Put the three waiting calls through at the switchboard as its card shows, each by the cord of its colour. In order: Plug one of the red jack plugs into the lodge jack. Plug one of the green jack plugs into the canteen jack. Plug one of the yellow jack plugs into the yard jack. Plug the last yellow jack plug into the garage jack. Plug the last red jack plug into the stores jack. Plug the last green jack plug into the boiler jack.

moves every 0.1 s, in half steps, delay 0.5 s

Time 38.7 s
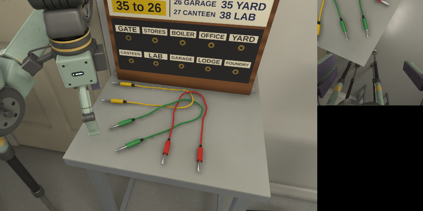C544 R464586337500600500525500403120e440554419

hold
E492501
E472505
E443510
E410515
E381519
E359523
E346525
E342526
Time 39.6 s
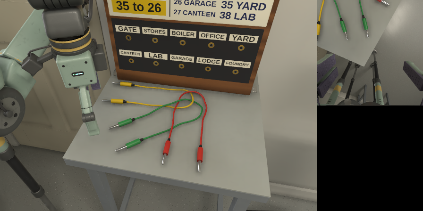C544 R464586337500600500525500403120e440554419

E348526
E364523
E390519
E422513
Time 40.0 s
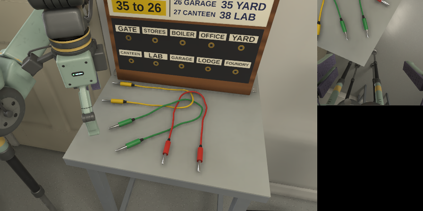C544 R464586337500600500525500403120e440554419

hold
hold
hold
hold
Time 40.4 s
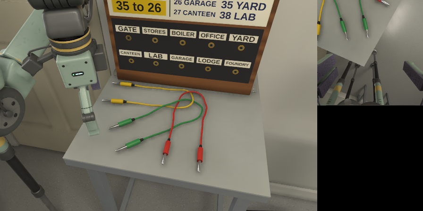C544 R464586337500600500525500403120e440554419

hold
hold
hold
E504498
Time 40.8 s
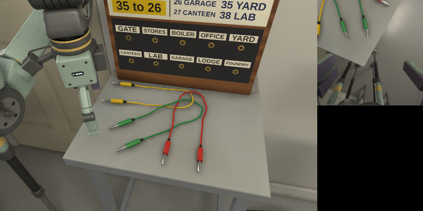C544 R464586337500600500525500403120e440554419

E523486
E554469
E584452
E600444
E594447
E566463
hold
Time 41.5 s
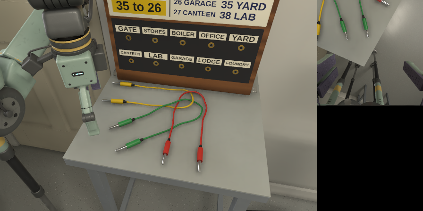C544 R464586337500600500525500403120e440554419

hold
hold
hold
hold
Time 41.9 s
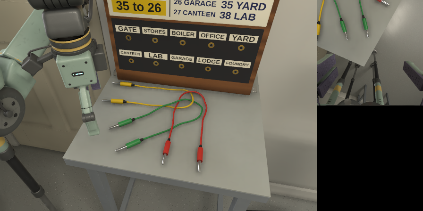C544 R464586337500600500525500403120e440554419

hold
hold
E511500
E537503
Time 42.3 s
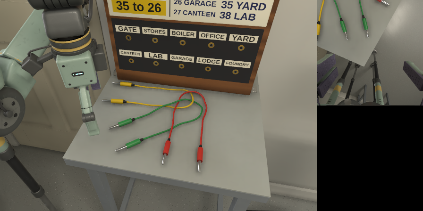C544 R464586337500600500525500403120e440554419

E571505
E604508
E625510
E631511
E621510
E595508
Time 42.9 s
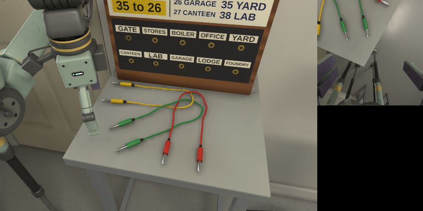C544 R464586337500600500525500403120e440554419

E558505
hold
hold
hold
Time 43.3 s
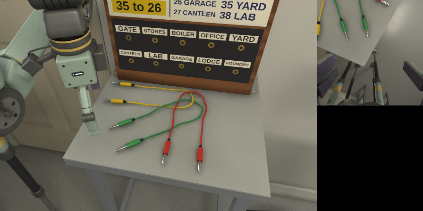C544 R464586337500600500525500403120e440554419

hold
hold
hold
hold
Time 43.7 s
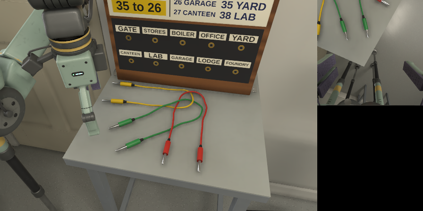C544 R464586337500600500525500403120e440554419

B500498502
B500495505
B500490508
B500486511
B500482514
B500479518
B501476521
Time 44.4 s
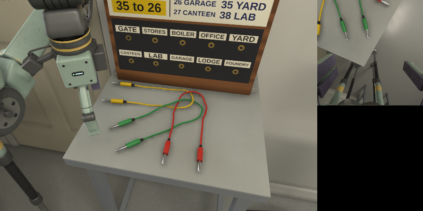C544 R464586337500600500525500403120e440554419

B501472524
B501469526
B501466529
B501464530
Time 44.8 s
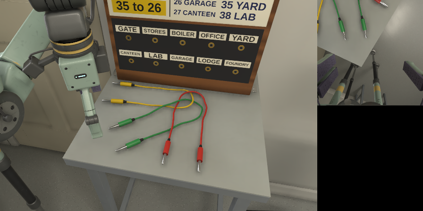C544 R466586335500600500528500404120e439554417

B501462532
B501460534
B501458536
B501457536
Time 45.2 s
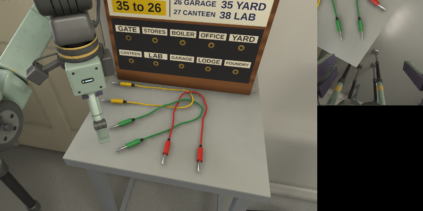C544 R469586332500600500535500407120e436554411

B502455537
B502454538
B502455538
B501455538
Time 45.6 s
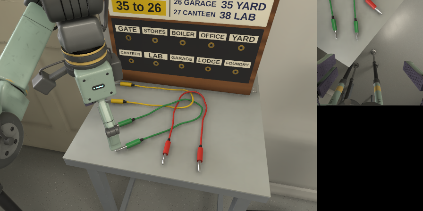C544 R473586327500600500544500410120e432555404

B501455538
B501456537
B502458536
B502460534
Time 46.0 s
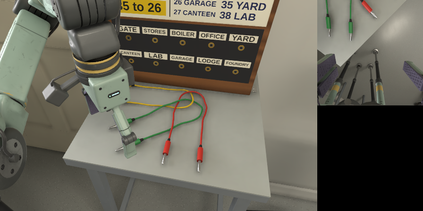C544 R479586322500600500555500417120e429555392

B501461533
B501464530
B501466529
B501469527
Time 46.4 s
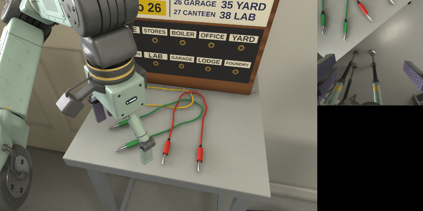C544 R484586318500600500564500423120e427554382

B501472523
B500475521
B500478519
B500483515
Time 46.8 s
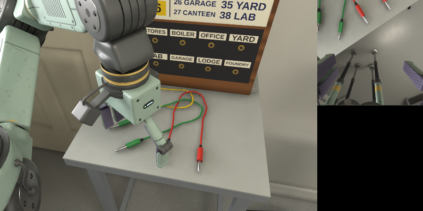C544 R489586316500600500571500430120e426554374

B500487511
B500490508
B500494505
hold
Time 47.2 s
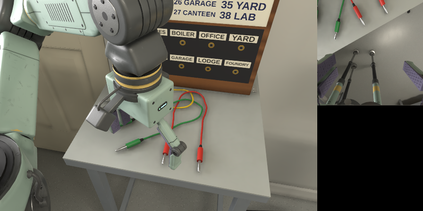C544 R493586314500600500575500434120e426554369

hold
hold
hold
R484504512500490500460
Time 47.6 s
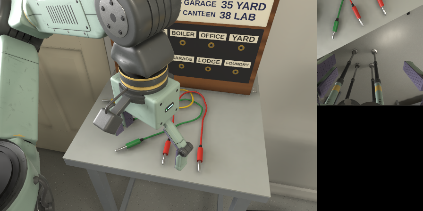C544 R495586314500600500577500436120e426554366

R464508526502476499460
R440512540503456498460
R427516549506438498460e365504452
R423520555506426498460e350486420
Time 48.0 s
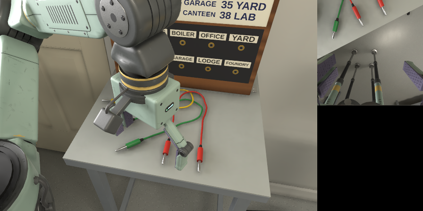C544 R494586314500600500577500436120e426554366

R426522551507422500460e370488414
R426524551508416501460e392498417
R425526553508410501460e405502415
R427526552507408503460e420494412
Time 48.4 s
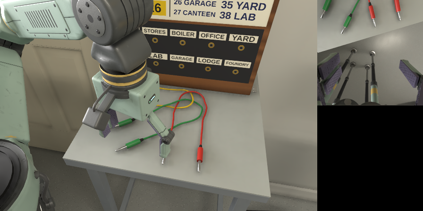C544 R485589320501600502590500456105e415557364

R426528551508408504500e434490412
R421532554507406507500e443486410
R416536555507408507500e454488415
R417538556505416507500e465494427
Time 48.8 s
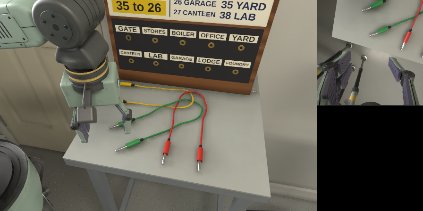C544 R469594331499600507599500516069e387556347

R422538553505428507500e474498443
R437532545503448505500e481502460
R454524533502468503500
R474514519502484503500
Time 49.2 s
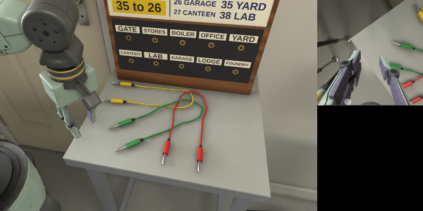C544 R450601344489599508560500580034e369555323

R490506507
hold
hold
R523500501
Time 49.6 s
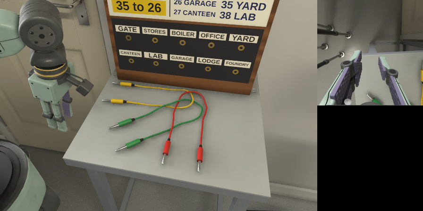C544 R437608353484599503523500597034e365555314

R548500498500496500500e524498554
R576500497500476500500e544494586
R598500496499454498500e568488606
R614500495500432500500e585488616
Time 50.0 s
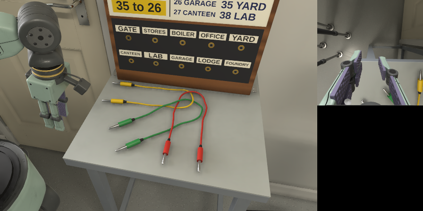C544 R435609354483598504521500598034e364556313

R620502493500416500500e595502616
R620504493502408499500e595506599
R617504492500404497500e591494573
R619504494500400497500e589500562
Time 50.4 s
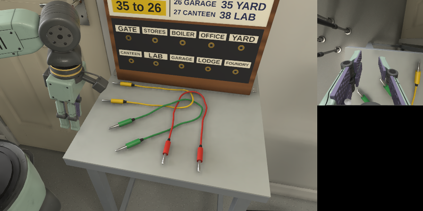C544 R447609354482598502509500600033e370554324

R617506495502402499500e584522563
R611514494500410497500e579530556
R600518492500424497500e570526543
R571524493500454497500e553520529
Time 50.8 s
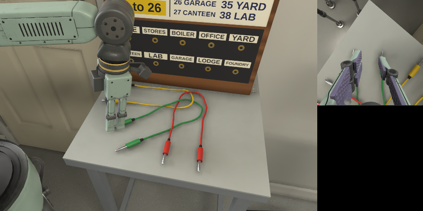C544 R475609352485598490443500582034e395552351

R543528494
R519518499
hold
R500500500
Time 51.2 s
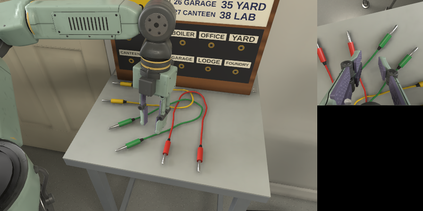C544 R496611351493598484407499537034e409555360

hold
R500500500500498500496
R499504498
R497506495
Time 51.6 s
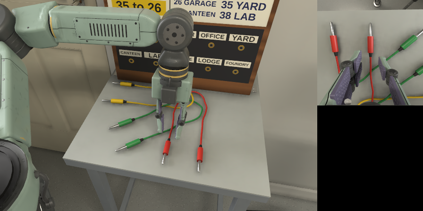C544 R505616350496598483403500524034e417558365

R497508492
R497508492
R497510492
R497510492
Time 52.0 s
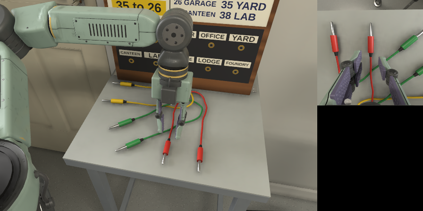C544 R505616350496598483403500523032e417558365

R498510494
R498510494
R497510495500498500500
R497510495
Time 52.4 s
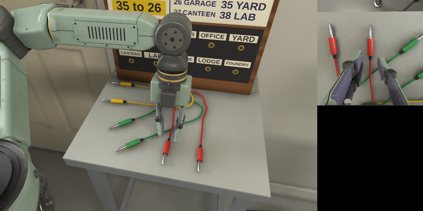C544 R504618348496598483403500523030e416558365

R498510494
R498510494
R499510496
R498510497
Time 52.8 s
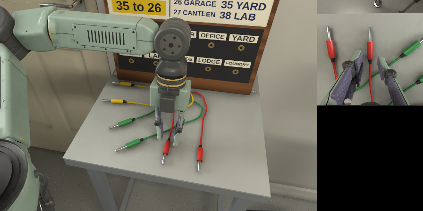C544 R503620347496598483403500523030e416559365

R498510497
R499512496
R499512496
R500500500
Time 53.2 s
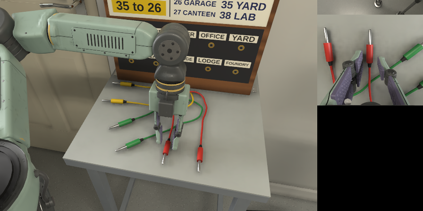C544 R503622346496599483403500523030e415560365

hold
hold
hold
hold
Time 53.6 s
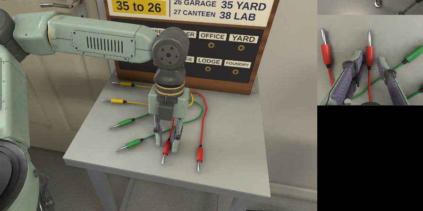C544 R503624345497599484403501522029e415560365

hold
R498500497
R498502494500502500470
hold
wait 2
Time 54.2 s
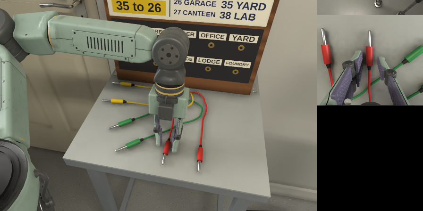C544 R503623345496599483403500523030e415560365

hold
hold
hold
hold
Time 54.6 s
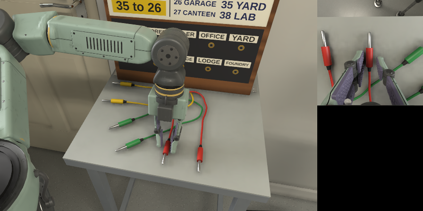C544 R503623344496599483403500523021e415560365

hold
hold
R503482505500504500500
R507466510500516500500
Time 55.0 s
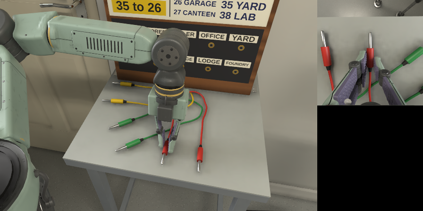C544 R503624344496598483403500523013e415560365

R513462518500542500500
R519468523500570503500
R523472528500588503500
R524476530500596500500
R523480533500596500500
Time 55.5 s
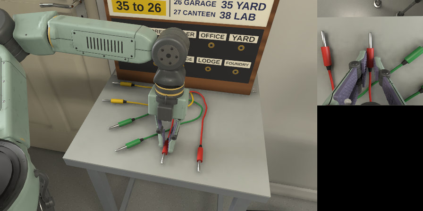C544 R503621345496598483403500526013e416559365

R524484534500596500500e544488503
R526486533501596502500e537484500
R526486533503596500500e532480497
R527488535500598500500e524482495
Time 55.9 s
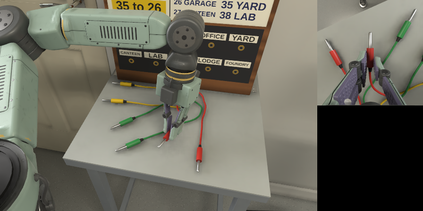C544 R507614350487598487430500571013e427562369

R527488535500596500500e517496500
R526488536500598500500e513512505
R528490536500598500500e507498500
R530492538501598502500e499486496
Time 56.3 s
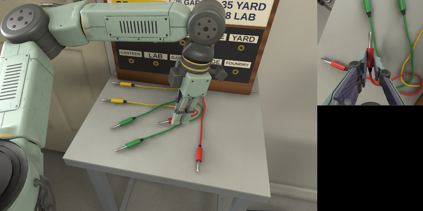C544 R512611357481598499493500600013e435560369

R530490538502598499500e494498499
R529488541502596499500
R531490547502596499500
R534490552502588499500
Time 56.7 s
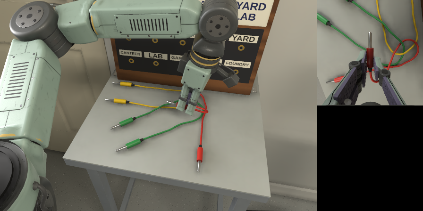C544 R518608365485598511560500580013e438560369

R533490553502570499500
R528492549501542502500
R520496542501516502500
R511498526
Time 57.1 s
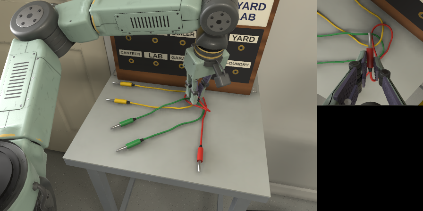C544 R524606374496598519598500521013e438561370

R504498512503500498500
hold
hold
hold
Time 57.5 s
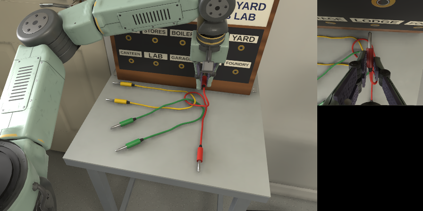C544 R530605383504598519598500480013e439564371

R499500506
R500500510501496502500
R500500514
R501502519
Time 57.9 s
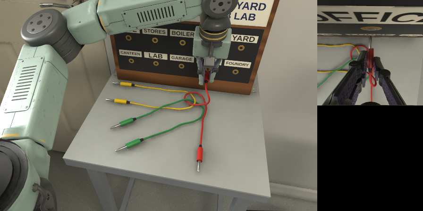C544 R532604386505598520598499478013e441564371

R502502523
R501502526
R503502528504498499500
R503502532
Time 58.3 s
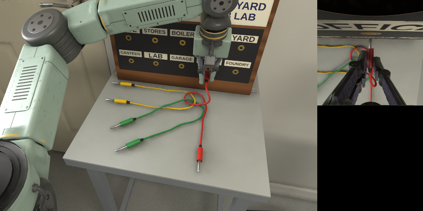C544 R532604388504598520598500479013e442564371

R502502530506496498500
R503502532509496499500
R504502534
R504502534
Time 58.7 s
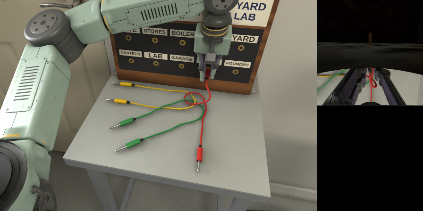C544 R533604391504598520598500479013e443564371

hold
hold
R501504504498500501500
hold
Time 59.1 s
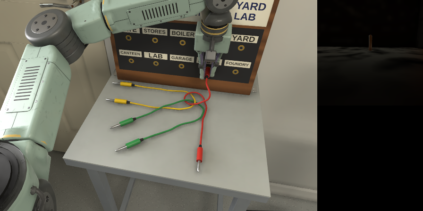C544 R533604393504598521598500479013e443564371

hold
hold
hold
hold
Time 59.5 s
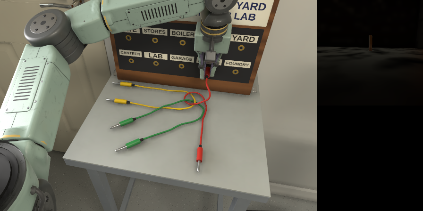C544 R533604393505598521598500479013e443564371

R500504503
hold
R500502500500500500510
R499502498498500501509
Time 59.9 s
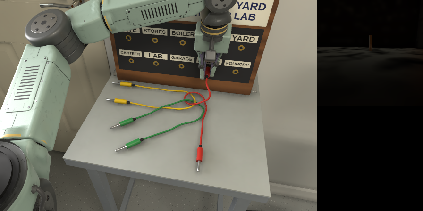C544 R533604393505598521598499479013e443564371

hold
R497502485
R492502469498500501500
R489504461496500501500
R489504464494500502500
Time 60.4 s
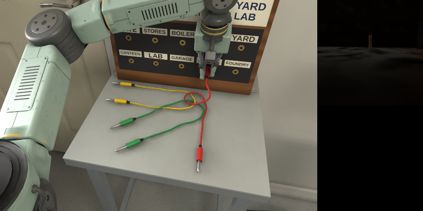C544 R533605393505598520598500479019e443564371

R491504474
hold
hold
R500500500498500501478
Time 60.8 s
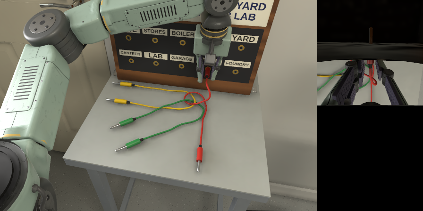C544 R532605388504598519598500479022e441564371

hold
hold
hold
hold
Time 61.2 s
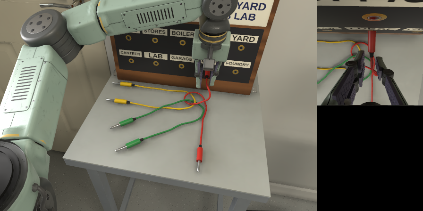C544 R531606385503598517598500479022e441564371

hold
hold
hold
hold
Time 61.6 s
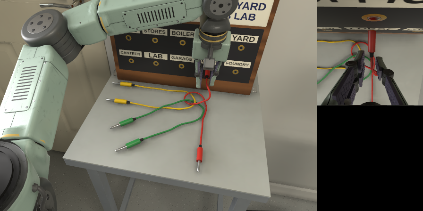C544 R531606384503599517598501479021e441564371

hold
hold
hold
R504500499
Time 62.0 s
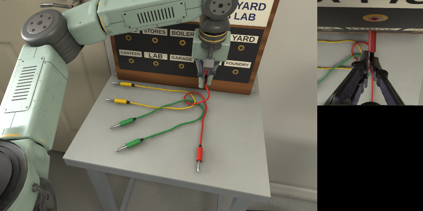C544 R531606385503599517598501480005e441564371

R505500504500504497500
R507500510
R508500514502506496500
R509500516
R510500520
R512500523
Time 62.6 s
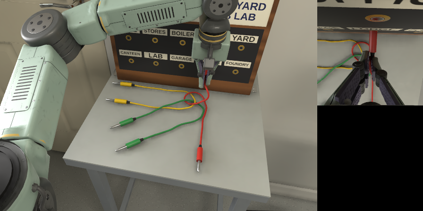C544 R531606385502599517598501480004e441564371

R513500528
R513500532
R502504503500500500500
hold
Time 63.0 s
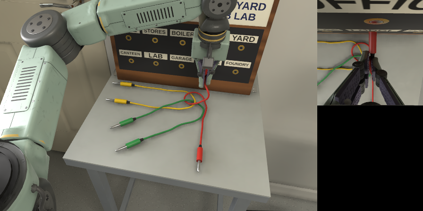C544 R531606385503599516598501478004e441565371

hold
hold
hold
hold
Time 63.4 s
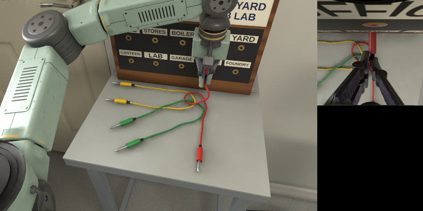C544 R531606385502599514598501478004e442565371

R502500503
R500500500502502499520
hold
hold
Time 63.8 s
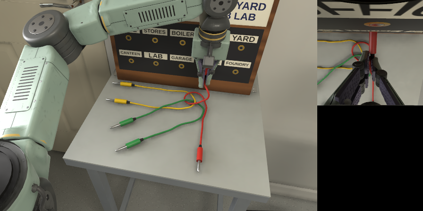C544 R531606385502599514598501479004e441565371

R498502501
hold
hold
R499496498500500500508
R497480495
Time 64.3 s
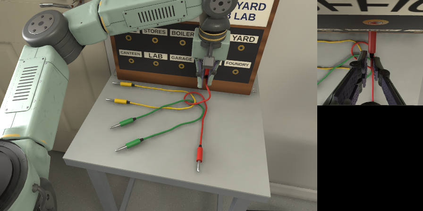C544 R531606385502599514598501478018e441565371

R490462493500496500500
R472456485500470500500
R456460480500440500500
R447474477500420500500
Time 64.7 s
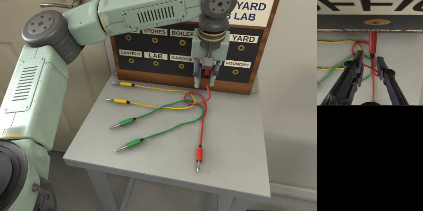C544 R530606385502599514598501478026e441565371

R440490479502410499500
R436506479503408500500
R434512480501408502500
R436516479498408501500
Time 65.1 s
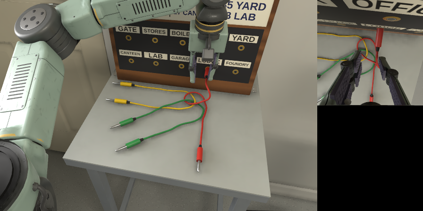C544 R525598382499599515600501500034e438559369

R436520479500408500500
R433524479501408502500
R433526479500408503500
R430530478500406503500
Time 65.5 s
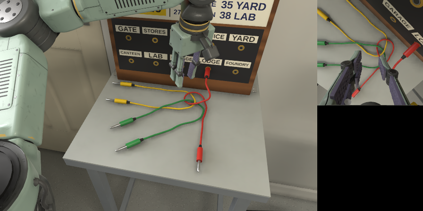C544 R513597378491599514583500555034e431555367

R429532477500410503500e436514482
R430538478500420500500e432528484
R434542480500434500500
R450540484498460501500
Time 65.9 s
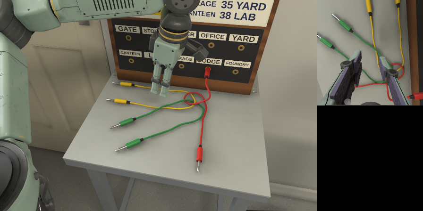C544 R499602373484599505530500595034e421551363

R469534488
R487520495
hold
hold
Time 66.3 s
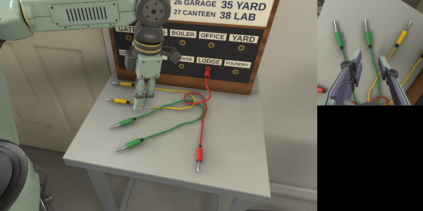C544 R484609369483598495468499595034e407552358

hold
R498510501500498500496
R496520501502496499500
R493530500502496499500
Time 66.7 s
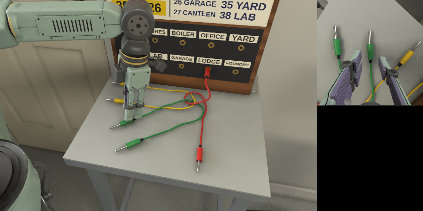C544 R478615367484598492457500590034e399554355

R494532499
R496528498
R497520500
R497512500
hold
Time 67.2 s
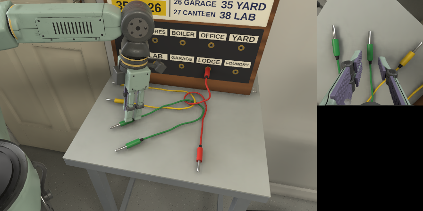C544 R478617367484598492456500590030e399555355

hold
R500502500500500500470
hold
hold
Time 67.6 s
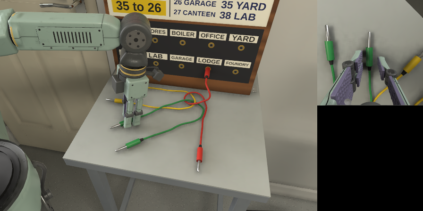C544 R477623366484598493455500589030e397558355

hold
hold
hold
hold
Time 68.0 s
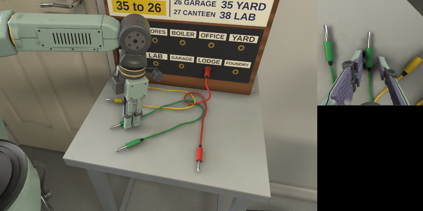C544 R477623366485599493455500589027e397558355

hold
hold
hold
R498480501500502500500
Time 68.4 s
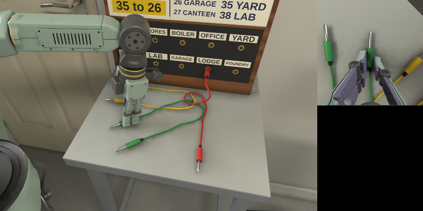C544 R477624366485599493455500589013e397558355

R498458504500510500500
R495442511500538500500
R493440515498566501500
R490444517498584501500
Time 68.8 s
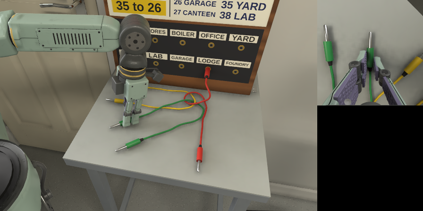C544 R477624366485599493455500589013e397558355

R491452519500590500500
R490462520500592500500e490508497
R491470521501592502500e486494488
R491476521501594502500e482504488
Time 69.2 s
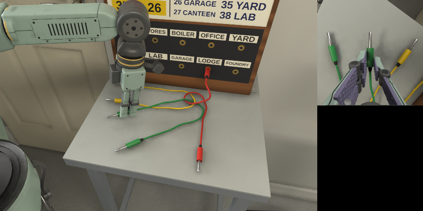C544 R476613368483599497481500598013e397556354

R492482523500596500500e477506485
R491488526500596500500e471510484
R492494530500594500500e475520489
R493500535500594500500e475516486
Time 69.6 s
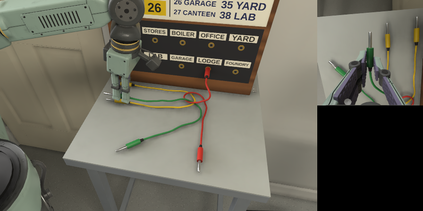C544 R474605372485599506538500593013e396558354

R495506541498592501500e478526493
R498510556500576500500e493534507
R503516566500556500500e506538518
R507514561501528502500
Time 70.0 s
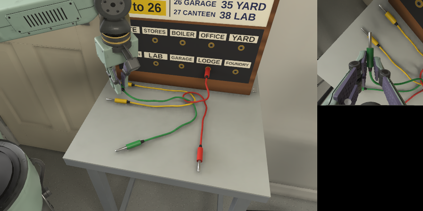C544 R472601377492599515588500547013e391559351

R508506549503510500500
R505500528
R501500509
hold
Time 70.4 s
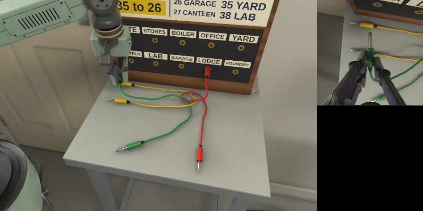C544 R471603390503599516599500484013e387567351

hold
hold
hold
hold
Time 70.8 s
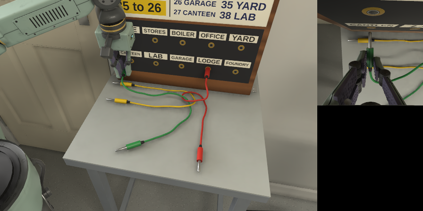C544 R473604396504599517598500480013e389568354

R500500497
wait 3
R502498506498502501500
R504498512498504501500
R504500517
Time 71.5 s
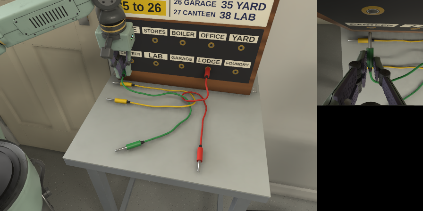C544 R473604396503599517598500480013e389568353

R504500519
R504500519502500499500
R505500521503500498500
R505500521506500498500
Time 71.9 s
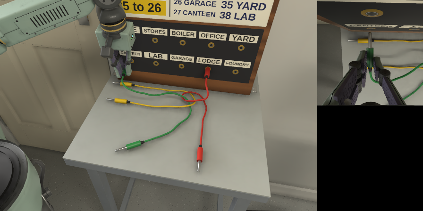C544 R473604397503599516598500479013e390568354

R505500524509500499500
R505502524510500497500
R506502525510500497500
R506500525
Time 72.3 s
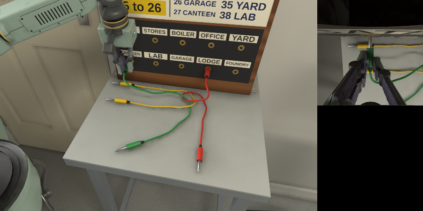C544 R474604401504599516598500478013e392568355

R505500524
hold
R504500517
hold
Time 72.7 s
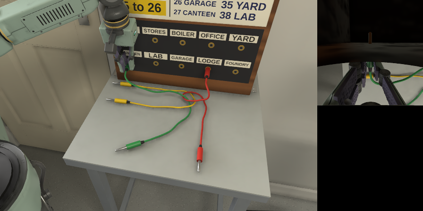C544 R475604404505598521598500478013e392568356

hold
R501500509
R500500503506500498513
R498500501
R498498494504500499515
R497482485502496499500
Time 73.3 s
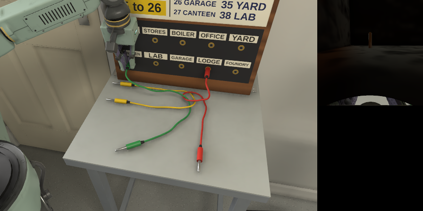C544 R475604405504598520597500478013e393568356

R496468473500486500500
R493462459500460500500
R490466448500434500500
R490480441497416500500
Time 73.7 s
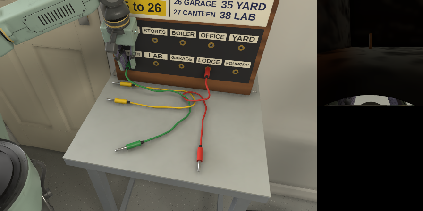C544 R475604406505597522598500478025e392568356

R490496441497408500500
R491512443497406500500
R492524444496404498500
R494538450498408497500e507490500
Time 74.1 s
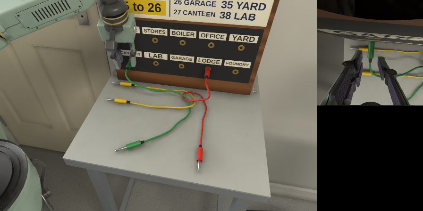C544 R474599400502597523600500491030e391564354

R494552457499408498500e507514513
R499566478499420498500e508524519
R504570502499438498500
R508550521499466498500
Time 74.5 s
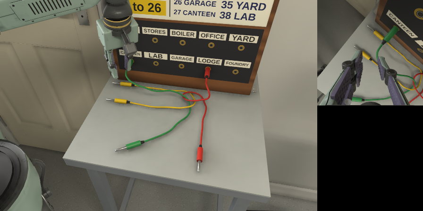C544 R471598386487597518580500560030e394552350

R510528532
R505510524
hold
hold
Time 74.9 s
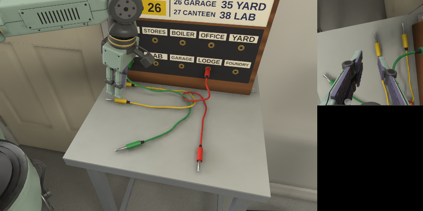C544 R471608379480598508535500594030e395554352

hold
R502508506500500497496
R500518510
R497528510499502496500
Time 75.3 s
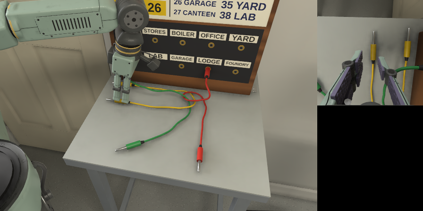C544 R472615384480598504521500598030e398557355

R495534506
R495530503
R497522502
R497512500
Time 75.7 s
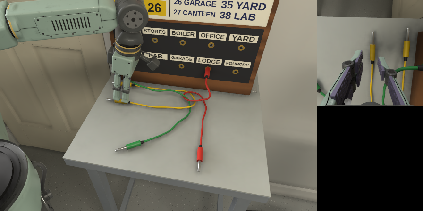C544 R472616385481598504521500598028e397557355

hold
R500500500
R501500502500500500474
hold
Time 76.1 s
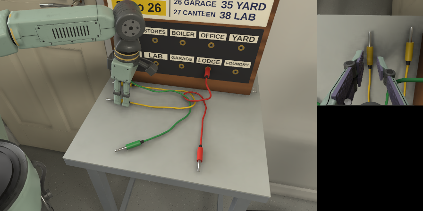C544 R471623386483598504522500598026e396561356

R500500500
hold
hold
hold
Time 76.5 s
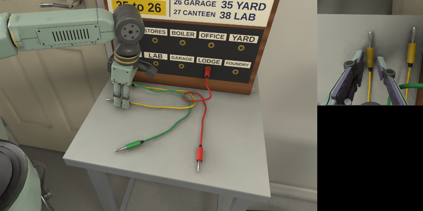C544 R471623386483598504522499598026e395562356

hold
hold
hold
hold
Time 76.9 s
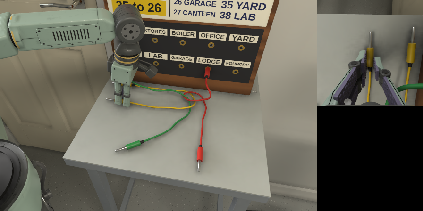C544 R471623386483598504522499598013e395562356

R503490483
R508476463
R521462440
R537456424
R549452414
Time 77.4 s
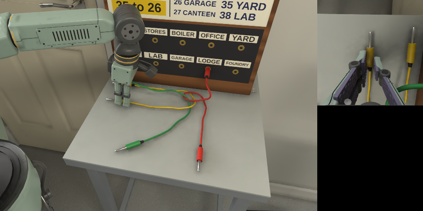C544 R471623386483598504522499598013e395562356

R557450408
R561450407
R567450408e564486528
R568452412e575492530
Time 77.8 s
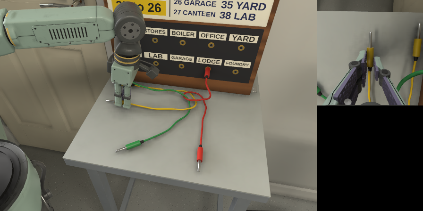C544 R473619379483598505522499598013e396558354

R570452413e584478521
R572452414e594484521
R573452416e599480515
R577452418497506500500e610488513
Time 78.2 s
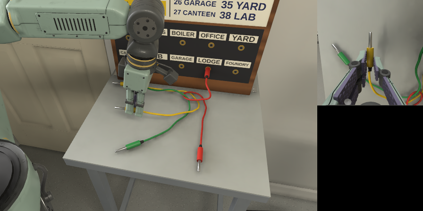C544 R485608360483598505522499598013e405549356

R576452421499514498500e614490505
R579452421499520498500e615484492
R580450423500522500500e624492488
R584452428500526500500e623498479
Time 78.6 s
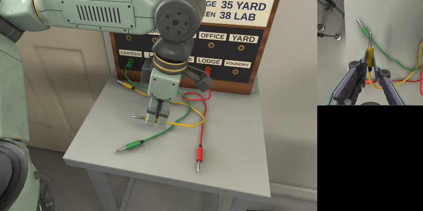C544 R499598341483598505522499598013e423546361

R589452432499530498500
R591452438499536498500
R594448445499544498500
R601452462502560499500e592482439
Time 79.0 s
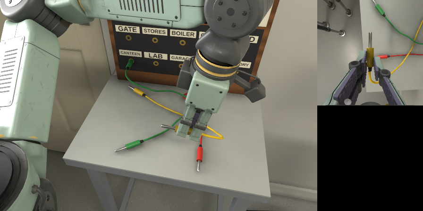C544 R518586322483598506532500595013e453542361

R601460487500572497500e569480441
R584472531500582497500e534490468
R563488575500586497500e507508503
R535506608502578499500e481524536
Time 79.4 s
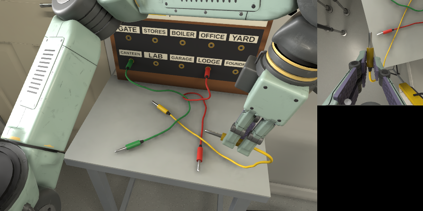C544 R537575308485598509554501584013e478540351

R510522618502562499500e461534552
R494530622500552500500e445530557
R484532622500542500500e438526551
R479532618502534499500
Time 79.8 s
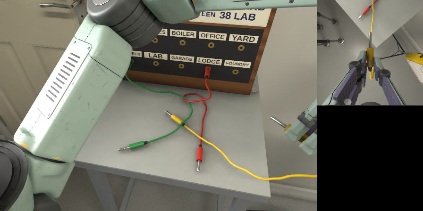C544 R556567308492598516590501544013e488538343

R476532615502528499500
R475534613501524502500
R477534612501518502500
R480530610500510500500
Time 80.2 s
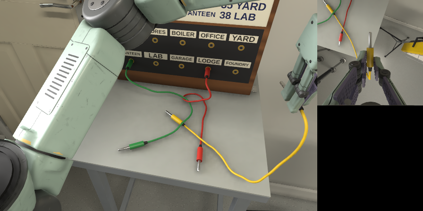C544 R558571330499598517600500505013e481543352

R483524600502504499500
R491516577
R498508553
R501502526
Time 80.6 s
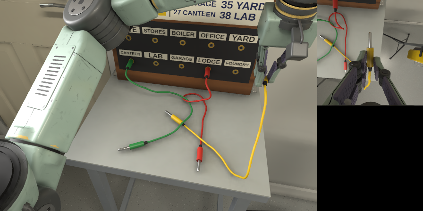C544 R553579357503598517598500481013e467552363

R501500509500500500500
hold
hold
R502498503
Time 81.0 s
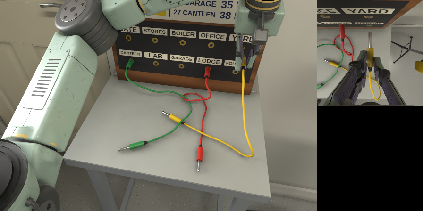C544 R550584377504598517598500478013e463555365

R504498509498500501500
R505498514
R504500517
R504500519502500499500
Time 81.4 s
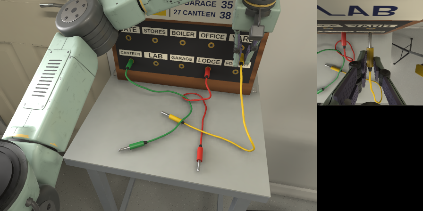C544 R550584379504598517598500478013e464555365

R503500522503500498500
R505500524506500498500
R506502525510500497500
R506500525510500497500
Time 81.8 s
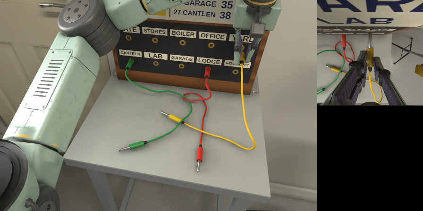C544 R551584381503599517598501478013e465555365

R507500527510500497500
R507502530508500497500
R506502525
R504502519
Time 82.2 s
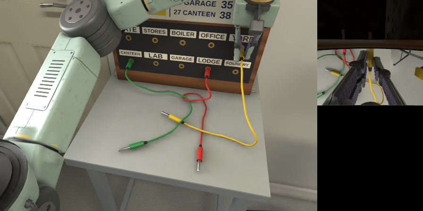C544 R552584384504598518597500478013e466556365

hold
hold
R501502512
R500502507505500497513
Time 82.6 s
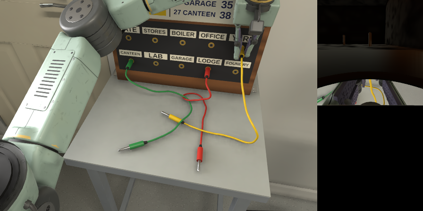C544 R553584387504598522597501478013e466555364

R498502504
R497500502504500499521
R494486487
R486472473502498499500
R465476454500488500500
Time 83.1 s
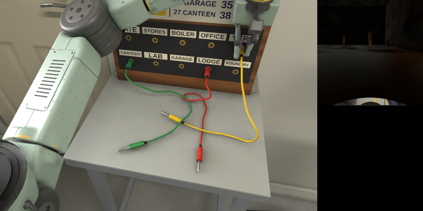C544 R553584387505597522597500478013e465555365

R443492437498474501500
R432520433497446500500
R429546435496422498500
R431568444494412499500
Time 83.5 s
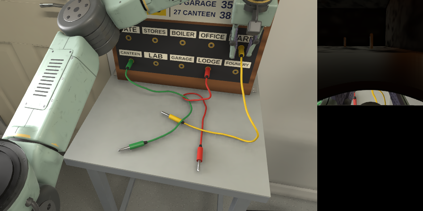C544 R552583387505597524597500478032e464555365

R432578453494410499500
R433586462494414499500
R432590470494422499500
R435588485496442501500
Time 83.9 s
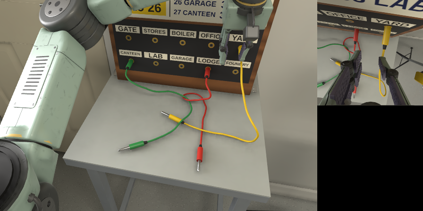C544 R540583374499597524600499506034e453552365

R440576499497460500500
R454554508497480500500
R467534512
R481516508
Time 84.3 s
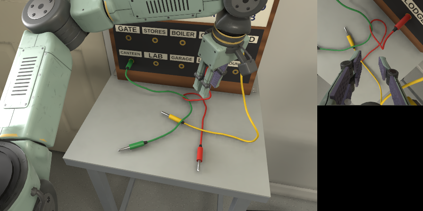C544 R525600364488598517577498564034e443555368

hold
R500500500
hold
R498500501500500500494
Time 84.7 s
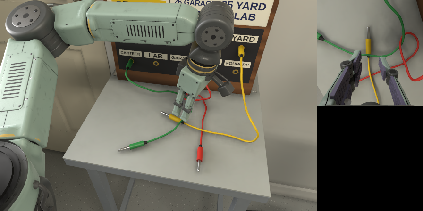C544 R515613364485598512559499581034e435560369

R493502505e494508502
R489506508
R484514512499500498500
R480520514498500497500
R484526512
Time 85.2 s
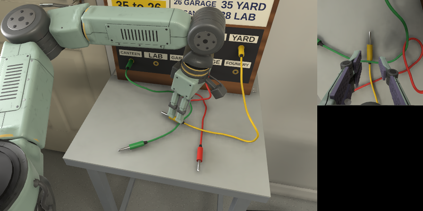C544 R513615365484598512559500581034e433561369

R490526507
R495522503
R498516501
R507510495
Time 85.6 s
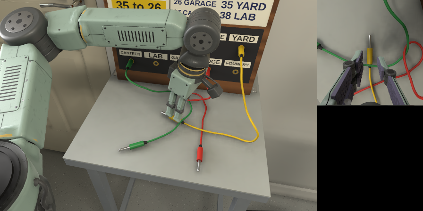C544 R510617366485598511559500581028e430563369

R516504488
R521502485
R520502486
R513502491
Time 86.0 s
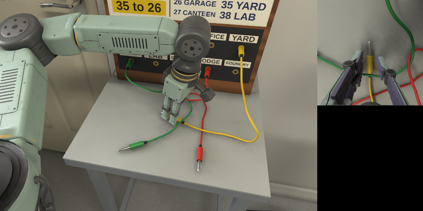C544 R508622368486598511559500581028e426566370

hold
hold
R500502500500500500472
hold
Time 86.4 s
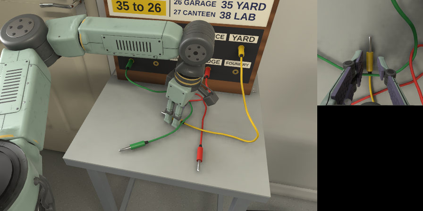C544 R510623366486598511558500581028e429566370

hold
hold
R500500500
hold
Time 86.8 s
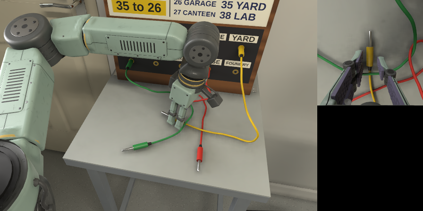C544 R512623365486598511558500581028e431566370

hold
hold
hold
hold
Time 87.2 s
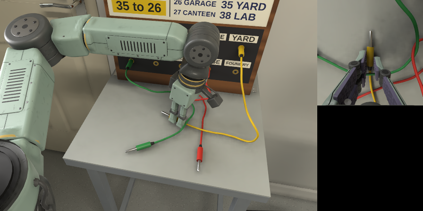C544 R512624365486598511559500581014e431566370

R482496506
R461494511
R437490518
R422488521
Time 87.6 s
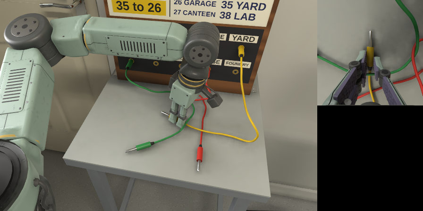C544 R512624365486598511558500581013e431566370

R410484522e407472463
R406480523e406466454
R416468516e420476456
R435458509498508501500
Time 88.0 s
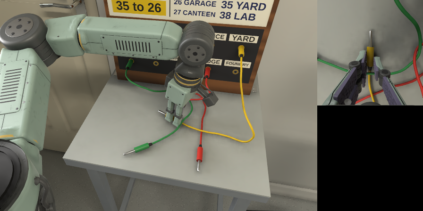C544 R506623367486598511559499581013e423566369

R482450503500538503500
R532450500501570502500
R564458501501586502500
R575464505500590500500
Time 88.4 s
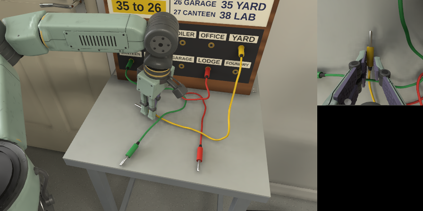C544 R490620371486598511559499581013e408562363

R579472517500588500500
R581478531500586500500
R576488544500572500500
R563498554502550499500
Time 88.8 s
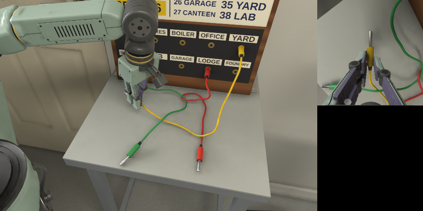C544 R485610372489598514578500563013e402560359

R542504551502526499500
R523508543
R510506525
R501504509502500499500
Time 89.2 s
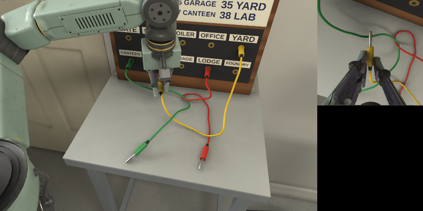C544 R501603376499598517600500503013e414563365

hold
hold
hold
R502498506
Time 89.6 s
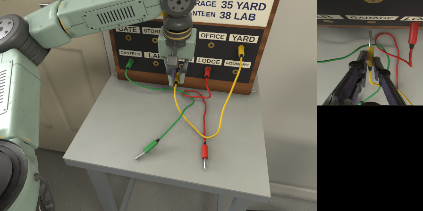C544 R511604386503598517598500479013e422566369

R504498512497500500500
R503500515
R504500517
R506500518503500500500
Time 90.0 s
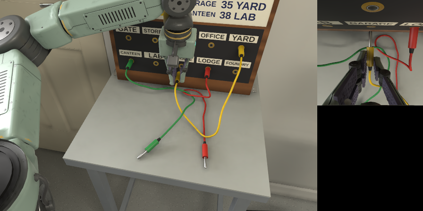C544 R511604387504598518598500479013e422566369

R503500522
R505500524504500499500
R506500525508500497500
R506500525510500497500
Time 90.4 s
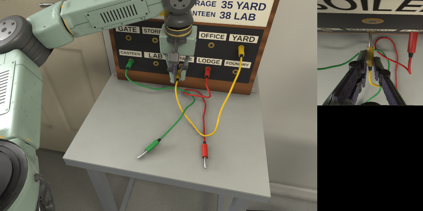C544 R512604389504599517598500479013e422566369

R505500528510500497500
R507500530
R506500525
R505500521
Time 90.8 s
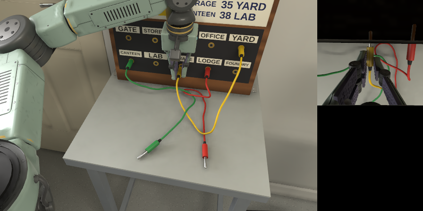C544 R513604393504598518598500479013e424566369

R503500518
hold
hold
R501500512
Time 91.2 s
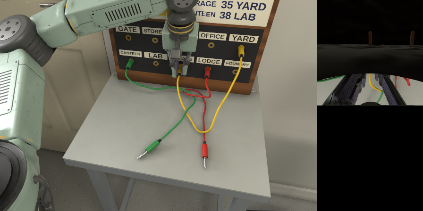C544 R514604396504598521598500478013e425566369

R499502506505498497513
R500502503
R497500500504500499519
R497488482503498500500
R498478467502490499500
R500478448500466500500
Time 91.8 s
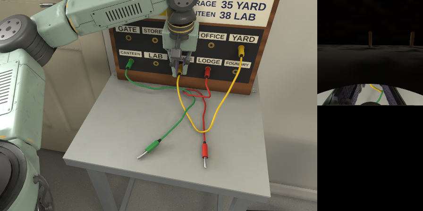C544 R514604396504598521598500478013e425566369

R500486434500438500500
R501492426500418500500
R500498424497410500500
R501502426497408500500
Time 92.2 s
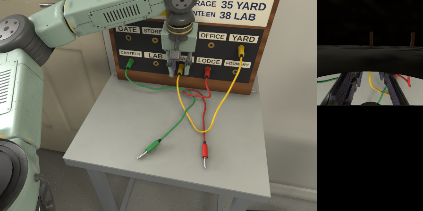C544 R513604395505597523598500480032e423566369

R503504429499408498500
R506504432499406498500
R507506434499406498500
R507508438499408498500
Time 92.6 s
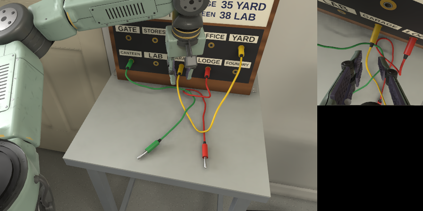C544 R513600382496597523598500519032e427559367

R507510441499408498500
R508510445499408498500e515506504
R510512446499406498500e511516509
R511514450499406498500e504524512
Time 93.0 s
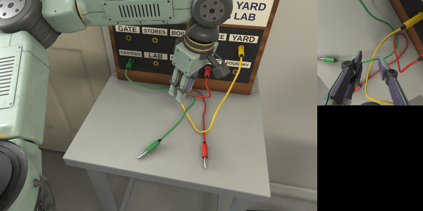C544 R514601365482597514558499582032e436550365

R512512455499406498500e497514507
R513514456499406498500e494520509
R515516460502406499500e494526512
R517518466502408499500e491526511
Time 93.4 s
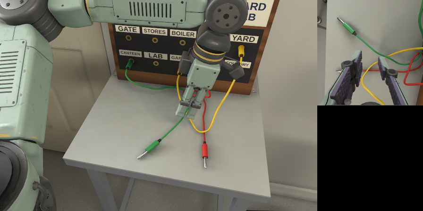C544 R516603352478598500495499600032e440549365

R519518472500410500500e491530511
R521522478500418500500e489522508
R522528487500432500500e494524509
R520530503500460500500e502536513
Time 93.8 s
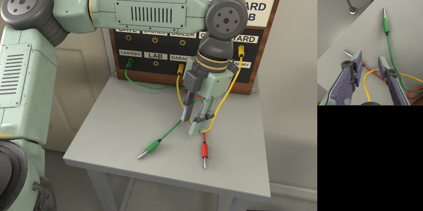C544 R518606343484598486432499574032e439553367

R516530516e508538514
R509520516
hold
R500500500
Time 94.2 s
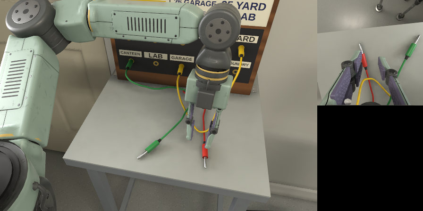C544 R523610337495598481402499521032e438558368

hold
R500500500502500499492
R503506500503502498500
R504514502505502497500
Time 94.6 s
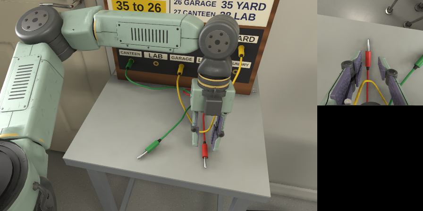C544 R525615339497598480400499509032e439563370

R504526499
R500532497502500499500
R499530496
R500520497
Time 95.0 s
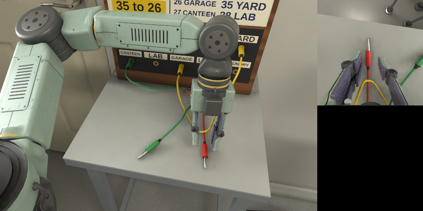C544 R525615339497598480400499509032e439562370

R501512504
R501504512
R502502516
R500502514
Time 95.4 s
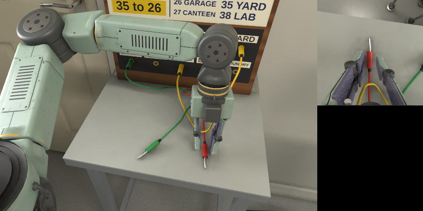C544 R526621339499598483400500510024e439564371

R501502509
R501500504
hold
R500500500500500500476
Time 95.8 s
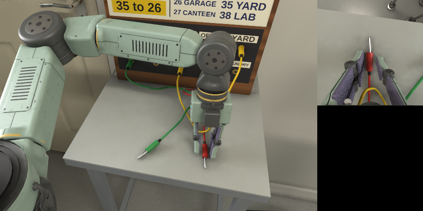C544 R526623340499599483400501510024e439565371

hold
hold
hold
hold
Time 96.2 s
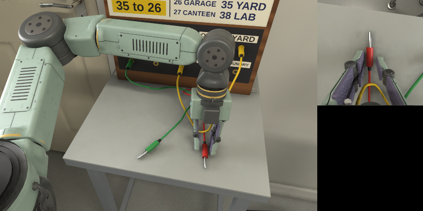C544 R526623342499598483400501510024e438566371

hold
hold
hold
R485490489
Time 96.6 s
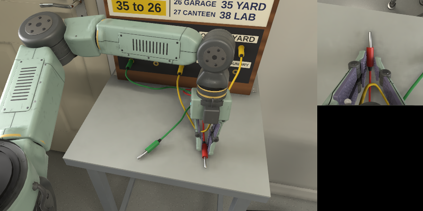C544 R526623342499598483400501510014e438566371

R468478479500506500500
R451462476500530500500
R443452482500560503500
R445448492500582503500
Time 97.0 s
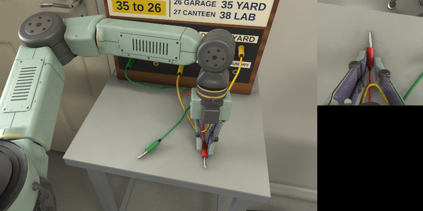C544 R526624342499598483400501510013e438566371

R452450505500590503500
R458452513498596501500e494488495
R463456521498596501500e491466487
R467456526501600502500e489468488
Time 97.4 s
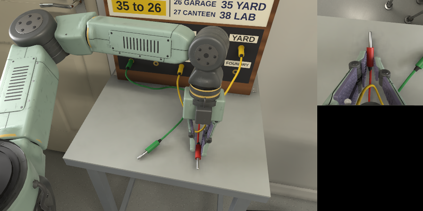C544 R520619338498599483402501518013e434564370

R469458532501598502500e484466484
R472460537501596502500e477462482
R473460541500596503500e472474485
R475460545501598502500e468476483
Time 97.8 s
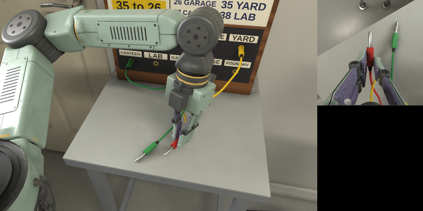C544 R509607339487599489439501579013e430561369

R476462549500598500500e462480481
R478460552500596500500e460490485
R480462558501598502500e458496486
R480464566501598502500e454492481
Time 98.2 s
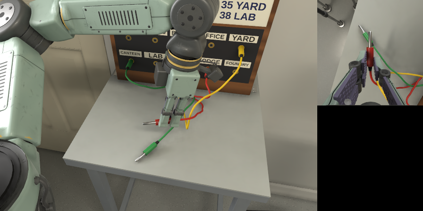C544 R502598346483598501505500600013e426555366

R481466570501598502500e455504485
R483468579500598500500e459514490
R486472586500594500500e464514491
R487480593503576500500e471500487
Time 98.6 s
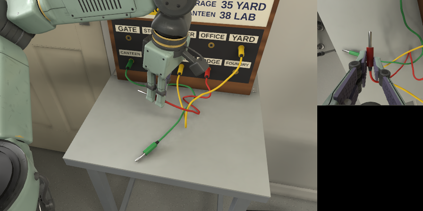C544 R497590357488598512569500573013e417552362

R491494590503552500500e487504495
R495510572503526500500e496512505
R499522547
R502516520
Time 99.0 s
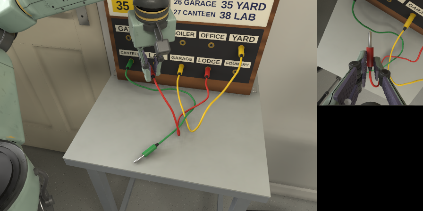C544 R493583373499598517600500510013e409554360

R502506506
hold
hold
R503500505497502500500
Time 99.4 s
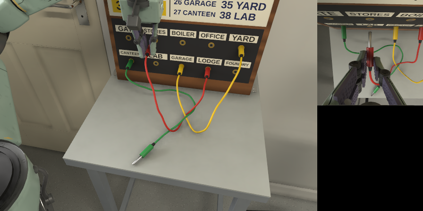C544 R492582389504598517598500478013e407555359

R505500511494502502500
R506500515
R506500518
R504500519502500499500
R505502521505500497500
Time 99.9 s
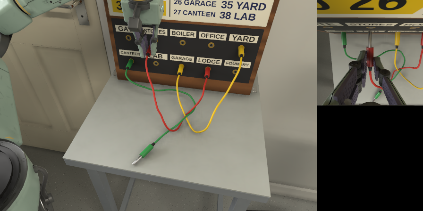C544 R492584392504598518598500478013e407556360

R506500523506500498500
R506500525509500499500
R505500524510500497500
R507502527510500497500
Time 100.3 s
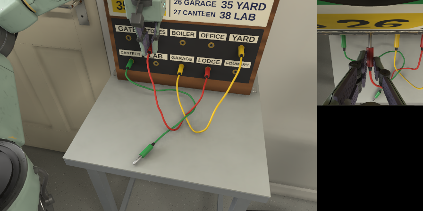C544 R493584395503599516597500477013e410556361

R506502525508500497500
R506502523
hold
hold
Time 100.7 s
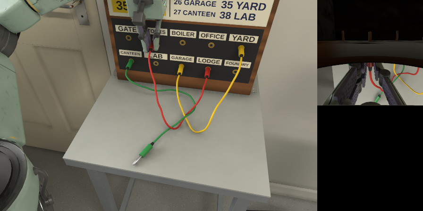C544 R494584398504598518597500477013e411556362

hold
R503502510
R501502504506500498513
R500502503
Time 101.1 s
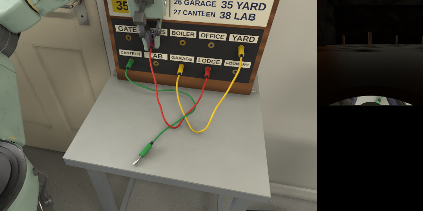C544 R494584401505598520597500477013e411557362

R498500497502500499519
R496490481502496499500
R493484463500488500500
R493488441500460500500
R491500425500432500500
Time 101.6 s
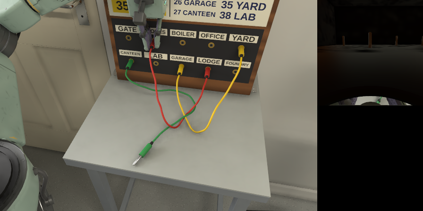C544 R494584401505597522597500477017e410557362

R491512418498416501500
R491520418497408500500
R492526420497402500500
R493530424497402500500e515480494
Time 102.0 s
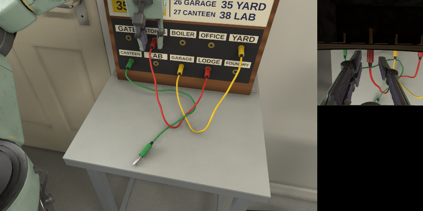C544 R493582396504597523599500485034e409553360

R494532430497404500500e517496503
R497534434498404497500e514506510
R499534437499404498500e510514515
R500536441499402498500e507514513
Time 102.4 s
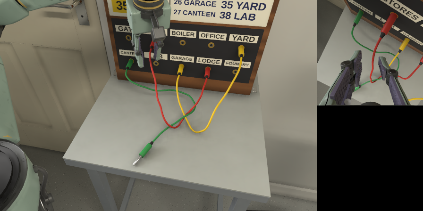C544 R491585378490597521589499546034e410544355

R500540446499402498500e499522513
R501540450499402498500e493522510
R504542453499404498500e488526511
R504544458499406498500e483530510
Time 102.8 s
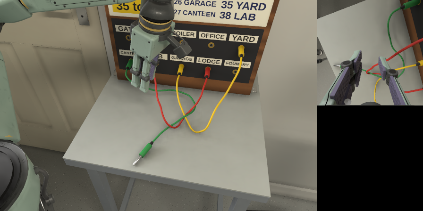C544 R490591366481598511547499589034e412543355

R504548465500412497500e481534508
R505552472499424498500e481536508
R505550479500456500500e492544516
R502544486500484500500e499538516
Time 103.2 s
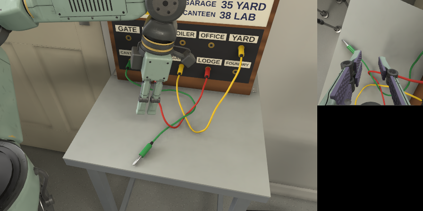C544 R490599354480598496478499597034e413547358

R501526494e500522510
R499508498
R500500500
hold
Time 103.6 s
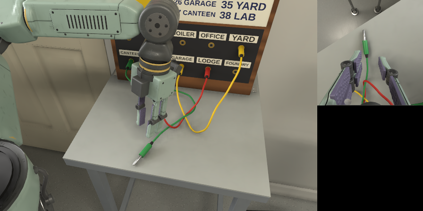C544 R491609346487598485424500565034e409554360

hold
hold
R498508497502500499496
R495518493503500498500
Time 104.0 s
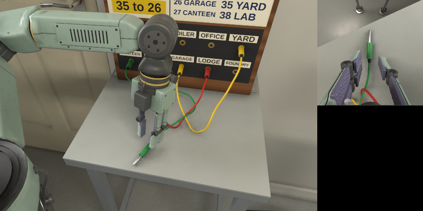C544 R492615344488598484420500560034e409559362

R494528492503500498500
R495532493
R497530495500500497500
R499520498
R499510498500500500500
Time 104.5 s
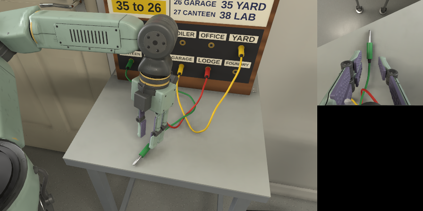C544 R492616344488598485420500560032e409559362

hold
hold
R500500500500500500471
hold
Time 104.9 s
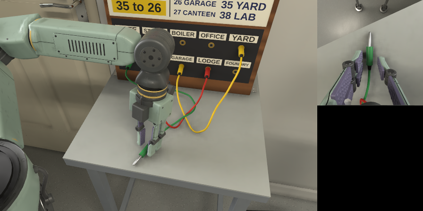C544 R491622342490598486420500560030e407562362

hold
hold
hold
hold
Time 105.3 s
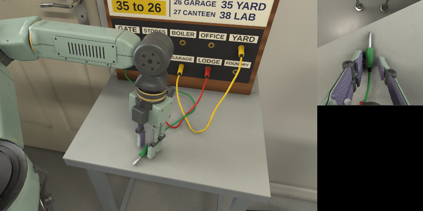C544 R490623342490599486420500560029e407562362

hold
hold
hold
hold
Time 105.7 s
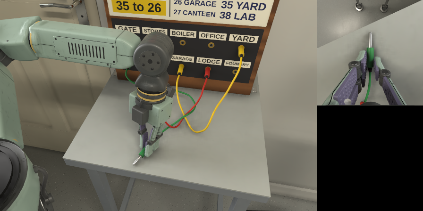C544 R490623342490599486420500560013e407562362

R501480502
R502458506500504500500
R505432511498520501500
R508412519498542501500
R514398527498564504500
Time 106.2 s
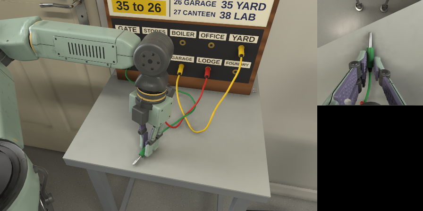C544 R490623342490599486420500560013e407562362

R515394531498578504500
R517396534498586504500e554466503
R520404538499592506500e552458497
R521416539502594506500e544446486
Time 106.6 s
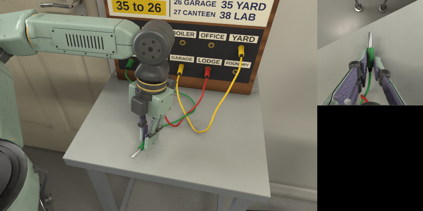C544 R491615344489598487423500564013e408559362

R521430539501594504500e527436473
R519442540502594503500e518442470
R520452542502592503500e512462479
R523466543503594505500e510484493
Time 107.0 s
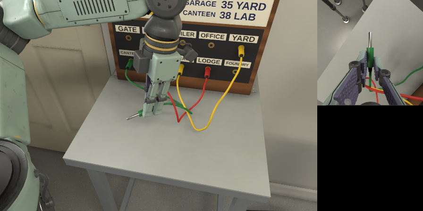C544 R494591351481598494475501597013e420552363

R522478541505592504500e505506507
R523490543504592502500e500528517
R523502545504592502500e496544525
R526518550504594502500e486546522
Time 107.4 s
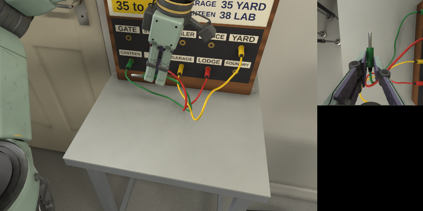C544 R499576360479597509542500591013e425541358

R526532553506590501500e472536513
R525544556504574499500e475540513
R523550557502554499500
R520544552500532500500
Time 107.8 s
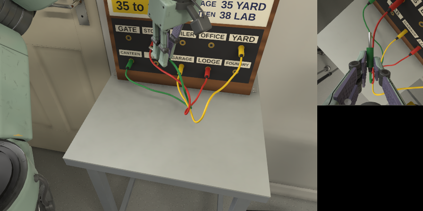C544 R503572367486597522585500552013e426543360

R514528537
R507512520
hold
hold
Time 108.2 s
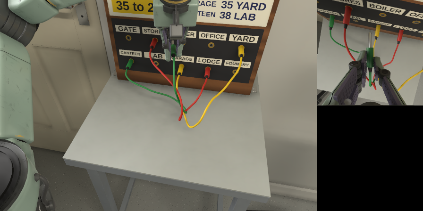C544 R509580380504596529599500487013e422555365

hold
hold
R501498504
R503498510497500500500
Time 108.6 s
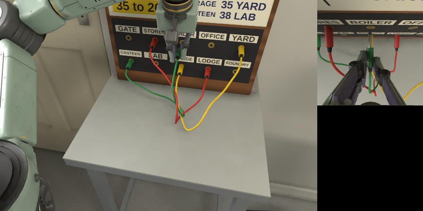C544 R511585387506596528598500478013e423557366

R505500514
R504500517
R504500519
R503500522503500500500
R505500524
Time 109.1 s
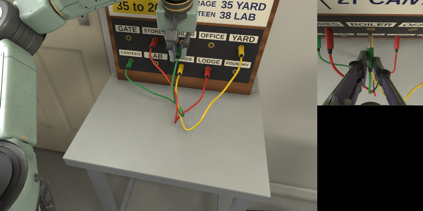C544 R512585388506596528598500478013e423557366

R506500525504500499500
R505500524
R506502525506500498500
R505500524
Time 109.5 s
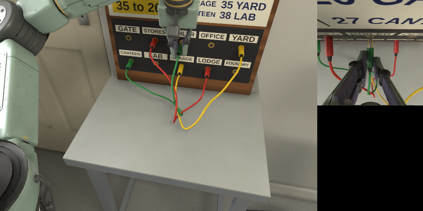C544 R513585392506596527597500478013e424558366

R504500519
hold
hold
R501502512
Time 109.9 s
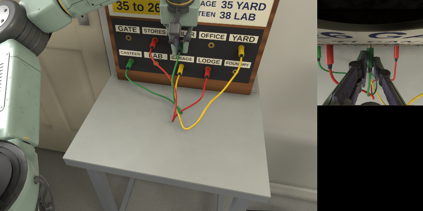C544 R513585396506596529597500478013e426558367

R499502506503500498513
R500502503
R498500497502500499518
R497486485
R495474472
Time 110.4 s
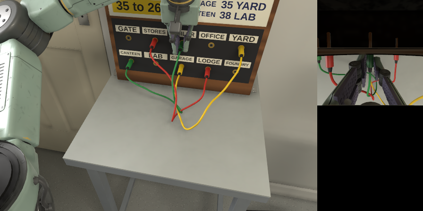C544 R514585396506596528597500477013e426558367

R488468449
R483464428497500502527
R481464411494500502500
R479466405491498501500
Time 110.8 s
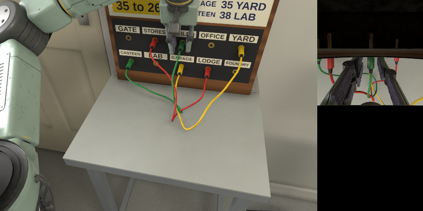C544 R513585396507595529597500478033e425558367

R478468407490498503500
R482470420487500502500
R488476442487500502500
R492480461
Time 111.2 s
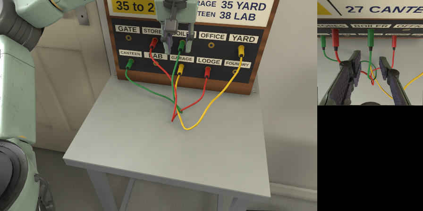C544 R510577381507596528597500478044e423553364

R497488478494500502500
hold
R500500500498500501500
hold
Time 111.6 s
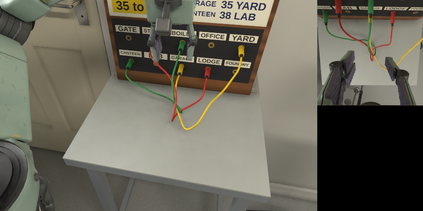C544 R506571366506597522598499478060e421549362

hold
hold
hold
hold
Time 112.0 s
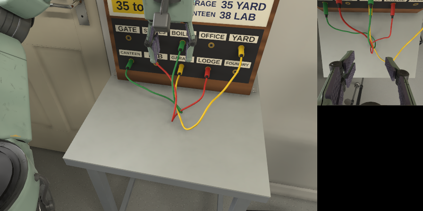C544 R506569362505598519598499478060e422548361

hold
hold
hold
hold
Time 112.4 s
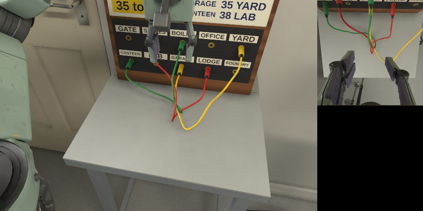C544 R506569362505598519598500479060e422548361

hold
hold
hold
hold
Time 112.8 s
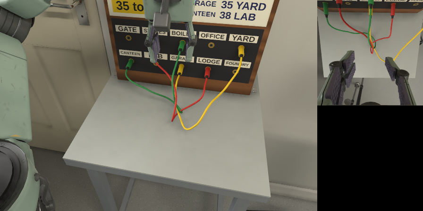C544 R506569362505598519598500479060e422548361

hold
hold
hold
hold
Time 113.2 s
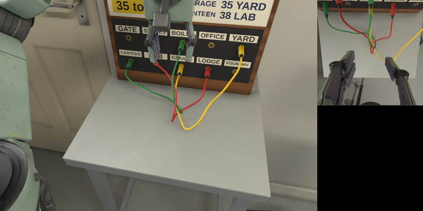C544 R506569362505598519598500479060e422548361

done
